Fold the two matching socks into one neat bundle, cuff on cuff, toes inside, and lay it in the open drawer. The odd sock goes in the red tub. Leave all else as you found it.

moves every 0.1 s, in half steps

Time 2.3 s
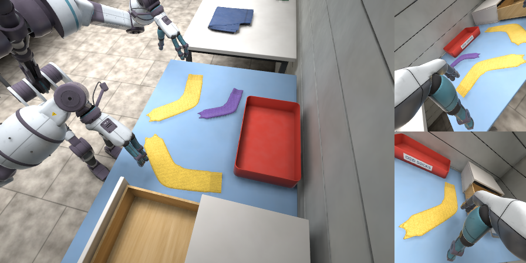C554 R432661349500600500583500444119t521486652i530630654m506630655e319643301 L462654486500600501418500557119t521513652i530370654m506370654e394665581

hold
R500494500e501510506 L500494500
R500482500e505520519 L500482500e501476508
R500464500e507518530 L500466500e500456512
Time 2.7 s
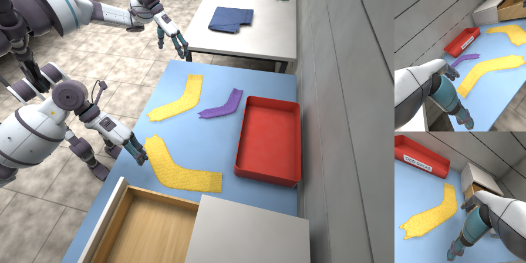C554 R432658349500600500583500444119t521486652i530630654m506630655e320645302 L462651486501600501418500557119t521513652i530370654m506370654e394663582

R500450500e508506532 L500452500e500444512
R500442500498500500500e508496532 L500442500498500498500e504440509
R502446500e509490528 L500444500e504444509
R500454500498500500500e506484523 L500454500e501450506
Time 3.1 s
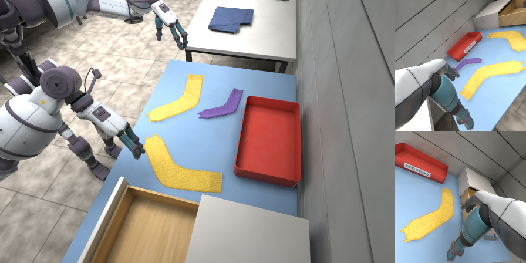C554 R432646349501600500583499444119t521486652i530630654m506630655e322645309 L462639486502600500418501557119t521513652i530370654m506370654e395651584

R500456500e502480523 L500458500e501452504
R500458500e500478522 L500458500e500454502
R500458500e500476522 L500458500e498454502
R500460500e499478526 L500460500e497452504
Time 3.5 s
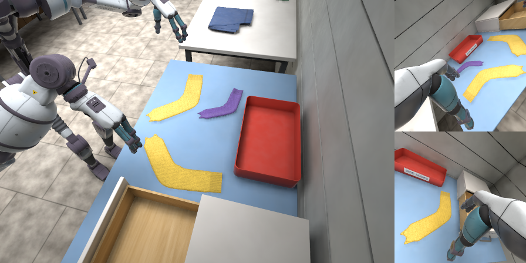C554 R432637349501600499583499444119t521486652i530630654m506630655e322640314 L462630486502600500418501557119t521513652i530370654m506370654e395641585

R500464502e496482532 L500462500e495450505
R500478502e492488535 L500472500e489454506
R498494500502500502500e492504535 L500490502502500502500e489468506
R498508502e497516526 L500502502e493488503
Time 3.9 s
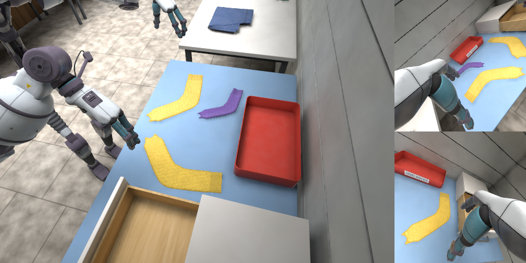C554 R431633349500600501583500444119t521486652i530630654m506630655e321638320 L462626486500600501418500557119t521513652i530370654m506370654e393631586

hold
L500500498
hold
hold
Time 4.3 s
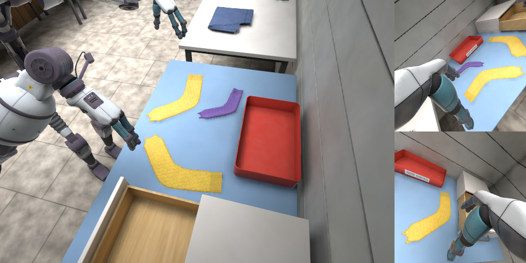C554 R432634350500600500583500444119t521486652i530630654m506630655e321640322 L462627486500600501418500557119t521513652i530370654m506370654e393631586

Li499500500m500502500
L500498500i497500500m500524498
Li494500500m500554482
Li493500499m502566454
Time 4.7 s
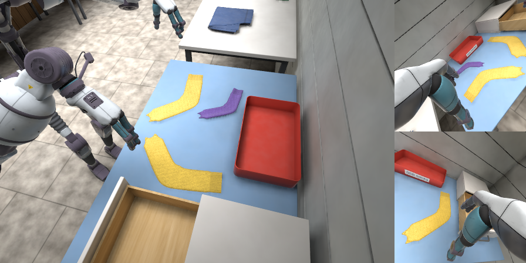C554 R432634350500600500583500444119t521486652i530630654m506630655e321640322 L462626486500600501418500557102t521514652i525371653m505413644e393631586

Lm503547449
Lm502520464
hold
Lm500502492
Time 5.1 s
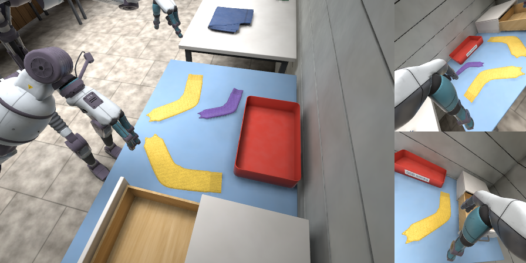C554 R432634350500600500583500444119t521486652i530630654m506630655e321640322 L462626486501600501418500557083t521514652i522374654m508446598e393631586

Lm500500494
Ri499500500m500498500
Ri497500500m500476498
Ri494500500m500446482
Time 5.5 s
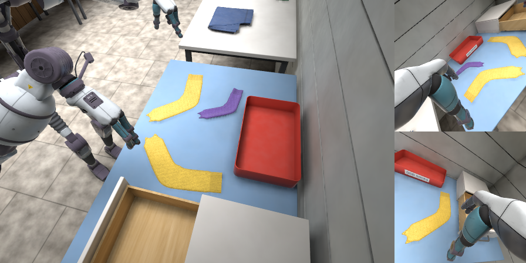C554 R432634350500600500583500444115t521486652i528629653m506614654e321640322 L462626486501600501418500557084t521514652i522374654m508445593e393631586

Ri493500499m502434454
Rm503453449
Rm502480464
hold
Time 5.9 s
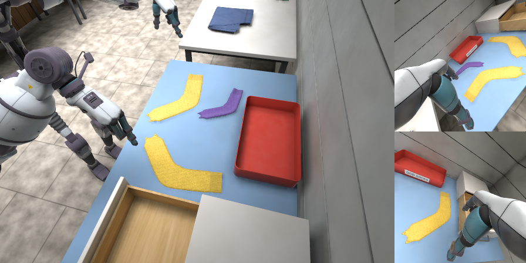C554 R432634350500600500583500444084t521486652i522626654m508555600e321640322 L462626486501600501418500557084t521514652i522374654m508445593e393631586

Rm500498492
Ri499499500m500500494 Li500501500
R512514523500492500500t500503501i499496501 L509508473500504500500t500497501i500504501
R530534556500480500500t500507501i500493500 L521522431500510500500t500493501i499506500
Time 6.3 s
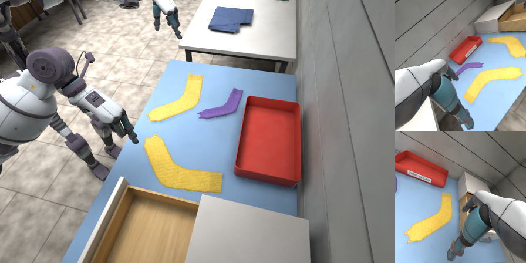C554 R433635353500600500585500448080t521488652i521620655m508555593e321640322 L462627482501600501419500558079t522512652i522381656m508446593e394630586

R541552575500472500500t500510501i500493499 L529530408500514500500t500490501i499506499
R542554569500472500500t500511500i500492499 L531530408498516500500t500489500i500505498e568450482
R534554559500472498500t500510500i500492499 L528526414498514500500t500490500e564460475
R524556549500474498500t500510500i500491500 L523522417498514500500t500490500i500504499e561472464
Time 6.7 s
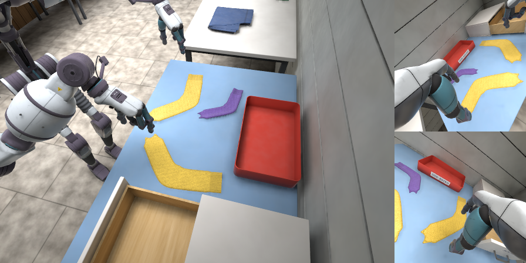C554 R441647367499600499594500466060t522502653i521610654m508555593e325644328 L469634463500600502425498566061t522498653i522388654m508446593e410620581

R518564538500474498500t500510500i500490500 L523522417496514499500t500490500i500507500e554500451
R515578529502474498500t500511500i500490500 L526528411496514499500t500489500i500510500
R513594521502470498500t500511500i500489500 L530532402496514499500t500489500i500511500
R509608516502468498500t500511500i501489500 L532532394496516499500t500489500i500511500
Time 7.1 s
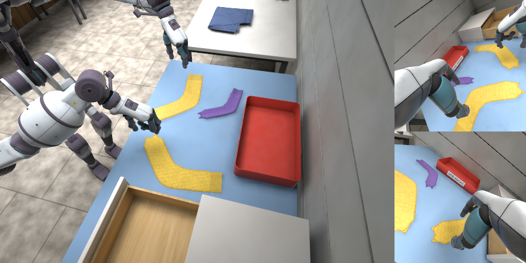C554 R444664373499600499599501486040t522515653i522596655m508555593e321649331 L474640444499600501433499574042t522485653i522400654m508446593e421624567

R506612511500468498500t500511500i501490500e461522501 L530532392498518498500t500490500i500511500
R503602509500474498500t500510500i500495500 L530532392498518498500t500491500i501510500
R501582504502484498500t500498500i500499500 L530532392498518498500t500492500i500505500
R502554502502492498500t500505499i501491499m500500499 L532532394498516500500t500498500i500503500
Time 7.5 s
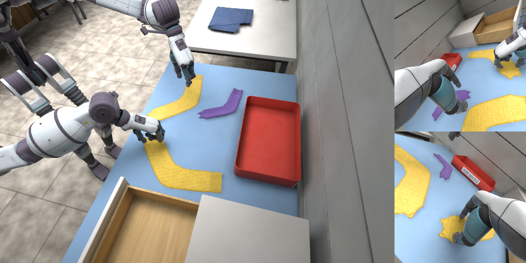C554 R445684375499600499600501502030t522522653i522590655m508554593e316653332 L481647422500600501443499582026t522474653i522410655m508446593e430634544

R500524500t499500500i500499500m501500500 L532532394498516500500t500498500
Rt500504500i499500500m500500501 L532532394498516498500t500499500i500504500
Rt500504500i500497500m500500501 L532534394498518498500t501489498i502513498m500500497
Rt501515497i502485497m500500497 L532534392498518498500t500498500i500501500m500500501
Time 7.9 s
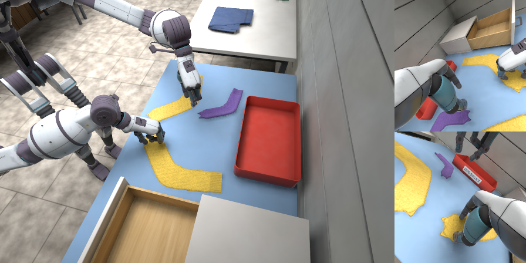C554 R445685375500600500600500503024t521526653i522587654m508554593e314654332 L487653402499600501452499588021t522471653i523415654m508446592e435639523

Rt500501500i500501500m500500499 L532532392496516497500m500500501
Rt500498501m500500501 L532532394496516497500t499504501
L532532394498516498500i499497500
L532532394498516498500
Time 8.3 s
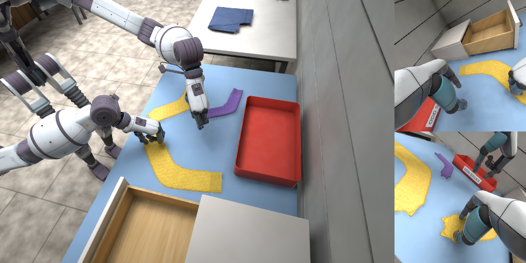C554 R445685375500600500600500503022t521528653i522587654m509554593e314654332 L494661377499600501464499593023t521472653i522412655m508446593e438639501

Rt500499500 L532534394498516498500
L532534394498516498500
L532532394498516498500
L532532392498516498500
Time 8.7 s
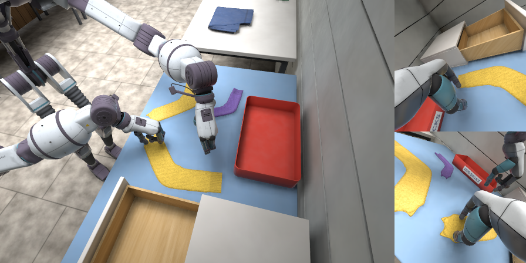C554 R445685375500600500600500503023t521528653i522588654m509554593e314654332 L501668355499600501476499597023t521472653i522412654m508446593e439634477

L532532392498516498500
L528536401496516497500
L525544417496514497500
L520554433498512498500
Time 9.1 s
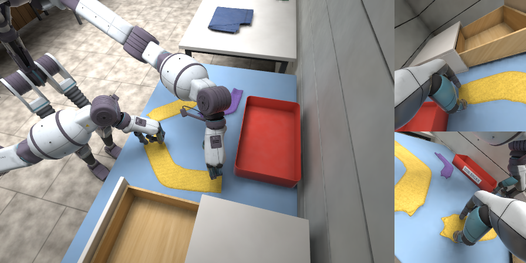C554 R445685375500600500600500503023t521528653i522588654m509554593e314654332 L507677336499600500487500599023t521472653i522412654m508446593e437623451

L514556456498508498500
L506552479499504496500
L503534494
hold
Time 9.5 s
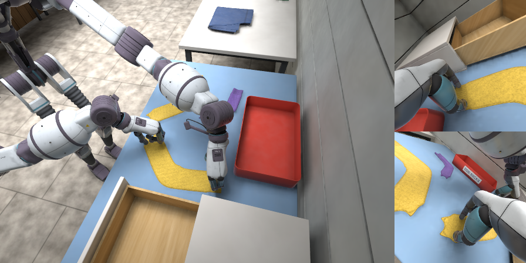C554 R445685375500600500600500503023t521528653i522588654m509554593e314654332 L508685331500600500490500600023t521472653i522412654m508446593e433617439

L502500500500500500500
hold
hold
R500504500 L500506500
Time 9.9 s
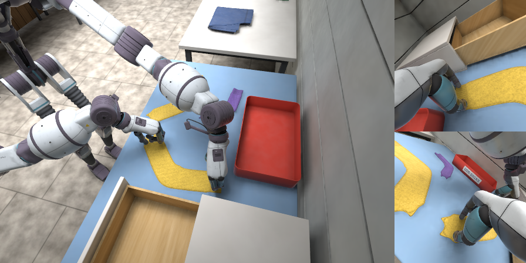C554 R445685375500600500600500503023t521528653i522588654m509554593e314654332 L508685331500600500490500600023t521472653i522412654m508446593e433617438

R500518500500498500500 L502520502500504498500
R498530500500496500500 L502532502
R498528498 L500528500
R498524498 L500518498500502500500
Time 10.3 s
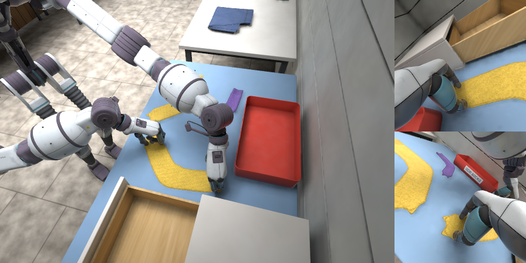C554 R445688375501600500600499504023t522528653i522588654m509554593e314655333 L508689332501600500492500600023t521472653i522412654m508446593e432615436

R500520498
R500516498i500500501 L502516498t501500500
R500514498t500503500i500498500m500500499
Rt501507499i501494499m500500496 Li500499501
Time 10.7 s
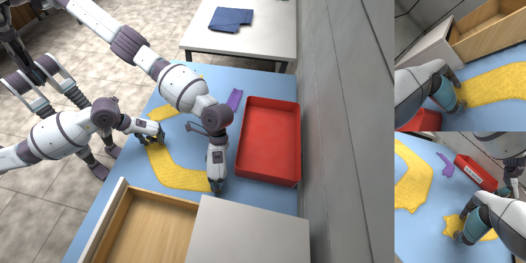C554 R445688375501600500600499504022t521529653i522588655m509554592e313655333 L508689332501600500493500600024t521473653i522413654m508446593e432614435

R500512498t500509499i501492499 L502514500t501499500
Rt501506499i501495499m500500496
Rt500502500i500499500m500500496 Li500498501
Rm500500496 L502514502t501498500
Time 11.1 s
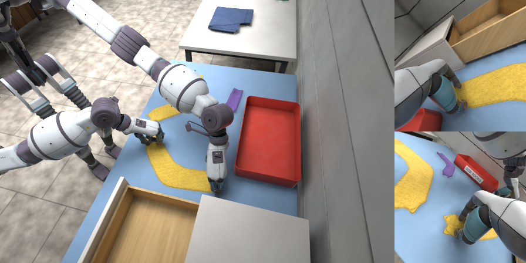C554 R445688375500600500600500504014t521534652i523582653m509555587e313655333 L508689331501600499493501600023t521473653i523413655m508446593e432615435

Rt500499501i499502501m500500497 Li499497501
Rm500500499 Lt501498500
Rm500500502 Li499496500
Rm500500503
Rt500502500i500499500m500500504 L502514500t500498500i500502500
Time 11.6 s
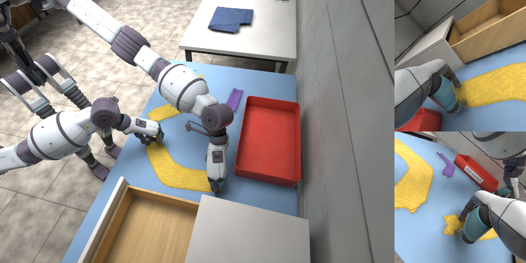C554 R445688375501600500600500504013t521535653i523582654m509554587e313655333 L508689332501600499493501600022t521472653i522413655m508446593e432615436

Rt501511498i501490498m500500501 Lt500495500i501507500
Rt502522494i503480494m500500498 Lt500491500i501511500
Rt503528490i504473490m500500496 Lt500489500i501511500
Rt503522492m500500496 Lt500496499i501506499
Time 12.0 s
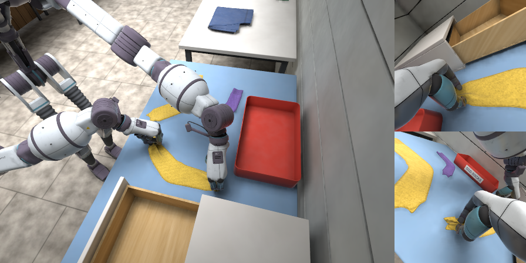C554 R445688375500600500600500504000t522548650i525569651m509554585e313655333 L508688331501600499493501600008t521463653i523423655m508446593e432615435

Ri503483494m500500496 Lt502484496i503517495m500500497
R502506498m500500496 Lt503473491i505527490m500501496
Rt502520493i503481493m500500496 Lt503472490i505527489
Rt503521492i504480492m500501497 Lm500500496
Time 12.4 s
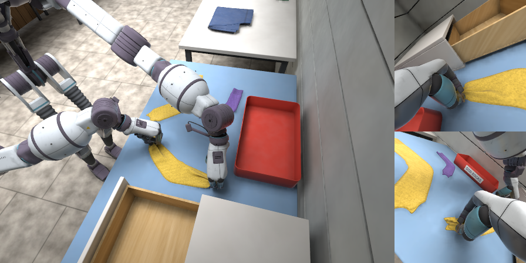C554 R445688375500600500600500504000t522548650i525569652m509555580e313655333 L508689332501600500493500600000t523453651i527433652m508447589e432615435

Rt503522491i504479491m500501498 Lt502478491i503520491m500500496
Rt503523491i504478491 Lt501477491i502521491m501500496
Lt502477491m501500496
Lt502476490i504523490m500500496
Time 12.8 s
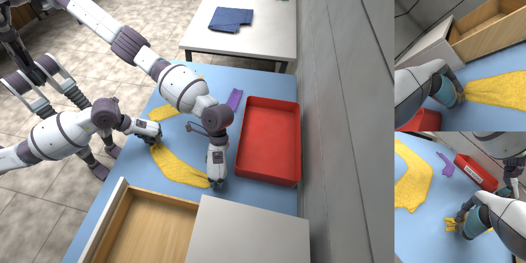C554 R445688375501600500600499504000t523549651i534566652m509556579e313655333 L508689332501600500493500600000t522453651i525434652m509446583e432615435

R500506500t501524490i496479490 L500508502t503475490m500500496
R500494500i495481491 L500498502
R500480500i495481491 L500484502i503523489m500499498
R500464498 L502466500t501474490i502524489
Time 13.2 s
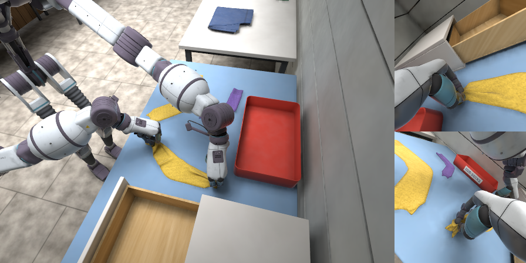C554 R445685375500600500600500504000t517553649i533564652m509556579e314655332 L508687332500600500493500600000t522453651i525434653m509446580e432616437

R500458500t507520492i496481491 L500456500m500498498
R500472500t507520492 L498470500
R500490500i497481491 Lt502473489i503525488
Rt510520492i499480490 Li503525488
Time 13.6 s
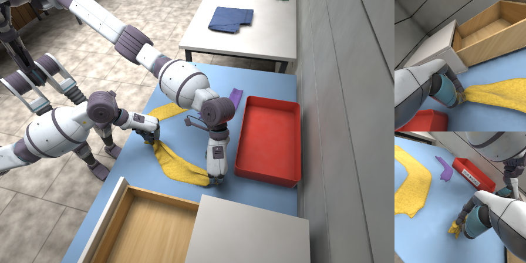C554 R445680375500600500600500504000t513554649i528564652m509556579e315653331 L508682332501600500493500600000t523453652i527434653m509444578e434616439

Rt511521492i501479490
Lt502472489
Ri503479490
Rt514523491i504480490 Li504526488
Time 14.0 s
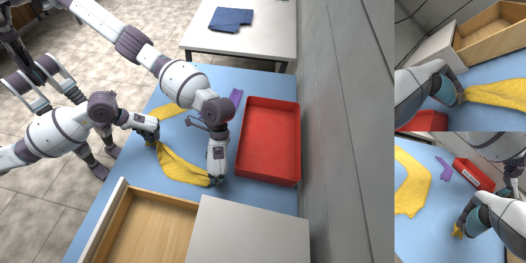C554 R445680375500600500600500504000t511556649i526558650m509556579e315653331 L508681332500600500493500600000t523453652i526434653m509444578e434616439

Lt502472488
Rt509513495i501493497
Lt503471488i505527487
Rt507487507i497518509m500498514
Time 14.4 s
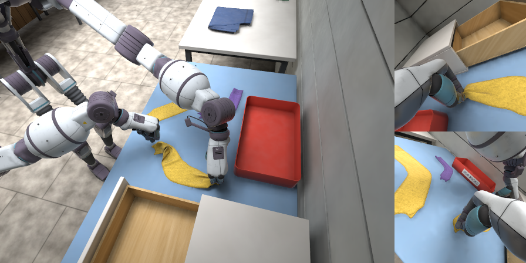C554 R445680374500600500600500504000t514563647i528551648m509556579e315653331 L508682332500600500493500600000t522453653i525434654m509444578e434616439

Rt507489507i497515508
Rt508492504i497512505
Rt510508498i500496498m500501501
Rt510507498i501496499m500500496
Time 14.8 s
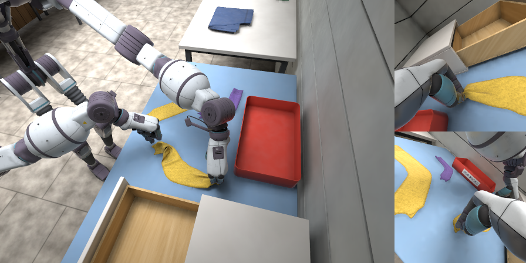C554 R445680375500600500600500504000t512560649i527553650m509554591e315653331 L508682332500600500493500600000t522453653i525434654m509444578e434616439

R500502500500502500500t509504500i501500501m500500497
R505502497500514500500t507496501i500508503m500499499
R509502496500528500500t504483503i498521505m500499502
R511502496500536500500t503479503i498528505m500499504
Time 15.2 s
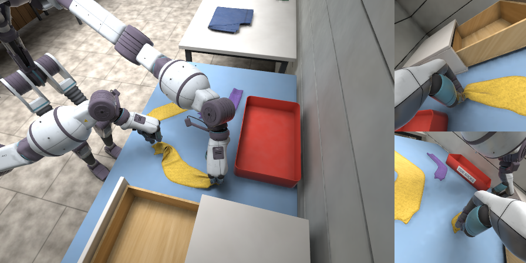C554 R446681374500600500600500491000t512556649i528559652m509554590e316654333 L508682332500600500493500600000t522453653i525434654m509444578e434616439

R511504496500536500500t502475504i498530506m500500503
R511504494500536500500t505482502i498517501m500500502
R511504494498536500500e522512526
R511504494498536500500t504496500i498501499
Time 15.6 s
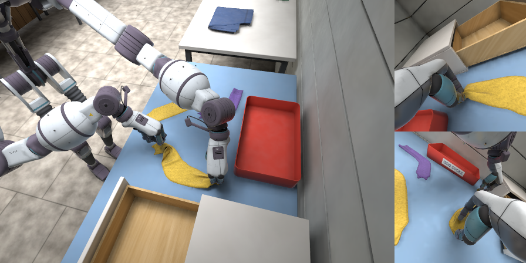C554 R449681373500600501594500465016t519533652i525584655m509554593e319658339 L508682332500600500493500600000t522453653i525434654m509444578e434616439

R513502494498536500500
R511502494498536500500t501500501
R511502496498536500500t501500501
R511504496498536502500
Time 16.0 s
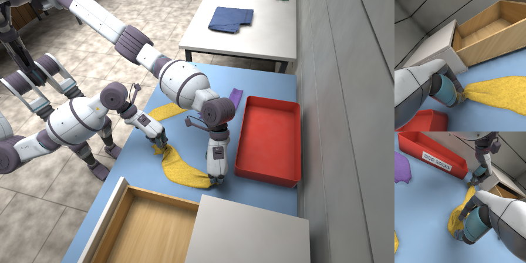C554 R451682371500600501582500442016t520532653i524584655m509554593e324661346 L508682332500600500493500600000t522453653i525434654m509444578e434616439

R511504496498534502500t502500500i499500499
R507502497498522500500
R502502498t501500500i499500500
hold
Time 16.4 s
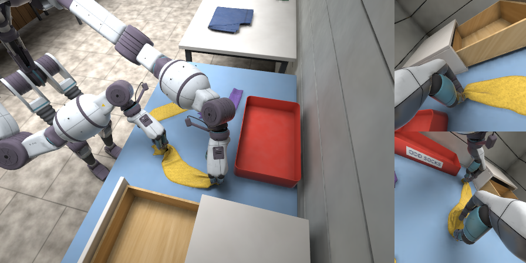C554 R452682371500600500573500432016t522532653i523584655m509554593e328662351 L508682332500600500493500600000t522453653i525434654m509444578e434616439

hold
hold
R500504500
R505526497
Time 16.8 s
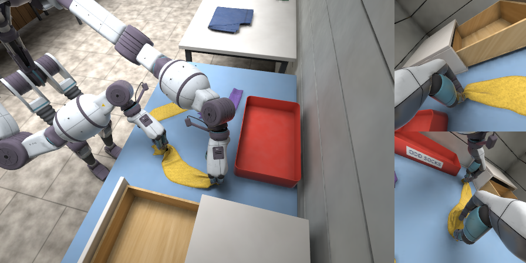C554 R452683370500600500573500432016t521532653i523584655m509554593e328662351 L508682332500600500493500600000t522453653i525434654m509444578e434616439

R507548493500500502500
R505542493
R503522496
R500518500t500501500
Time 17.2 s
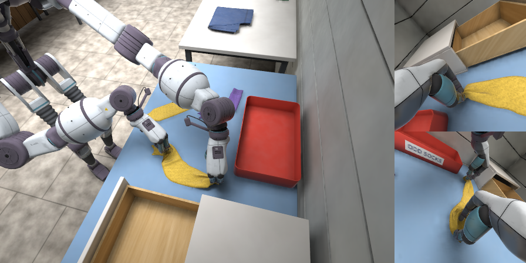C554 R453688370500600500573500432016t521532653i523582654m509554593e327663352 L508681332501600500493500600000t522453653i525434654m509444578e433616439

R500516500i500502500
R500514498i500502500
hold
Ri499503501
Rt500504499i500499500
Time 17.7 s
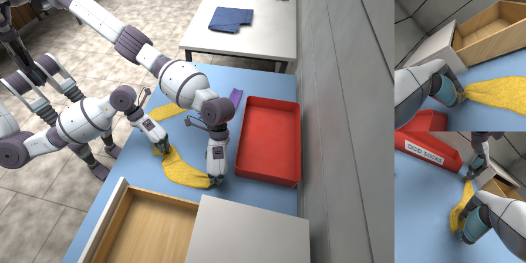C554 R453688370500600500573500432016t521532653i523582654m509554593e328663352 L508682332500600500493500600000t522453653i525434654m509444578e433616439

Rt501509499i501493499m500500497
Rt502519495i503483495m500499496
Rt503528491i504474491m500499496
Rt503525491i504477491m500500496
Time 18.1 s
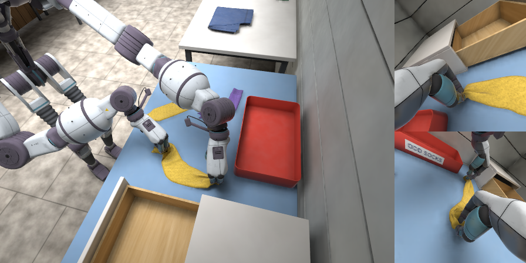C554 R454688370500600500573500432000t522547649i525568650m509553589e327663352 L508682332500600500493500600000t522453653i525434654m509444578e434616439

Ri503485494m500500496
Ri503484494m500500496
Rt502519493i503482493m500500496
Rt502520493i503481493m500500496
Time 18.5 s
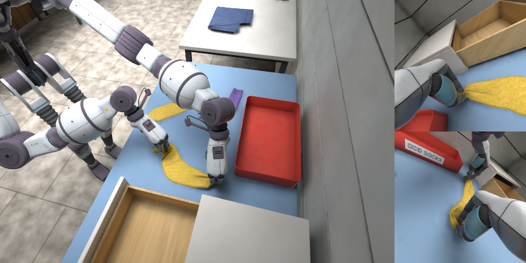C554 R454688369500600500573500432000t522548650i526568651m509553584e327663352 L508682332500600500493500600000t522453653i525434654m509444578e434616439

Rt502521492i503481492m500500496
R498502500t502522492i503480492m500501497
R500492500t502523491i503479491
R500474500m500502498
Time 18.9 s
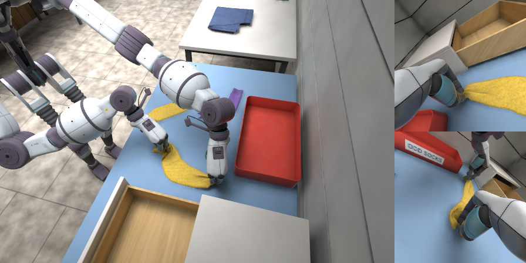C554 R453688369500600500573500432000t522548651i525568652m509554580e328663352 L508682332500600500493500600000t522453653i525434654m509444578e434616439

R500458500t503524490i504478490
R500460500
hold
Rt502523491i501477490
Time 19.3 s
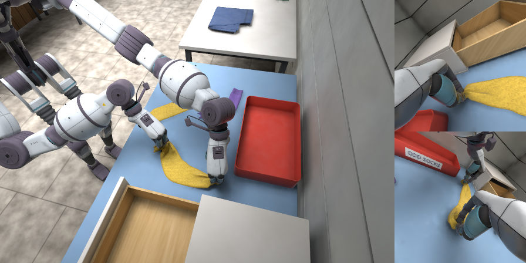C554 R453681369500600500573500432000t523549651i529568653m509556579e329662351 L508681332500600500493500600000t522453653i525434654m509444578e434616439

R500502500
Rt502524490
Rt503525490i503476489
Rt504525490
hold
Ri503475488
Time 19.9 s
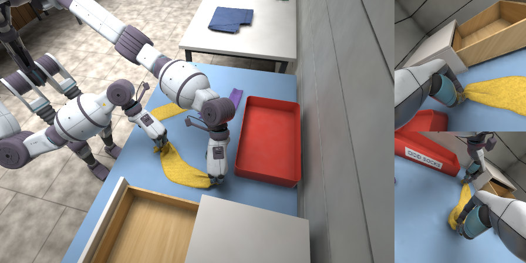C554 R453681369499600500573500432000t522549651i527568653m509556579e330662351 L508682332500600500493500600000t522453653i525434654m509444578e434616439

R498492502t503525489 L501492506500498500500
R486460512e504492491 L509460528500490500500
R476426522500498498500e508486487 L515428552500484502500
R472412530500496498500e514484490 L519414564500480502500
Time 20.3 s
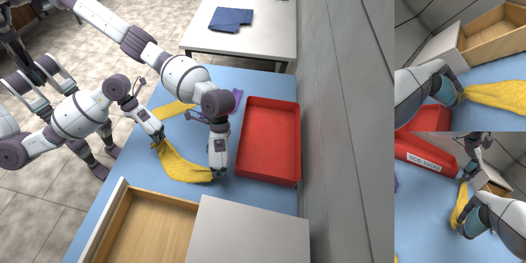C554 R451673371500600500574500432000t521549651i526568653m509556579e330660350 L510674337500600500487500599000t522453653i525434654m509444578e437620448

R472418531500496500500e518486493 L516420568500478502500
R472436530500496502500 L517440576500474500500
R473454528500496502500 L519456583500472500500
R474472530500496502500 L521476595500470502500
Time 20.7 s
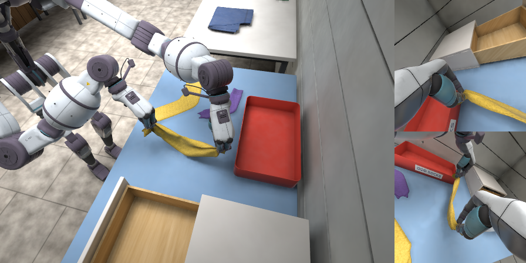C554 R445659378501600500576499435000t521549651i526568653m509556579e332659349 L514660353501600500469500595000t522453653i525434654m509444578e442625467

R478484533500494502500 L520486603500468502500
R487496528500494502500 L517498609500466502500
R496498522500494502500 L515500608500464502500e498524599
R503500519502494502500 L512502610502464502500
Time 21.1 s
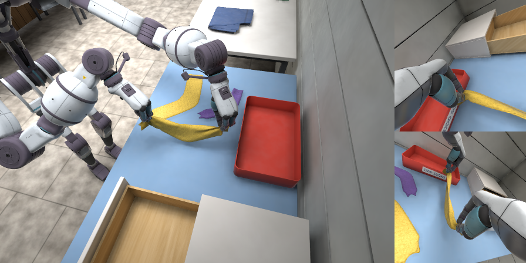C554 R442657383500600499578499438000t521549651i526568653m509556579e333659350 L517658375500600499446501584000t522453653i525434654m509444578e442632488

R507500518502494500500 L510502612502466500500
R509502518500496500500e509492494 L506504611502466500500
R511500518500496500500e513484486 L502502610502466502500
R515498517500494500500e517480485 L498500609502466502500
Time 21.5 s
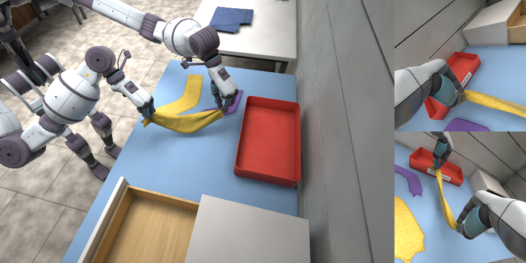C554 R443657387500600500580500441000t521549651i526568653m509556579e335657350 L519658399500600499426501568000t521453653i525434654m509444578e439636508

R517500519500494500500e516482491 L496502609502466500500
R521500520500494500500e519484495 L494504609502464500500
R523500520500494500500e522476490 L492502608502464502500
R527502521500494500500e526468480 L489502608502466502500
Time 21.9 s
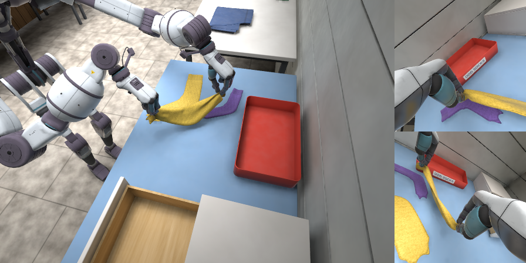C554 R448657392500600500583500444000t521549651i526568653m509556579e339653348 L517658422500600499411501546000t521453653i525434654m509444578e434638526

R529498521500494498500e529460477 L487500605502466502500
R530500524502494500500e531460483 L483502605502464500500
R530500524e529474497 L483502592502468500500
R520500514 L490502557502480502500
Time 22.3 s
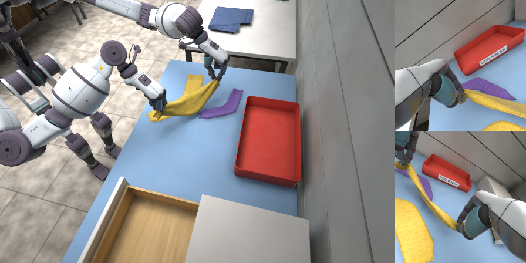C554 R454657396500600500585500447000t521549651i526568653m509556579e346645345 L514658443501600499403501523000t520453652i525434654m509444578e428638543

R505500505
R500500498500498498500
hold
hold
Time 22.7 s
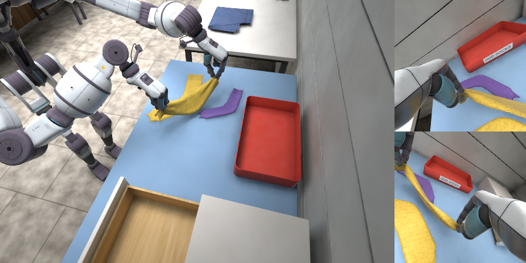C554 R455657397500600500586500448000t521549651i526568653m509556579e346645345 L514658446500600500402500520000t520453652i525434654m509444578e427638544

L500500502
hold
hold
hold
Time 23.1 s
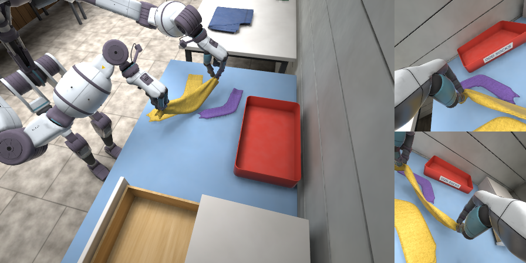C554 R455657397500600500586500448000t521549651i526568653m509556579e346646345 L514658446500600500402500520000t520453652i525434654m509444578e427638544

hold
hold
hold
hold
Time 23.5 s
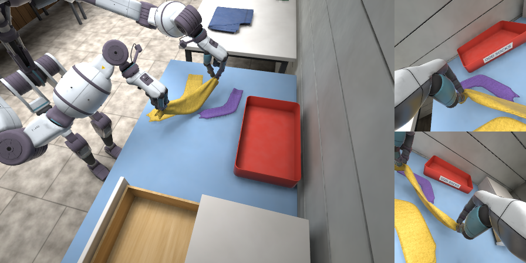C554 R455657397500600500586500448000t521549651i526568653m509556579e346646345 L514658446500600500402500520000t520453652i525434654m509444578e427638544

hold
hold
hold
hold
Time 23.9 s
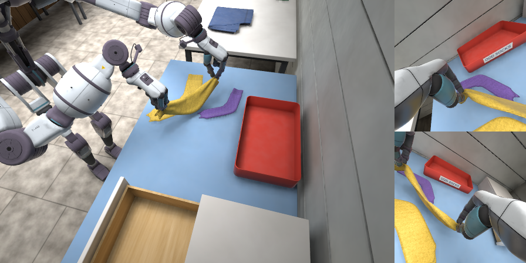C554 R455657397500600500586500448000t521549651i526568653m509556579e346646345 L514658446500600500402500520000t520453652i525434654m509444578e427638544

hold
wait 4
R513508508500498500500 L492508535500488498500
R527520519500496500500 L483520570500476498500
R530536526500496500500 L479538582500474500500
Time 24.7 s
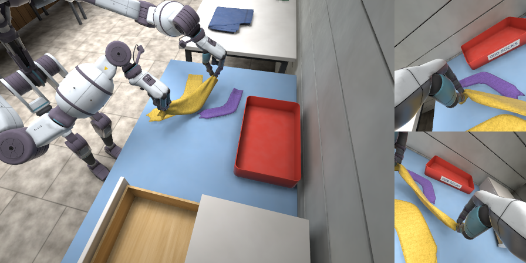C554 R457659398500600500586500449000t521549651i526568653m509556579e348646347 L512660453501600500401501512000t520453652i525434654m509444578e424638549

R524548527500496500500 L479550571502476502500
R508554524e494516513 L472554556502480500500
R491550525500498498500 L463550546502486500500
R468544529 L454544542
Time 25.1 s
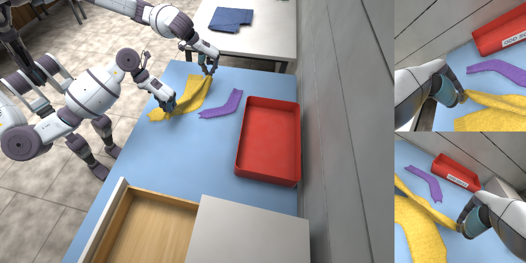C554 R460670404500600500587500451000t521549651i526568653m509556579e347649351 L506670466500600500400500498000t520453652i525434654m509444578e415640559

R453542536 L448542541500496500500
R448538539 L445540543
R448540537e470526507 L446540541
R453538532 L451538536502500502500
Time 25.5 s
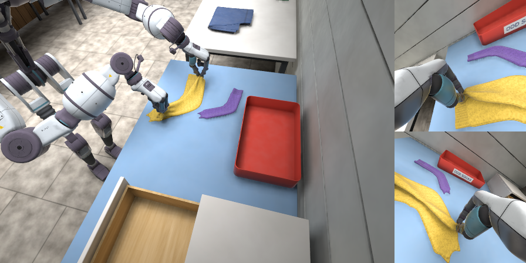C554 R451677411501600500587500451000t521549651i526568653m509556579e340656352 L496678473501600500400501496000t520453652i525434654m509444578e405639570

R460536527 L458536529
R474534520 L474534520e478494522
R488528510 L488528508e488500510
R497518504 L498516502e496502501
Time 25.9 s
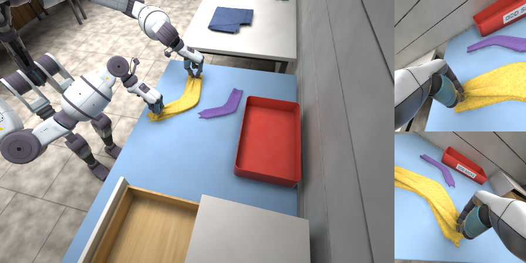C554 R444685416501600500587499451000t521549651i526568653m509556579e336659354 L489686479500600500400500496000t520453652i525434654m509444578e400638576

Rt504525490i504475489 L498510500t505471488e498502500
Rt502513495i501487494m500499503 Lt504483493i503514493m500500502
Rt502490500i499509500m500501506 Lt502507500i499490500m500502508
Rt501474502i497523501m500499511 Lt501524501i496474501m500503511
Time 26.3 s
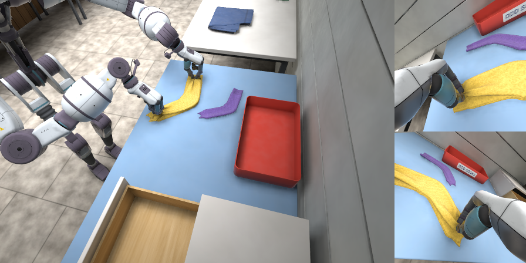C554 R443686416500600500587500451000t520548651i525569653m509555582e336660354 L488687479500600501400500496000t521453652i526433653m509445581e400638576

Rt501471502i496527502m500499507 Lt501527501i495471501m500500508
Rt500481501i498519501m500500504 Lt500519501m499499507
Ri499507500m499500503 Lt500507500i499493500m500500503
Rt500499500i500501500m499500504 Lt500501500m500500503
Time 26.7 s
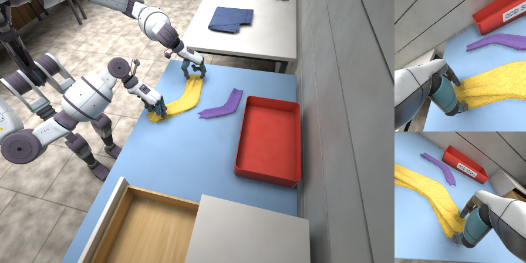C554 R444686416500600500587500451033t522522653i522595654m509555589e336660354 L488687479500600501400500496033t521479653i521405654m508446592e400638576

Ri500499500 Li500501500
Rm500500502 Li500501500
hold
hold
R501476496 L497474495500502498500t500504500i500496500
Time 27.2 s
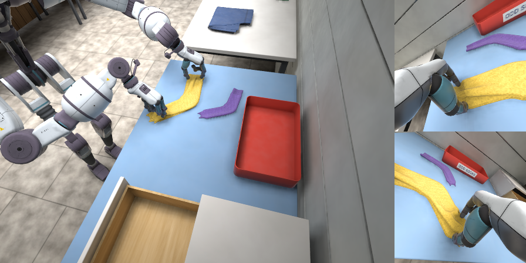C554 R443686416500600500587500451033t522521653i522594654m508554593e336660354 L488687479500600501400500496033t521478653i521406654m509446593e400638576

R502450490 L492448488501506496500t500508500i500493500
R503428474e518472477 L481436472506518491500t500510500i500490500
R502428456e514468466 L465446455510530488500t500511500i500489500
R507440430e500470455 L455464437511534486500t500511500i500489500
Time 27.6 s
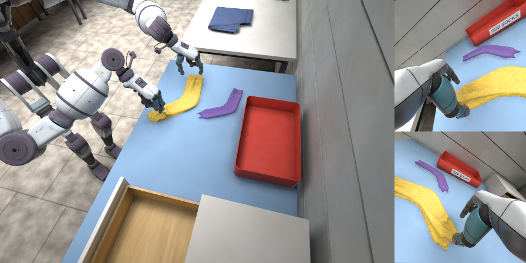C554 R444671409501600500587499451033t522521653i522594654m508554593e338655350 L484674472508600505401508512051t521490653i521393654m509445593e403634577

R506468414e483476450 L447484425512536488500t500512500i500489500
R508488402e469478446 L444496419512536488500t500510500i500491500
R507496394 L442500418515536486500
R508500392 L441502420514534488500
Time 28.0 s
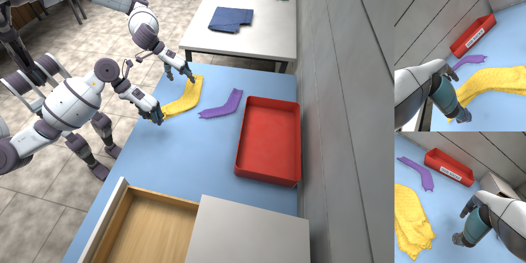C554 R446669388500600500587500451033t522521653i522594654m508554593e333650339 L472674455520597512409514538067t521502653i521383655m509445593e406637571

R507500394 L441502420514534488500
R507500394500500500500 L443502421516534489500e521528449
R506500399 L443502421518534489500
R504500436 L443500421520534491500
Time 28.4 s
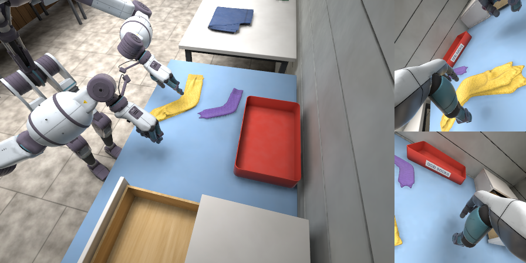C554 R447669367500600500587500452033t521522653i522594654m508554593e325646330 L460674439532593518422515561068t521502653i521383654m509445593e410644560

R502500478 L441502420520534491500
L443500421520534491500
L445504423521532494500e523528421
L450522430523530494500e519522428
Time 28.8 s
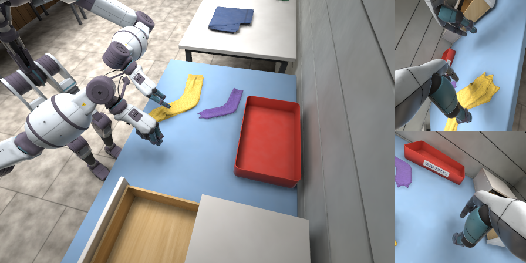C554 R447668366500600500588500452033t521522653i522594654m508554593e324646329 L449674422542588524440508579068t521502653i521383654m509445593e414651544

L456542441523528494500
L470554462515522497500
L485554481509512497500
L495536495
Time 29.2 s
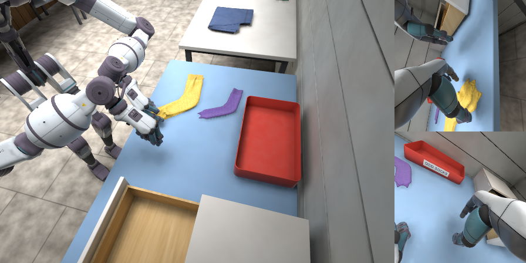C554 R447669366500600500587500452033t521522653i522594654m508554593e324646329 L444685415548583528451500587068t521502653i521382654m509445593e415655536

hold
hold
hold
hold
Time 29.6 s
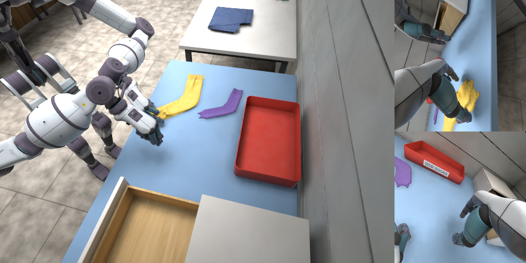C554 R447669366500600500587500452033t521522653i522594654m508554593e324646329 L444685415548583527451500587068t521502653i521382654m509445593e414656536

L493506505500504502500
L484512507500508502500
L487522506500508500500
L496524501500508500500
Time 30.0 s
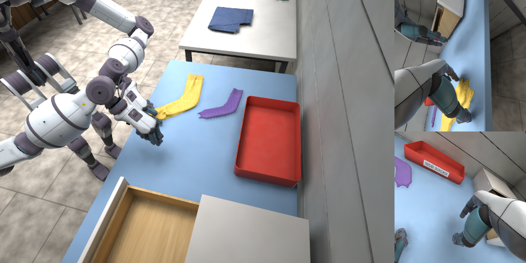C554 R447669366500600500588500452033t521522653i522594654m508554593e324646329 L442688416549584525455500589068t521502653i521382654m509445593e413655539

L500516500
L502506500
hold
L502506502
Lt502499500
Li501500500
L502506500
Lt503498501i502500501
hold
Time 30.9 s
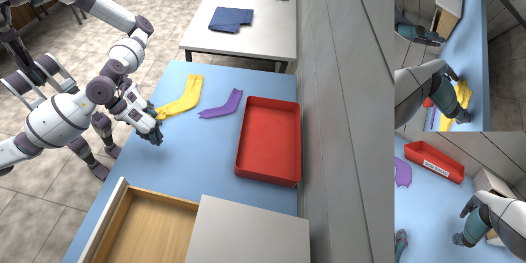C554 R447669366500600500588500452033t521522653i522594654m508554593e324646329 L442689416549584524456500590068t520503653i521383655m509445593e413655540

L502508502
L502510500t502497500i501500500
Lt502494500i501504500
Lt502491500i501507500
Lt502487501i501511500
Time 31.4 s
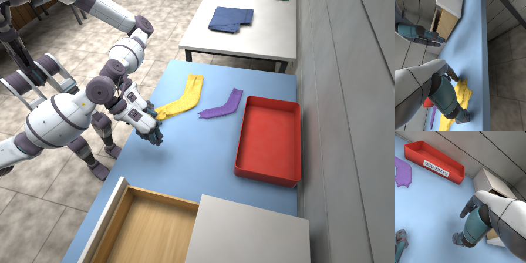C554 R447669366500600500587500452033t521522653i522594654m508554593e324646329 L442689416549584524456500590064t519499653i520384654m509445593e413655540

L502510502t502486500i501512500
Lt503486500i502512500
Lt504487501i502513501
Lt504488501i502514501
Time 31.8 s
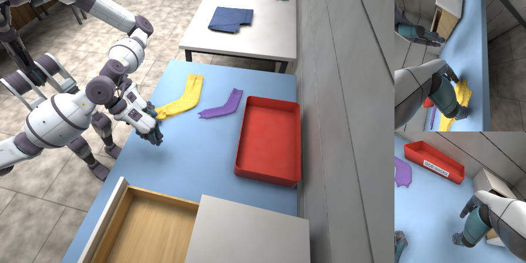C554 R447668366500600500587500452033t521522653i522594654m508554593e324646329 L442689416550584524456500590049t518489653i520393654m509445593e413655540

Lt504488501i502514501
hold
Lt504491500i502511500
Lt504491500i502511500
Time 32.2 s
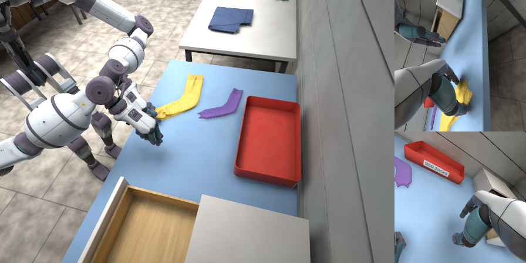C554 R447669366500600500587500452033t521522653i522594654m508554593e324646329 L442689416550584523456501590039t518481653i520399655m509445593e413655540

Lt504490500
Lt504490500i502512500
Lt504489500i502512500
Lt504489500i502513500
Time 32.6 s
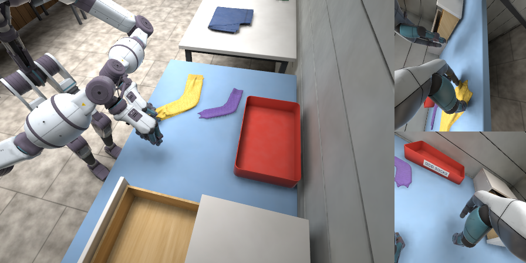C554 R447668366500600500587500452033t521522653i522594654m508554593e324646329 L442689416550583523456501590028t518473654i521403656m509445593e413655540

Lt503489500i502514500
Lt503488499i502516499
Lt503490500i502518499
Lt503496500i503520499
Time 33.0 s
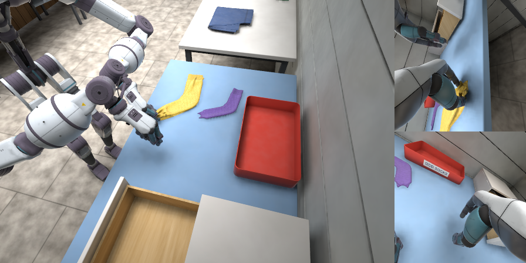C554 R447668366500600500587500452033t521522653i522594654m508554593e324646329 L442689415550583522456502590014t519461654i521409656m509445593e413655540

Lt502497500i502513499
Li502514498
Lt502495499i503517497
Lt503483495i505528493m500500497
Lt504473490i507538487m500501496
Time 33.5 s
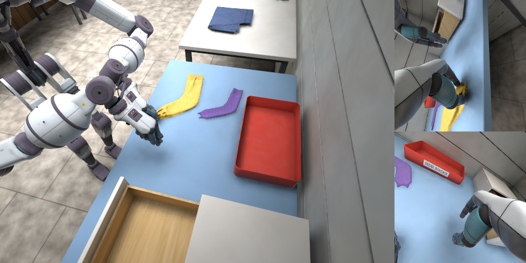C554 R447669366500600500587500452033t521522653i522594654m508554593e324646329 L442688415551583522456503590003t521455652i523418656m509445592e412655540

Lt503476490i506535487
Lm500500496
Lt502482492m500500496
Lt502481492i505527489m500500496
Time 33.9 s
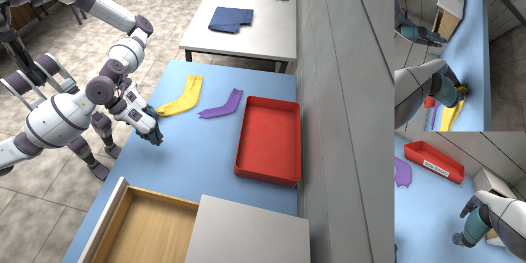C554 R447668366500600500587500452033t521522653i522594654m508554593e324646329 L442688415550583523456502590000t522448650i524427654m509446587e413655540

Lm500500496
L501514504i505528488m500500496
L505504507t502480491i505529488m500500496
L510490510m500500497
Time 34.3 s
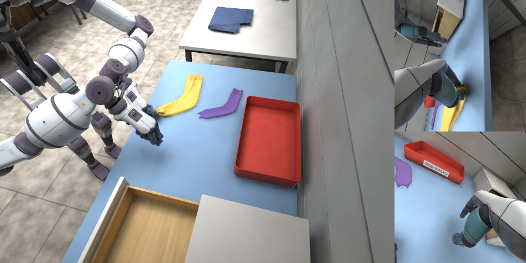C554 R447669366500600500587500452033t521522653i522594654m508554593e324646329 L442688416550584523456501590000t523448650i526427654m509446582e413655540

L516474513m500499497
L519460509t502481492i502526489
L511470506t500487496i500520493m500499498
Lt501494499i501513496m500499498
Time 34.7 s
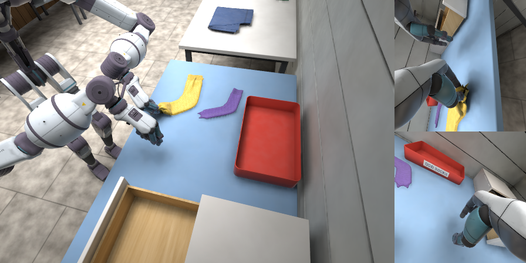C554 R447668366500600500588500452033t521522653i522594654m508554593e324646329 L445682418549584524456500590000t521449651i524429654m509445579e416652541

Lm500499499
Lt501492497i502514495
Lt501491497m500500501
L502500500498500502500
L507494505488498512500
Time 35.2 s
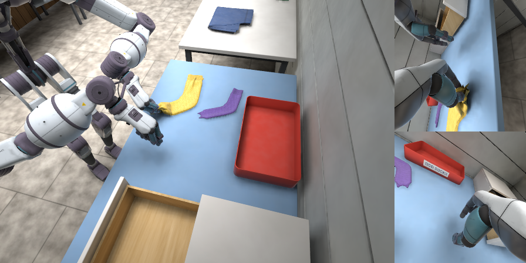C554 R447668366500600500587500452033t521522653i522594654m508554593e324646329 L445682418549584524456500590000t521450651i524429655m509444578e416652541

L515486509478496522500
L520482512472494530500t502490497i503515495
L520482514472494530500t502487495i503518493e503464551
L522484514472494530500t503484494i504521492
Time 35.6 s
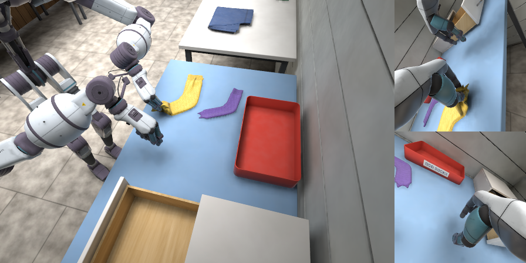C554 R447668366500600500588500452033t521522653i522594654m508554593e324646329 L448679419532594509452507588000t521450651i525429655m509444578e416646551

L524486514474494532500t503481493i504524490
L528486515474494532500t503478491i505527488
L531486518474494532500t503475489i505529486
L533488522474494532500
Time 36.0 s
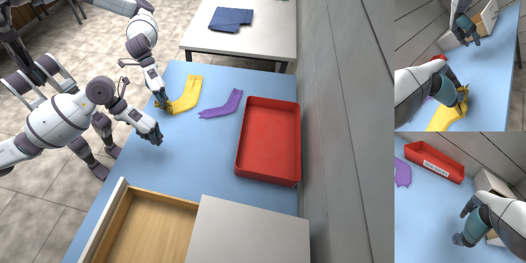C554 R447668366500600500588500452033t521522653i522594654m508554593e324646329 L452676422510599492446512584000t521449651i524429655m509444578e415639561

L536490523474494532500
L536492523474492532500
L535496523476492532500
L532500524476494532500
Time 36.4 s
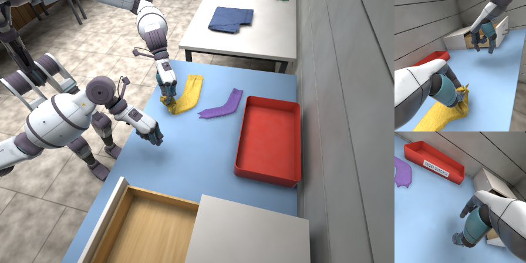C554 R447668366500600500588500452033t521522653i522594654m508554593e324646329 L459674425488596475439513578000t521449651i524429655m509444578e414631569

L532504524476494532500
L532510526476494532500t503478491i505527488
L530516526477494535500t504475489i506530486
L530518528477494535500t503478491i505527488
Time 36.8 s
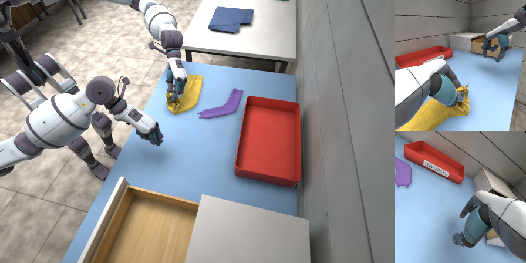C554 R447668366500600500588500452033t521522653i522594654m508554593e324646329 L464675430467585458433511574000t521449651i525429655m509444578e413627574

L528520527477494535500t504475489i505530486
L528526527480496533500t503478491i505527488
L528530527480496533500t504475489i505530486
L528538527480496533500
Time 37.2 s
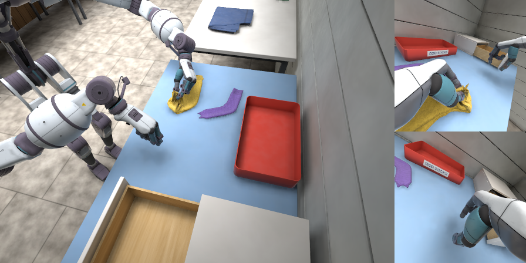C554 R447668366500600500587500452033t521522653i522594654m508554593e324646329 L470679435450567445429505570000t521449651i525429655m509444578e409634573

L526542525482498531500t503476490i505529487
L516528515488500520500t502488495i502516493m500500502
L505510505t501513501i499492499m500502508
Lt500531502i497479500m500501509
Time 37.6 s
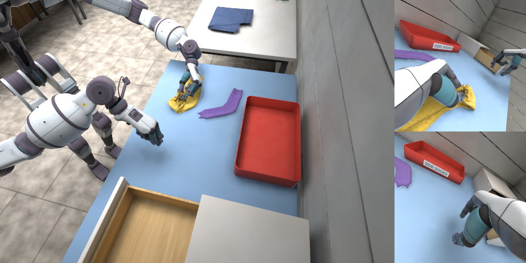C554 R447669366500600500587500452033t521522653i522594654m508554593e324646329 L473684439441553439428501569000t521451651i524429654m509445581e405642568

Lt500534502i497474501
Lt500523501i498478501m500500503
Lt500508500i499490500m500500506
Lt500501500i500497500
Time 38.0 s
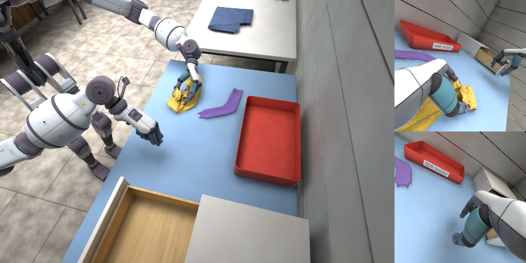C554 R447669366500600500588500452033t521522653i522594654m508554593e324646329 L473684439442554439428500569039t521483653i521402655m509446589e405642568

hold
hold
hold
hold
L514474515510498492500t500503500i500497500
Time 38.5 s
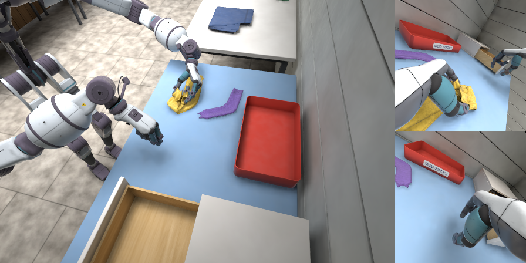C554 R447669366500600500587500452033t521522653i522594654m508554593e324646329 L473684439442554439428500569039t521483653i521401655m509445593e405642568

L525450529519498485500t500501500i500499500
L529446542521494484500t500504500i500496500
L521468551521486487500t500507500i500493500
L521482561518480489500t500510500i500490500
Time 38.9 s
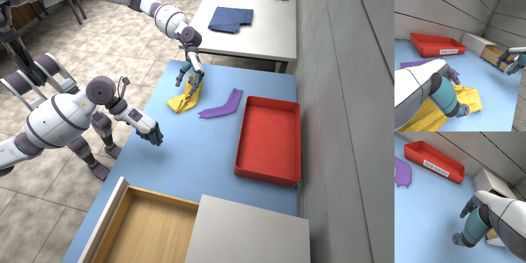C554 R447669366500600500588500452033t521522653i522594654m508554593e324646329 L478676447451568445424498565046t521487653i521397655m509445593e409626578

L520490567516476493500t500511500i500489500
L520496569515474495500t500511500i500489500e498394557
L520496569513472494500t500510500i500491500
L520494567514472492500
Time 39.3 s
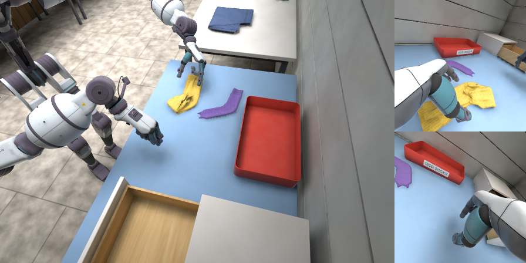C554 R447668366500600500588500452033t521522653i522594654m508554593e324646329 L483674461465576445413496549067t521501653i521382655m509445593e409604589

L517498564511474494500
L515498552509478496500
L511502541507482495500
L510504534507484495500
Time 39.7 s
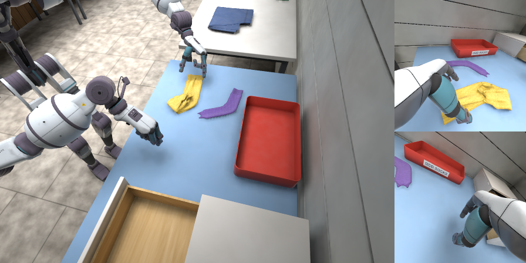C554 R447669366500600500587500452033t521522653i522594654m508554593e324646329 L487674472478581445406497534071t521504653i521380655m509445593e413580593

L509506530505486497500
L508514526504486499500
R500500500 L504522523504486499500
L504526521503486496500
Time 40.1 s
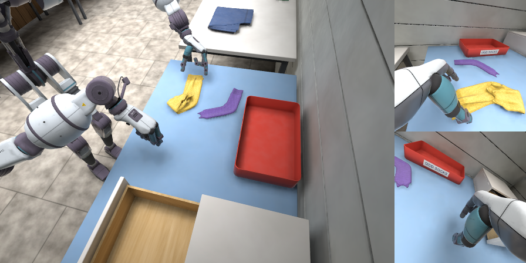C554 R447669366500600500587500452033t521522653i522594654m508554593e324646329 L489677478485583446403498524071t521504653i521380655m509445593e414571592

L505528517503486496500
L504538511502490498500
L501538506502494498500
L501524504
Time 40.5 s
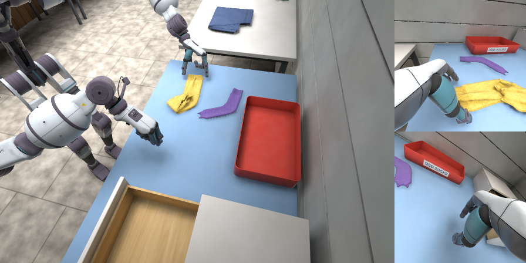C554 R447669366500600500587500452033t521522653i522594654m508554593e324646329 L489685481490584446401499517071t521504653i521380655m509445593e413577592

hold
hold
hold
L497504495
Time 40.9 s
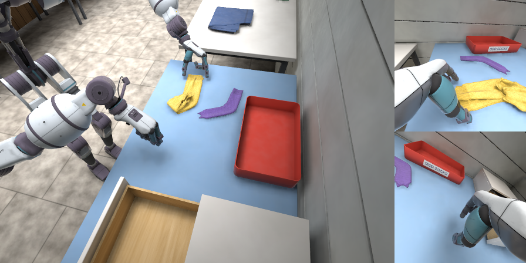C554 R447669366500600500587500452033t521522653i522594654m508554593e324646329 L490685481491584446401500517071t521504653i521380655m509445593e413578593

L492510488
L490518486498502500500
L494530491
L498534498500502500500
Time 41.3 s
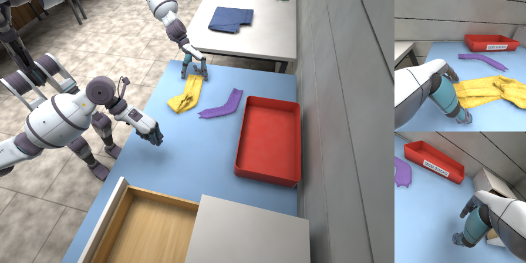C554 R447668366500600500588500452033t521522653i522594654m508554593e324646329 L489689479491583445402500518072t522505653i522380655m509445593e412584593

L498528500
L496522499
L496518499t496498500
L498514498t495499500i497501500
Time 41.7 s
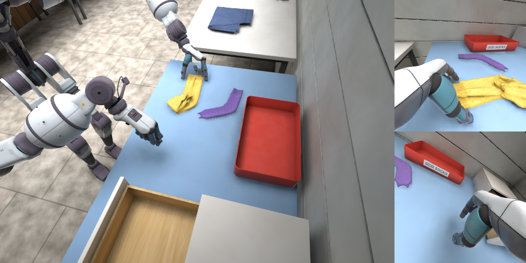C554 R447669366500600500588500452033t521522653i522594654m508554593e324646329 L489689479491583446402501518073t524505653i523380655m509445593e412585593

Lt495498500i497501499
Lt495497500
L498516502t495497500
Lt495497500
Lt497495500i499506500
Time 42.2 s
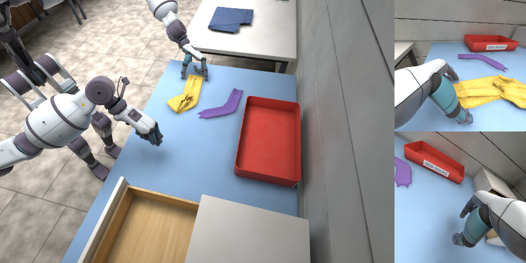C554 R447669366500600500587500452033t521522653i522594654m508554593e324646329 L489689479490583446402500518073t523506653i522379654m509445593e412585592

Lt498492500i500509500
Lt498488501i499513501
Lt498485501i499516502
Lt497484501i499518502
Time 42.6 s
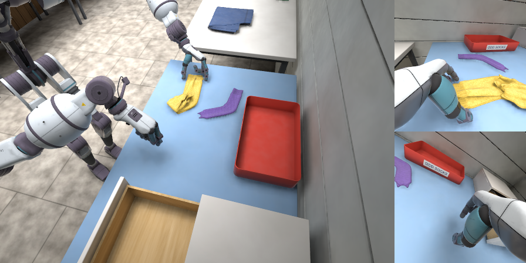C554 R447668366500600500587500452033t521522653i522594654m508554593e324646329 L489689479491583446402501518066t524501653i522383654m509445593e412585592

Lt497486500i499516501
Lt497487500
Lt497488500i499512500
Lt497488500i499512500
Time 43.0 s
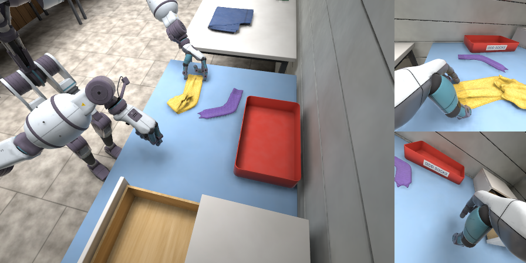C554 R447668366500600500587500452033t521522653i522594654m508554593e324646329 L489689479491583446402501518052t525490653i523391655m509445593e412585593

Lt496489500i499513500
L494518501502500502500t496489500i499512500
Lt496490500i499512500
Li499512500
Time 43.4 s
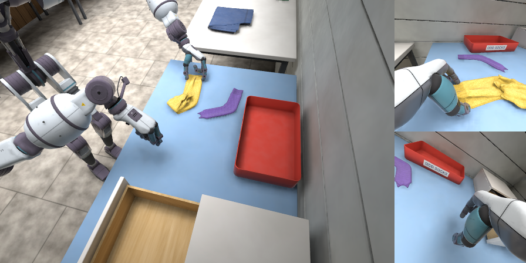C554 R447668366500600500588500452033t521522653i522594654m508554593e324646329 L489689479491583446402501518042t525483654i523397655m509445593e412585593

Lt496490500i499511500
Lt496490500i499511500
Lt496490499i499511499
Lt496489499i500511499
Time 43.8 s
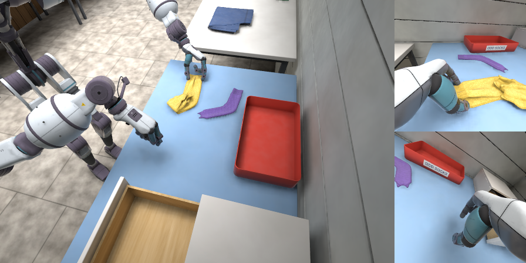C554 R447668366500600500587500452033t521522653i522594654m508554593e324646329 L489688479491583445402501518033t525476654i522401655m509445593e412585593

Lt496488499i500512500
Lt496489499i500512500
Lt496489499i500512500
L493520503t497490499i501514499
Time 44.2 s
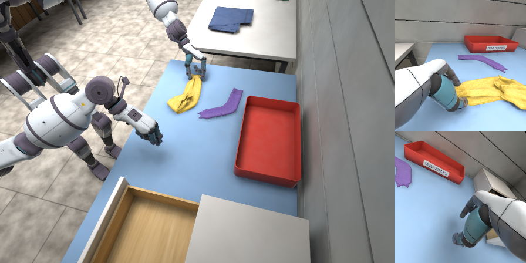C554 R447668366500600500587500452033t521522653i522594654m508554593e324646329 L489688479491583445402502518019t524466654i523408656m509445593e412585593

Lt497497499i501516499
Lt497497500i501515499
Lt497497500i500508499
Li500508499
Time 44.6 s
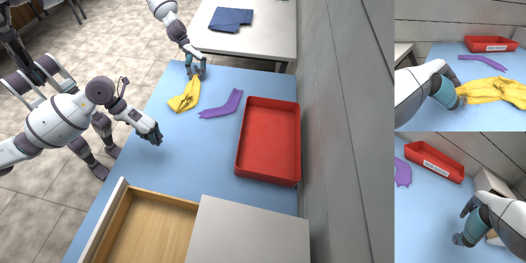C554 R447668366500600500587500452033t521522653i522594654m508554593e324646329 L489689479491583445402501518009t525462653i524421656m509445593e412585593

Lt497496500
Lt497492497i501512497m500500499
Lt499480493i503524492m500501496
Lt500470488i505532487
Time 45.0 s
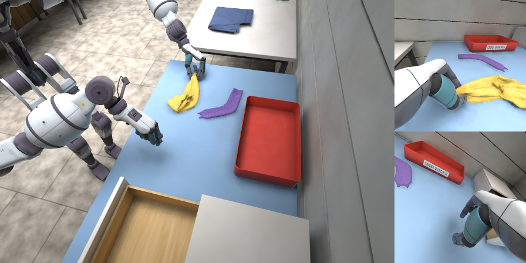C554 R447668366500600500588500452033t521522653i522594654m508554593e324646329 L488689479490583446402500518000t526457652i525431653m509446592e412584593

Lt499473489m500500496
L502514500m500500496
Lm500500496
L502508498t498473490m500500496
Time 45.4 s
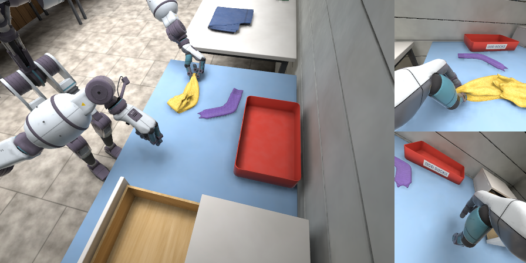C554 R447668366500600500588500452033t521522653i522594654m508554593e324646329 L488689479490583446402500518000t527456652i527432653m509446586e412584592

L501496492t498473489i502525488m500500496
L499482486t498472489m500500496
L498464479t498474490i502524489m500500496
L497460483m500499497
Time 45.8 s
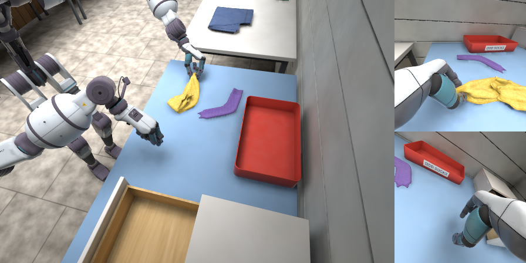C554 R447668366500600500587500452033t521522653i522594654m508554593e324646329 L488686477490584446402500518000t526455652i527431654m509446581e413582592

L496474489t499473489i502526488m500499498
Lt500472489m500499499
Lt500474490i504525489m500499499
Lt498480493i502519492m500499499
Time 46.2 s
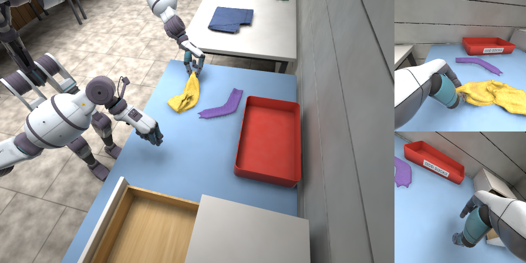C554 R447668366500600500587500452033t521522653i522594654m508554593e324646329 L487682475490584446402500518000t525455652i526431654m509444579e413580592

Lt498487496i501513496m500499498
Lt498488496i502512496m500500499
hold
Lm500500501
hold
L500498498502502498500
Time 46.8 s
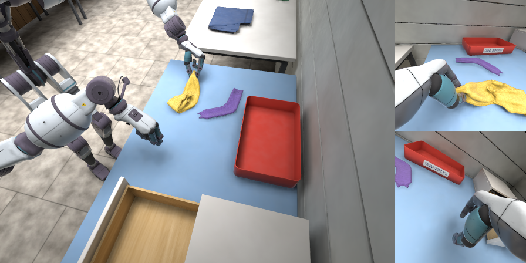C554 R447668366500600500588500452033t521522653i522594654m508554593e324646329 L487682475490584446402500518000t524455653i525431654m509444578e413580592

L497484485512504488500
L493468472524506478500
L490462466531508475500t499486495i502514495
L490462464531510475500t499483494i503517493
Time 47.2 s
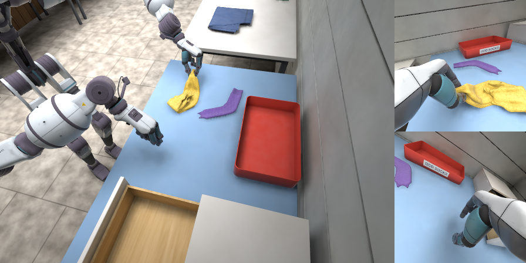C554 R447668366500600500587500452033t521522653i522594654m508554593e324646329 L487676470501592462403511524000t525455653i525431654m509444578e413582592

L489466461531510477500t499480493i503520492
L489468461531510477500t500477491i504523490
L487470457533510477500t500474490i504526489
L486472453533512477500t500471488i504529487
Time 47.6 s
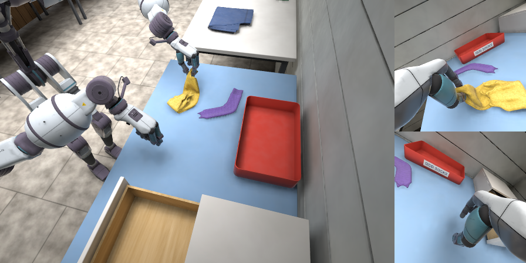C554 R447669366500600500587500452033t521522653i522594654m508554593e324646329 L485669463515597483408520534000t524455653i529432654m509444578e414595589

L485476448534512480500t500474490i500525489
L483480446534510480500t501471488i502528486
L481484446534510480500i503529486
L481488448534510480500t502471488
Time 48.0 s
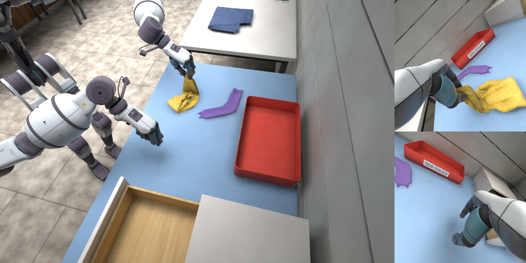C554 R447669366500600500587500452033t521522653i522594654m508554593e324646329 L482665453529596505415523546000t523454653i526431655m509444578e418614578

L479494449536510482500
L476500451536510482500t502470488
L474506453536510482500e527558421
Re501494494 L472512454537508484500e525552421
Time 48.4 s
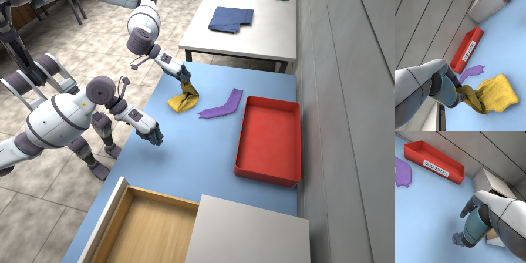C554 R447669366500600500587500452033t521522653i522594654m508554593e324646329 L477665444542587527421520558000t523454653i525431655m509444578e423628562

L469516456537508484500i505530486e521550418
L467520457537508484500e514546421
L466528461537508486500e512544425
L468530462535506488500e509540426
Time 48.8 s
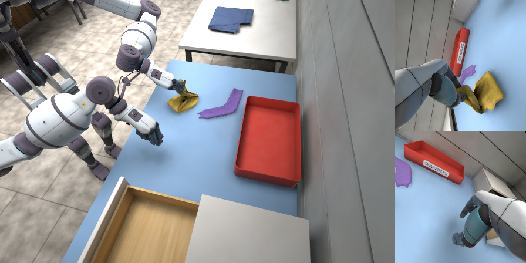C554 R447669366500600500587500452033t521522653i522594654m508554593e324645328 L471669437552572545426512566000t523454653i524431655m509444578e426637546

L470534464532506490500e507538430
L472536464530504489500e504532434
L472542466528504491500
L477538469524504492500t502471488i506529487
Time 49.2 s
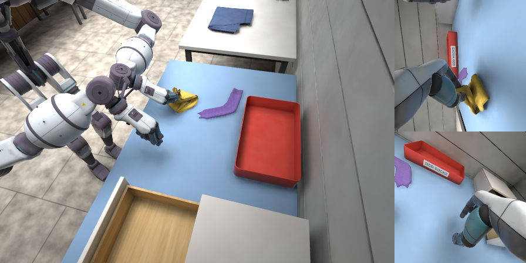C554 R447668366500600500587500452033t521522653i522594654m508554593e324645328 L466676430558557558429502570000t523454653i524431655m509444578e427645531

L485526483515502497500t500486494i503514493m500500502
Lt498511500i499489500m500501509
Lt498527500i498477500m500504511
Lt498530501i497474501m499501510
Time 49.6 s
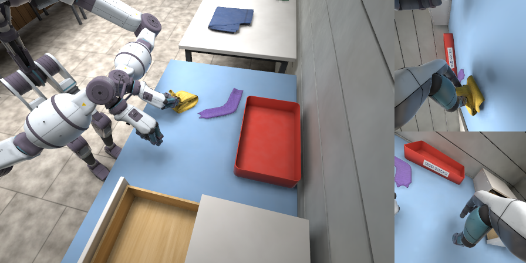C554 R447669366500600500588500452033t521522653i522594654m508554593e324645328 L464678429559554560429500570019t522471653i523415655m509447588e427647527

Lt499520500i497479500m499500506
Lt500507500i499491500m500499504
Lm500500502
Lt500499500
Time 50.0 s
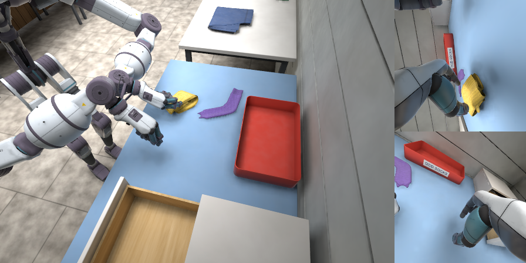C554 R447669366500600500587500452033t521522653i522594654m508554593e324645328 L464678428559554560429500570039t521483653i522402655m508446593e427647527

hold
hold
hold
hold
R504458511500504500500t500498500i500503500 L490472490490500508500t500502501i500498500
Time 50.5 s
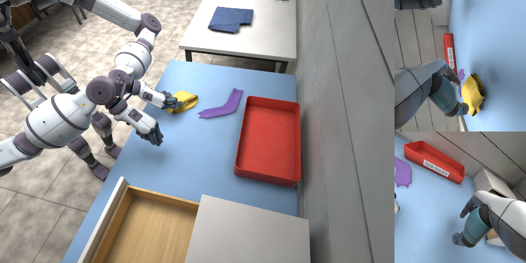C554 R447668366500600500587500451033t521521653i522594654m508554593e324645328 L464678428559555559429500570038t521482653i522402655m508446593e427647527

R508418524500510500500t500494500i500506500 L487446483480500519500
R514400535500512500500t500491500i500509500 L512446502475500524500t500505500i500495500
R516418546500512502500t500489500i500510500e569474521 L547470533477502526500e510460567
R523440561498512502500t500489500i500511500e574478532 L577486559479502527500e509442597
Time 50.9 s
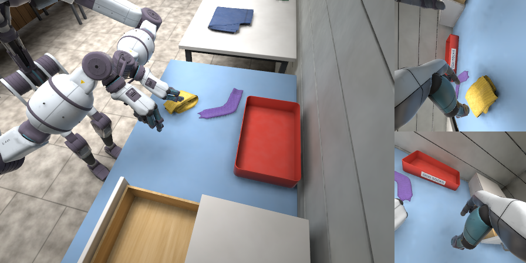C554 R450650374500600501583500444048t521511653i522605655m508554593e335641331 L468669430548573548430499571045t521487653i522397655m508446593e428643533

R529460576498512502500t500489500i500511500e575486546 L593492570477502526500e501432608
R533480589500512502500t500489500i500511500e577490557 L598496575475504528500e494428609
R535492598500512500500t500489500i500510500e578468543 L600496575475504526500e492424602
R536498602500510500500t500488500i500507500e581438525 L600496575475504526500e491424592
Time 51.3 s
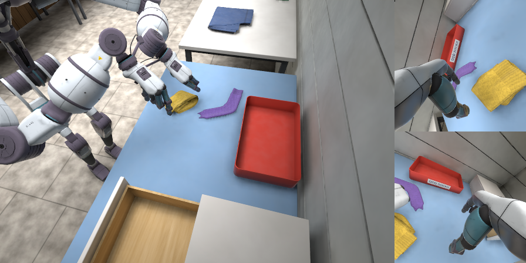C554 R456646391500600501578500438067t521499653i521618655m508554593e351637341 L486669443536586537431498573046t521488653i522397655m508446593e428629554

R537498600498510500500t500489499i500509499e584420521 L600496575475504526500e490424579
R537500598500512500500t500492498i500509498e584416530 L600498575475504526500e490430567
R535500598500512500500e581414537 L602496576473502526500
R534506594500510500500e576416540 L602496578473502526500
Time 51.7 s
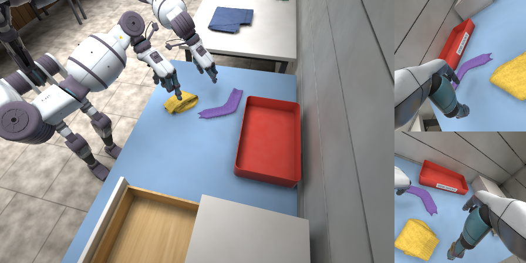C554 R464647414500600499572500431084t521487652i521627653m508554593e369619347 L508669459517597518434497575046t521488653i522396655m508446593e426615568

R531516587502510500500e567426545 L602498578473504524500
R526532572502512500500t500499500e548464551 L602500578473504524500
R522548559502512500500e533484551 L597498571476502522500
R514572543502510500500e528480536 L561498546483500513500
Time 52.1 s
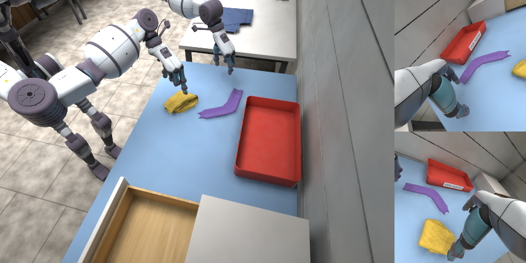C554 R470655429499600500566500425085t521486651i521627654m508554593e380610358 L527669473500600501436500577046t521488653i522396655m508446593e427610569

R511586528500510498500e519484528 L521500516
R505596517500510498500e507516530
R503594515500510498500e496554536
R500584510
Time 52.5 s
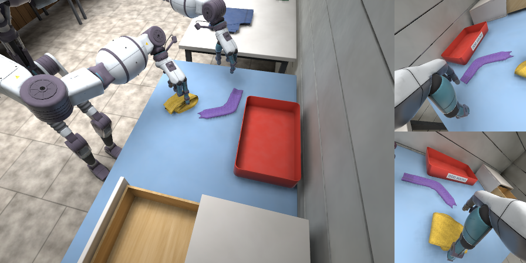C554 R471675433499600500560500420085t521486651i521627654m508555593e382612365 L528668474500600500436500577046t521488653i522397655m508446593e427610569

R501564506500504500500
R502532502
hold
hold
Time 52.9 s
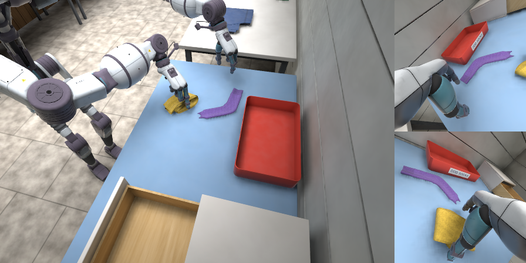C554 R471681433499600499559500419085t521486651i521627654m508555593e381618367 L528668474500600499436501577046t521488653i522396655m508446593e427610569

L500500500
hold
hold
hold
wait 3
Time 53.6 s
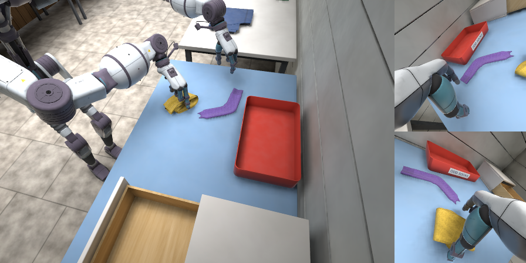C554 R471681433500600500559500419085t521486651i521628653m508555593e381618367 L528668474500600500436501577046t521488653i522396655m508446593e427610569

hold
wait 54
R498518502502496498500
R494534501502494498500
R494538501
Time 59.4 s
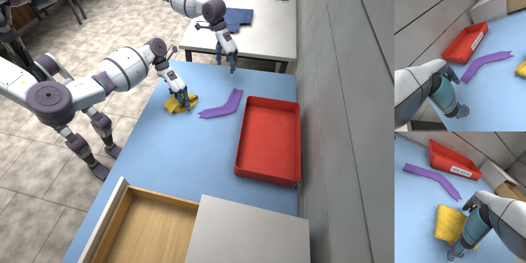C554 R470686433500600500561500421085t521486651i521628653m508555593e380620367 L528669474500600500436500577046t521488653i522397655m508446593e427610569

R498526500500498500500
R500516502
hold
hold
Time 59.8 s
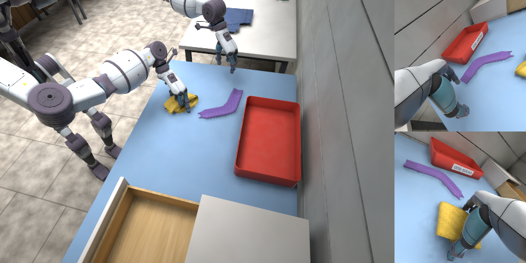C554 R470689434500600500562500421085t521486651i521628653m508555593e379622367 L528668474500600500436501577046t521488653i522396655m508446593e427610569

Rt500508502i500498501
Rt500511502i500495501
Rt500513501i500492501
Rt500512500i500490500
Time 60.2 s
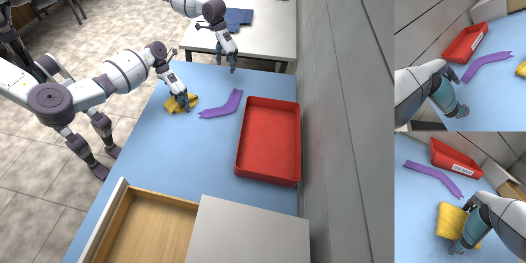C554 R470689434500600500562500421071t521497653i522622655m508554593e379622367 L528668474500600500436501577046t521488653i522396655m508446593e427610569

Rt500511500i500490500
Rt500511500i500490500
Rt500511500i500490500
Rt500512500i500489500
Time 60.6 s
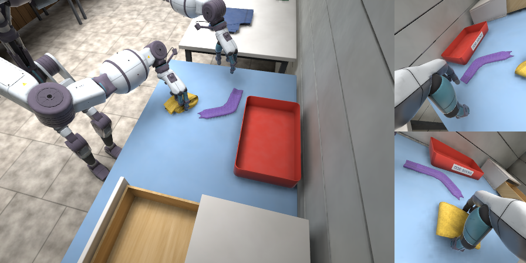C554 R470688434500600500562500421053t521509653i521609654m508554593e379622367 L528668474500600500436501577046t521488653i522397655m508446593e427610569

Rt500511500i500488500
Rt500511500i500488500
Rt500509500i500488500
Rt500509500i501488500
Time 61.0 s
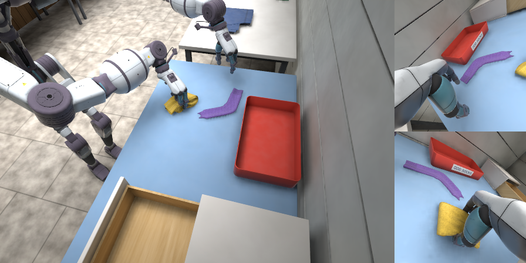C554 R470688434500600500561500421033t521521653i521595655m508554593e379622367 L528668474500600500436501577046t521488653i522396655m508446593e427610569

Rt500509500i501488500
Rt500509500i501488500
R500506500t500510500i501488500
Rt501510500i502487500
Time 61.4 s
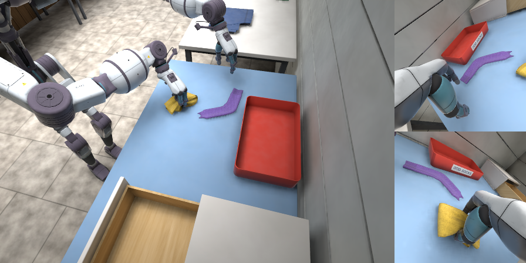C554 R470688433501600500561500421018t521532654i522584655m508554593e379622367 L528668474500600500436501577046t521488653i522397655m508446593e427610569

Rt501511500i501493500
Rt500506500i501492500
Rt500504500i501493499
Rt500505499i501490498
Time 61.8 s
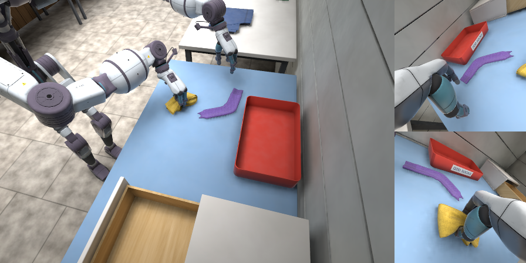C554 R470688433501600500561499421009t521538654i523580656m508554593e379622367 L528668474500600500436501577046t521488653i522397655m508446593e427610569

Rt501518495i503478494m500500497
Rt502527490i505471489m500499496
Rt502522492i504478491m500500496
Rt501516495i503483494m500500496
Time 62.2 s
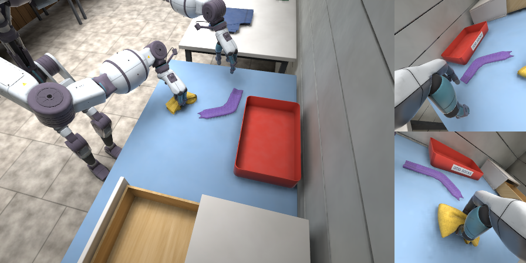C554 R470688433501600500561500421000t522544652i524572654m508554589e379622367 L528668474500600500436501577046t521488653i522396655m508446593e427610569

R500502502t501514496i502485495m500500496
R500492502t501512496i502487496m500500496
R500478500t501510497i502489497m500500496e505484495
R500462500t500507498i501492498m500500496e506476491
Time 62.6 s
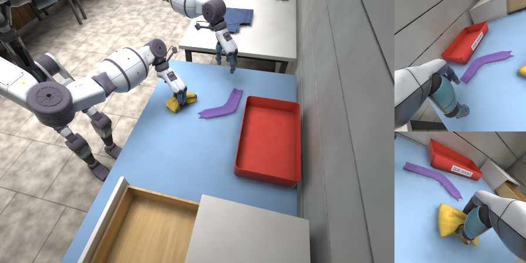C554 R470685433500600500561500421000t522544653i524573655m508555584e379620366 L528668474500600499436501577046t521488653i522397655m508446593e427610569

R500458500t500505499i501494498m500500496e506478491
R500472500t500504499i501495498m500501497
Rt500503500i501496499m500501500
Rt500502499i500496499m500500502
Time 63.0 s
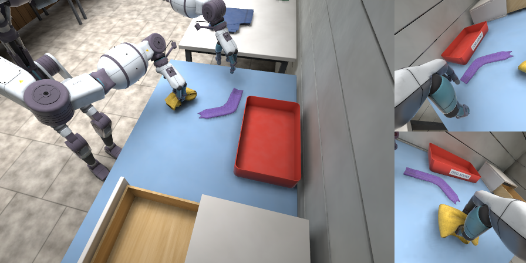C554 R470680433500600500561500421002t522542653i524574655m508555581e380617365 L528668474500600500436501577046t521488653i522397655m508446593e427610569

Ri500497499m500499504
Rt500502499i500497499m500499505
Rt500502500m500500505
Rt500505499i501494499m500500503
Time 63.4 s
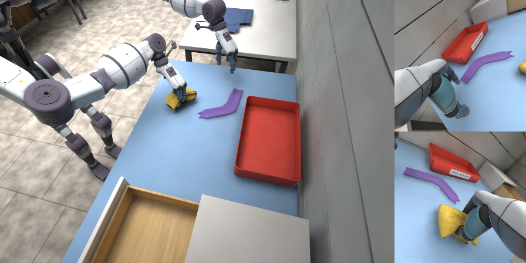C554 R470680433500600500562500421003t521541653i524574655m509554587e380617365 L528668474500600500436501577046t521488653i522396655m508446593e427610569

Rt500508498i501491498m500500498
Ri501492498m500500496
Rt501505499i501495499
Rm500501498
Rt500503499i500496499m500501500
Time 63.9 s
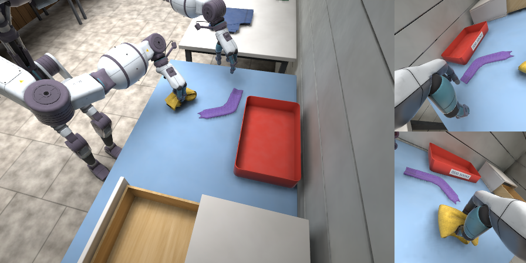C554 R470680433500600500562500421002t522542653i524573655m509555583e380617365 L528668474500600500436501577046t521488653i522396655m508446593e427610569

Ri500496499m500500502
R498482498500498500500t500503500i501497499m500499503
R498438489500494500500t500503500m500499504
R499400484500492500500i500498499m500500504e504448464
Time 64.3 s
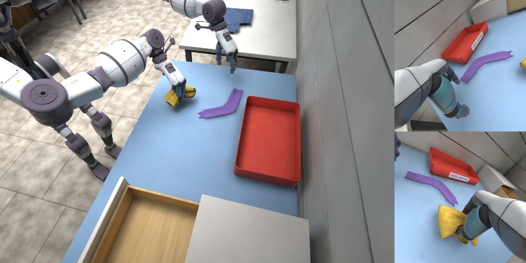C554 R470672432500600500564500423002t521541654i524574655m509554587e381615363 L528668474500600499436501577046t521488653i522396655m508446593e427610569

R500384480500492500500t500503499e507436461
R498390475500490500500m500500502e510412457
R498402465500490502500m500500502e503412450
R498414453500490502500e489430447
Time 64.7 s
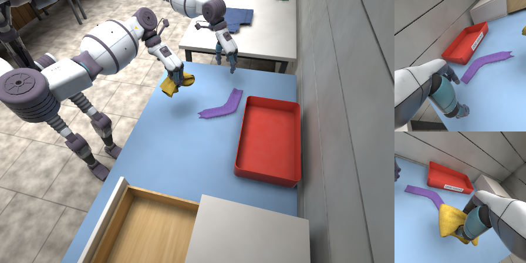C554 R470650426501600500569499428002t522542653i524574655m509554590e382599354 L528668474500600499436501577046t521488653i522396655m508446593e427610569

R495436440502490502500t500502500e476456441
R494450424502490500500m500500501e466466433
R491470405500490502500e453480424
R491482395500490500500e445486423
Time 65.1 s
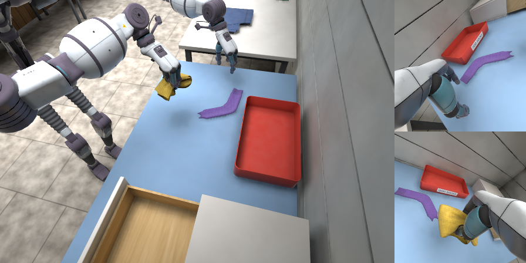C554 R468640409500600500574500433003t521541654i524574655m509554591e375591340 L528668474500600499436501577046t521488653i522396655m508446593e427610569

R490496388500492500500e437490421
R489500384500492500500
R489500384502490500500e427510430
R489500382502490500500
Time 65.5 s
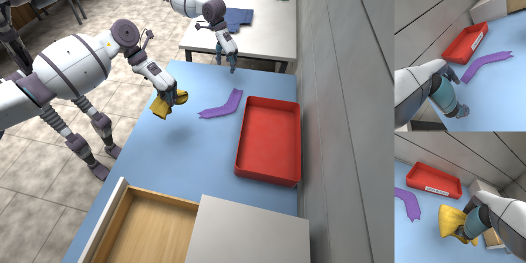C554 R466640385500600501579500438003t522541654i524574655m509554591e361591324 L528668474500600499436501577046t521488653i522397655m508446593e427610569

R489502382500490500500
R489500382500490500500
R489500382500490500500e430490447
R489500382500490500500e432488451
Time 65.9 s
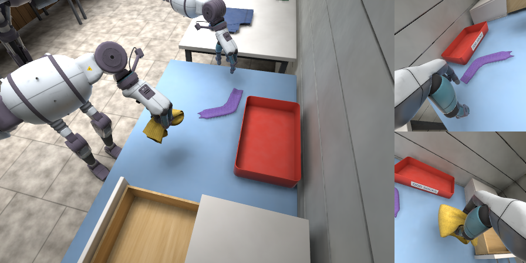C554 R464640360500600500583500444003t522541654i524574655m509554591e346591312 L528668474500600499436501577046t521488653i522396655m508446593e427610569

R489500384500490500500e435490458
R489500384500490500500e435494464
R489500382500492500500e439494468
R489502382500492498500e442494471
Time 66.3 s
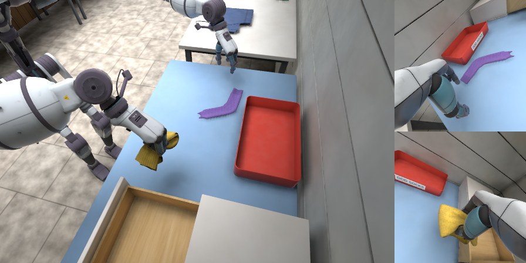C554 R461640335500600500587501450003t522541654i524574655m509554591e332589304 L528668474500600499436501577046t521488653i522397655m508446593e427610569

R489502384500490498500e448494474
R489500384500490500500e453494477
R489498384500490500500e459494482
R489500384500490500500e464496485
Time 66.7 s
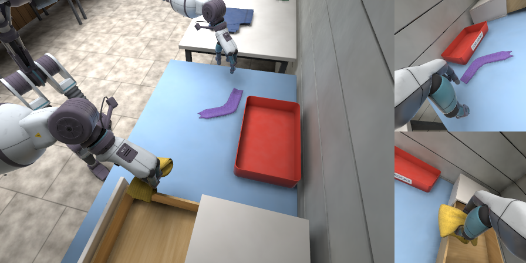C554 R459640311499600500590501457003t522541654i524574655m509554591e323588300 L528668474500600499436501577046t521488653i522396655m508446593e427610569

R489502384500490498500e470496488
R488510388500492498500e475500491
R490516399500492498500
R491532413500490500500
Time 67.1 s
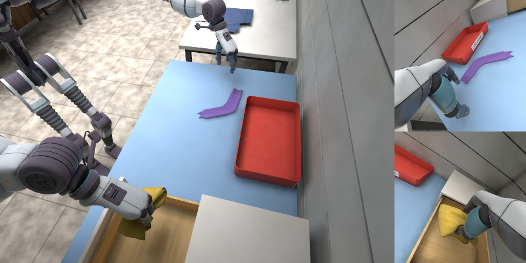C554 R457643288500600501593501463003t522541654i524574655m509554591e318587298 L528668474500600500436501577046t521488653i522397655m508446593e427610569

R493552428498490500500
R496570444498490500500
R495592462500490500500e503536509
R496604475500490498500e508540510
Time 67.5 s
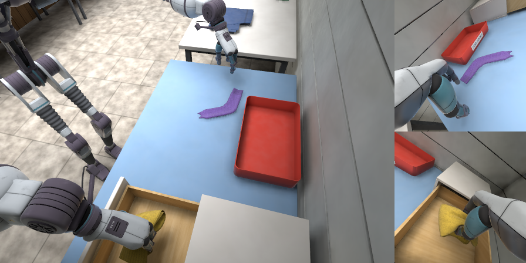C554 R456659277499600501596501471003t522541654i524574655m509554591e318594299 L528668474500600500436501577046t521488653i522397655m508446593e427610569

R497612481498492498500
R498606487498492500500
R499588494
R500562498t499500500i500499500m500500501
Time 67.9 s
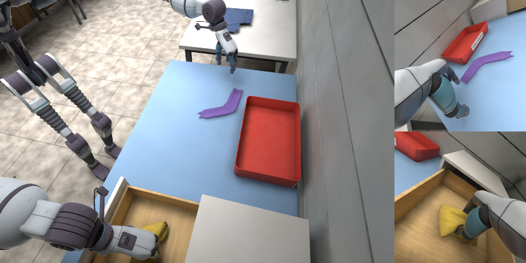C554 R456680274500600501597501475003t522541654i524574655m509554591e321603303 L528668473500600500436500577046t521488653i522396655m508446593e427610569

R500532502t499485501i498514502
Rt500466501i498534501m500500502
R498500500t500460499i498536500
R498502500500498500500i499529497
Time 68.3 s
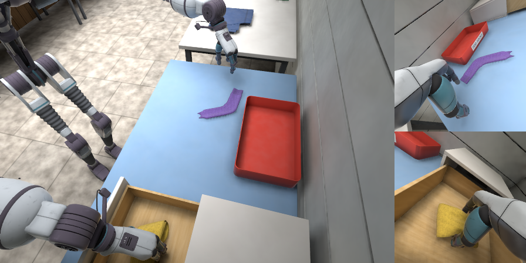C554 R456682275500600500597500475055t521506655i521609657m509554593e321605304 L528668474500600500436501577046t521488653i522397655m508446593e427610569

Rt500486498
hold
hold
hold
hold
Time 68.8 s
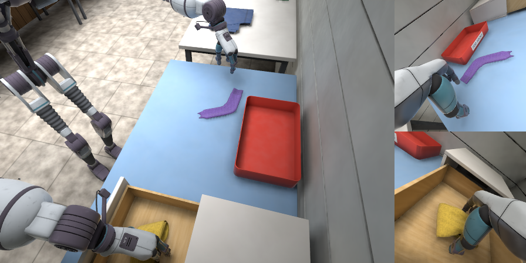C554 R456682275500600500597500476068t521498653i521618654m509554593e321605304 L528668474500600500436501577046t521488653i522396655m508446593e427610569

R500452500e494474489 L493504458500510500500t501498500i500502500
R500406500e487454481 L487510414502522500500t500495500
R500382498e484444479 L483512391502526500500t501488500i501509500m500500497
R494396501e483452483 L485512392500524500500t500499500i500500499m500499500
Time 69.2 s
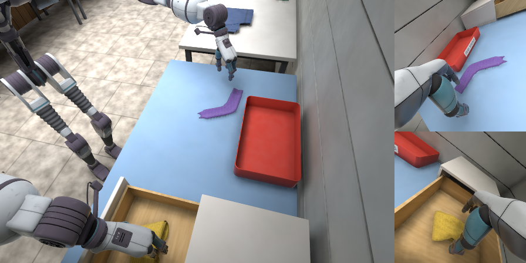C554 R455666275500600500597500476068t521498653i521618654m509554593e319598300 L526670460500600500446500584039t521483653i522400655m508446592e432616560

R479404504e469458480 L485512394500524500500t500503500i500499500m500500501
R466414510e455462480 L484508396500526498500
R443436514 L483512395500526498500
R426450517 L484512396500524500500
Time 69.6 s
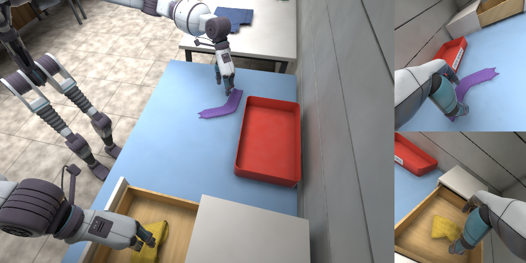C554 R448649277500600499597500476068t521498653i521618654m509554593e309590296 L523673437500600500462500593042t521485653i522399655m508446593e437623543

R409466520 L486530408500524500500
R398476526502500500500e394482481 L490546423500522500500
R393480529e389480486 L493556452500514500500
R399480528502500500500e398482492 L496550479500506500500
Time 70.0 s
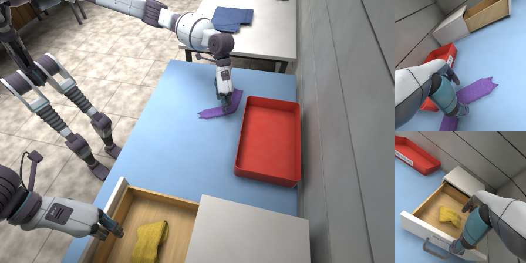C554 R428643282501600499597499476068t521498653i521618654m509554593e287586292 L520681421499600500476499597042t521485653i522399655m508446593e440629527

R436488519 L498532498500502498500
R476498508
hold
L502504500
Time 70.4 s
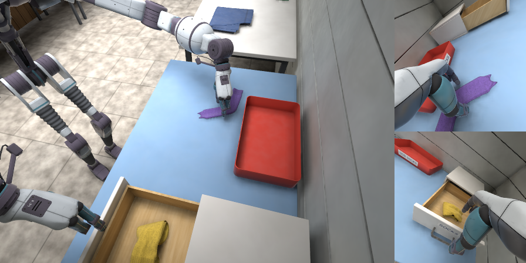C554 R419641284501600500597499476068t521498653i521618654m509554593e279585292 L520685421500600501477500597043t521485653i522399655m508446593e439630527

R500502500
hold
L498496500
R500500500
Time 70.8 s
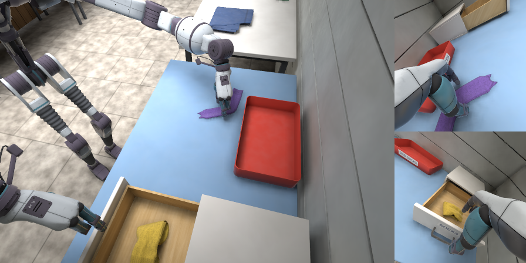C554 R419641284500600500597500476068t521498653i521618654m509554593e279585292 L520685420500600501477500597043t521485653i522399655m508446593e439630527

L500500500
hold
hold
hold
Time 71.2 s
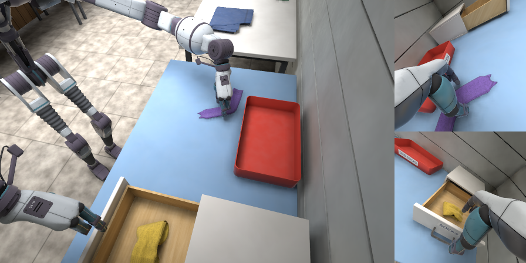C554 R419641284500600500597500476068t521498653i521618654m509554593e279585292 L520685421500600501477499597043t521485653i522399655m508446593e439630527

L500508500
L502526498498498502500
L502534498
L502526500
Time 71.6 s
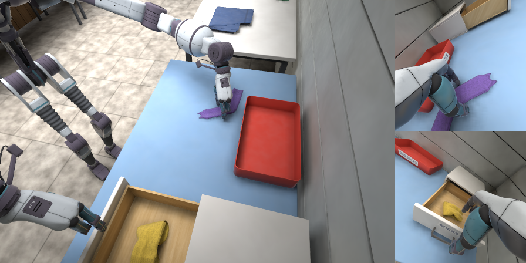C554 R419641284500600500597500476068t521498653i521618654m509554593e279585292 L520688420499600499476501597043t522486653i522400655m508446593e439632526

L502520502i499499500
L502518502
L502516502
hold
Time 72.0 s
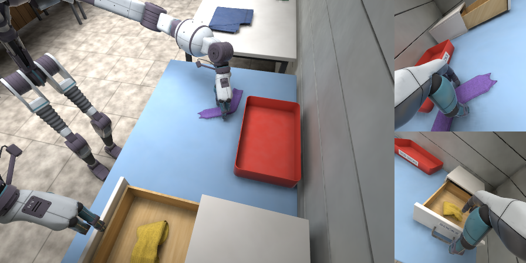C554 R419641284500600500597500476068t521498653i521618654m509554593e279585292 L520688420500600499477501597043t522486653i522399655m508446593e439632526

Li499499500
Lt499499500
hold
Lt500496500i500503500
Lt500493500i500507500
Lt500489500i500510500
Lt500488500i501512500
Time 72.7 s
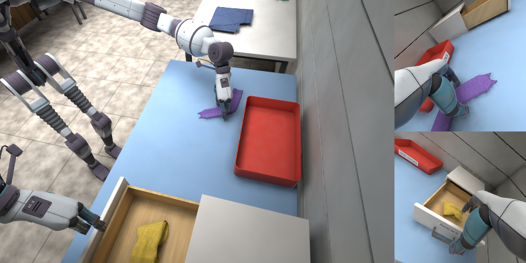C554 R419641284500600500597500476068t521498653i521618654m509554593e279585292 L520688420500600499477501597040t522484653i521402655m508446593e439632526

Lt500488500i501512500
Lt500489500i502513500
Lt500489500i502513500
Lt500489500i502514500
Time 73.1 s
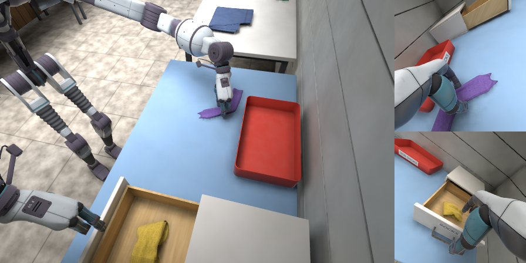C554 R419641284500600500597500476068t521498653i521618654m509554593e279585292 L520688420500600499476501597026t521475654i522412655m508446593e439632526

Lt500488499i501513499
L500518502t500487499i501509499
Lt500495499i501511498m500500499
Lt501486496i503522494m500500497
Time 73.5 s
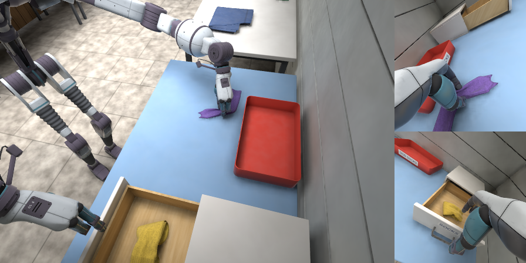C554 R419641284500600500597500476068t521498653i521618654m509554593e279585292 L521688419500600498476502597010t521463653i523418656m508446593e439632526

Lt503476491i506533488m500501496
Lt503474490i506531487m500500496
Li503520491m500500496
Li504520491m500500496
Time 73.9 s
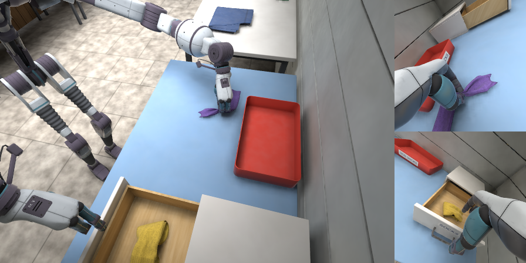C554 R419641284500600500597500476068t521498653i521618654m509554593e279585292 L520689420500600499476501597000t523454650i527435652m508446588e439632526

Lt502479492i502521490m500500496
Lt502478492i501522490m500500496
L500504500m500500496
L500494500i504523490m500500496
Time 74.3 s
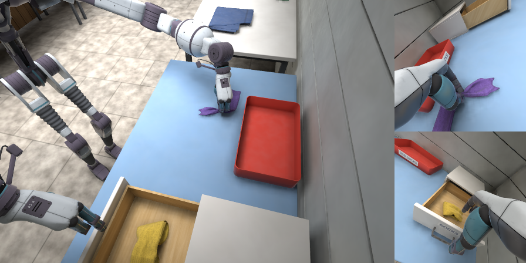C554 R419641284500600500597500476068t521498653i521618654m509554593e279585292 L520689420500600499476500597000t520454650i525435652m508446583e439632526

L500476500t505476491i505524489
L500458500i505525489m500499498
L500460500t505475490i505525488m500499498
L500480500t505474490m500498498
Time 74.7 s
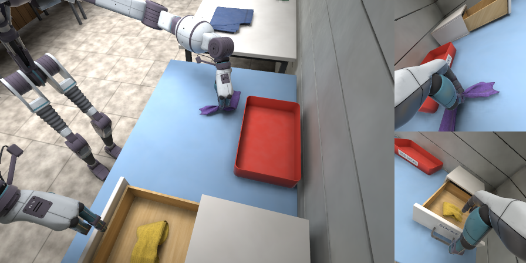C554 R419641284500600500597500476068t521498653i521618654m509554593e279585292 L520682420500600500476500597000t520455651i525436653m508445579e440630527

L500498500i505525488
Lt505473490
hold
Lt505472489i505526487
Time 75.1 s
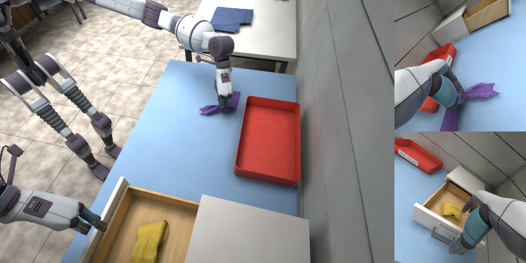C554 R419641284500600500597500476068t521498653i521618654m509554593e279585292 L520682420500600500476500597000t520455652i525436654m508444578e440629527

hold
L500502500i505527487
hold
hold
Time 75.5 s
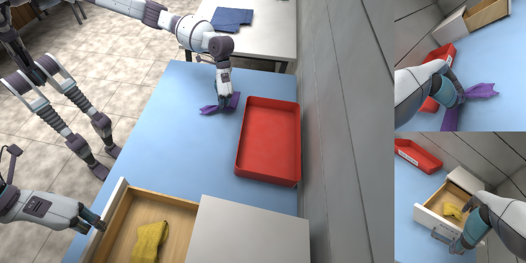C554 R419641284500600500597500476068t521498653i521618654m509554593e279585292 L520682420500600500476500597000t520455652i526437654m508444578e440629527

Lt505471489
hold
Li505527486
L500494500t505470488i505528486
L505454497499500496500
L509410494497500491500
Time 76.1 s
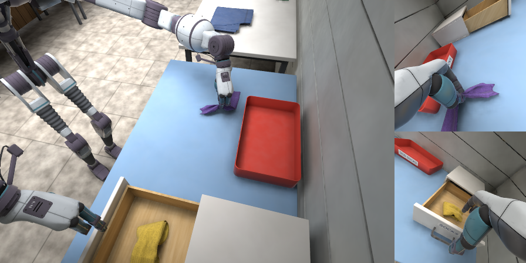C554 R419641284500600500597500476068t521498653i521618654m509554593e279585292 L521679420501600499476501597000t520455652i526437654m508444578e440629527

L509386494498500489500t505470488
L507388493499500492500
L510388492497500491500e521458506
L512388490497500491500
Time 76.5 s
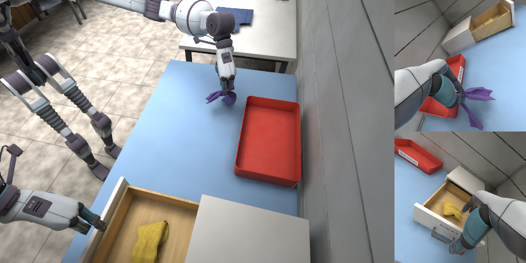C554 R419641284500600500597500476068t521498653i521618654m509554593e279585292 L523654418508600498477504597000t520455652i525437654m508444578e444621529

L516396489497500491500
L521402486497500491500
L533418477497500491500
L544432469496500489500
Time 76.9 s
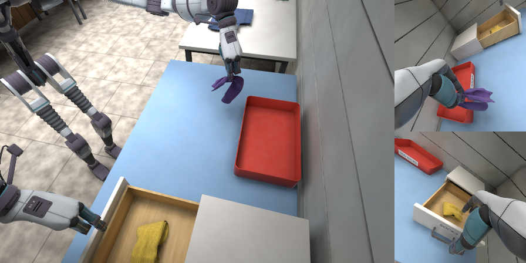C554 R419641284500600500597500476068t521498653i521618654m509554593e279585292 L528634415515599496477508597000t520455652i525437654m508444578e448613526

L556450459496500489500
L565464453498500489500
L577480445498500489500
L584494438496500487500
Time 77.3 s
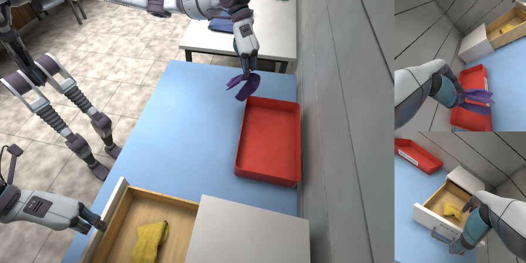C554 R419641284500600500597500476068t521498653i521618654m509554593e279585292 L542625405521597493478512597000t520455652i525437654m508444578e453608511

L587504437496498487500
L584508438496498487500
L574520442497500485500e506470414
L559534446499500486500e500478423
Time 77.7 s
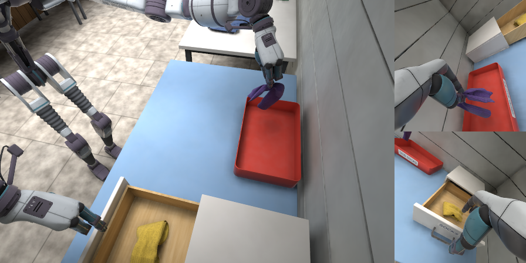C554 R419641284500600500597500476068t521498653i521618654m509554593e279585292 L558626394527596491479515596000t520455652i525437654m508444578e455602490

L545548453498498487500
L532564457496498487500
L519576463496498487500
L506590469498500489500
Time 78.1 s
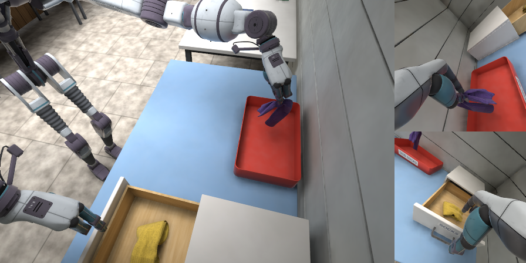C554 R419641284500600500597500476068t521498653i521618654m509554593e279585292 L567639383535593489480519596000t520455652i525436654m508444578e453602477

L497598471498500489500
L491602472497500491500
L491602474497498491500
L491602472497500491500
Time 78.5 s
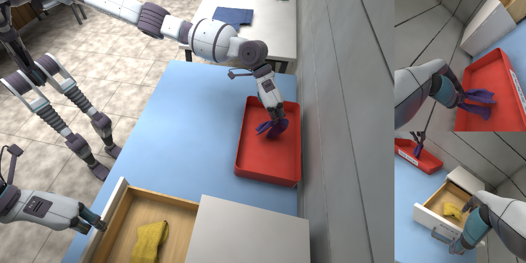C554 R419641284500600500597500476068t521498653i521618654m509554593e279585292 L566659377540591488481522596000t520455652i525436654m508444578e449612472

L491602472498500489500
L491594474497500491500i505528486
L493562484499498494500t504482493i503515493m500501504
L499522496t502505500i499490500m500501507
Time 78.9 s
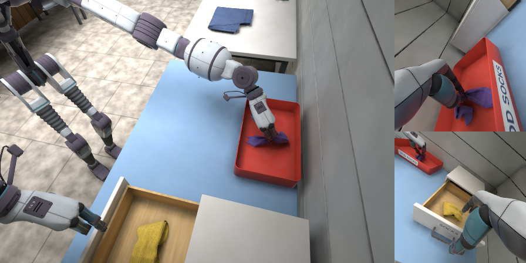C554 R419641284500600500597500476068t521498653i521618654m509554593e279585292 L565678372545588486482524595000t521455652i526436654m508444579e445617464

Lt501521501i496474501m500502510
L500500502t501525501i495473500m500500508
Lt499518501i496479500m500500507
Lt500507500m500501504
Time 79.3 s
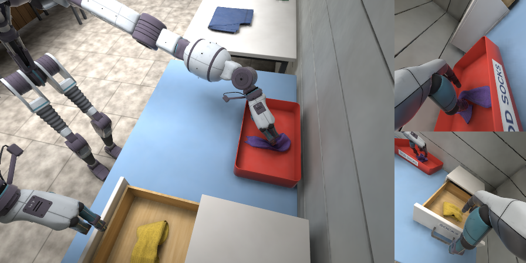C554 R419641284500600500597500476068t521498653i521618654m509554593e279585292 L565678372546588487482524595029t522477653i522409654m508445590e445618464

Lt500501500i500497500m500500502
Lm500500501
Li500501500
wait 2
L500454500e511494528
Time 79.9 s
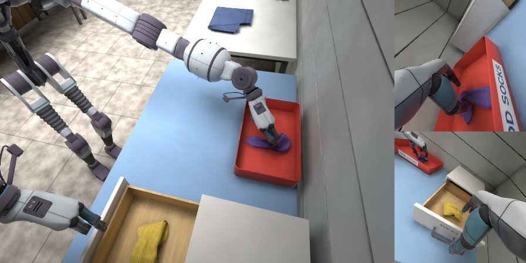C554 R419641284500600500597500476068t521498653i521618654m509554593e279585292 L565678372546588487482524595031t521478653i522407654m508446592e445618464

L496408501500502502500e521488551
L482392507501502506500e522482557
L463410512503500515500e517486552
L440428516506500525500e515488553
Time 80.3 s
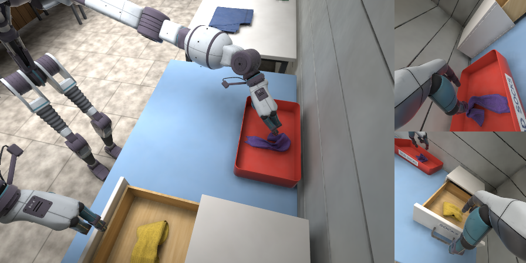C554 R419641284500600500597500476068t521498653i521618654m509554593e279585292 L561659373542590488481522596031t521478653i522407654m508446592e449615475

L421446520510500534500
L410456524511502539500
L408458526511502541500
L406458528511500541500
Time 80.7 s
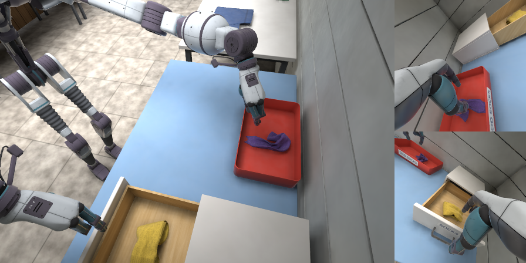C554 R419641284500600500597500476068t521498653i521618654m509554593e279585292 L542649378519598494477510597031t521478653i522407654m508446592e451614486

L412460525511500539500
L444476516509502528500
L479492504
hold
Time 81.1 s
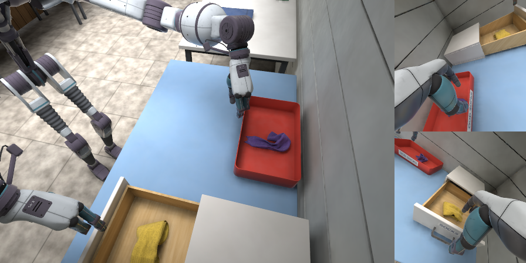C554 R419641284500600500597500476068t521498653i521618654m509554593e279585292 L529644382501600499476501597031t521478653i522407654m508446592e452612488

L500500498
hold
hold
L500498502
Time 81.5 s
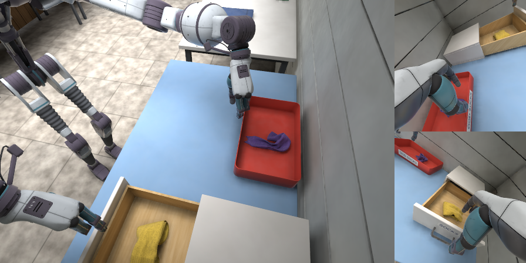C554 R419641284500600500597500476068t521498653i521618654m509554593e279585292 L529644382500600500477500597031t521478653i522407654m508446592e452612488

hold
hold
hold
hold
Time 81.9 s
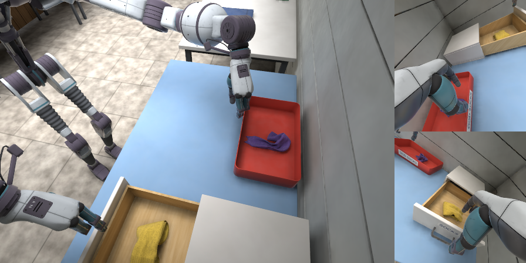C554 R419641284500600500597500476068t521498653i521618654m509554593e279585292 L529643382500600500477500597031t521478653i522407654m508446592e452612488

hold
hold
hold
hold
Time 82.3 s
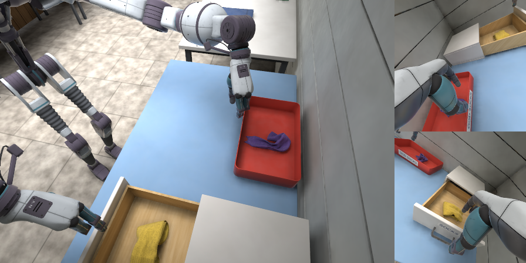C554 R419641284500600500597500476068t521498653i521618654m509554593e279585292 L529643382500600500477500597031t521478653i522407654m508446592e452612488

done
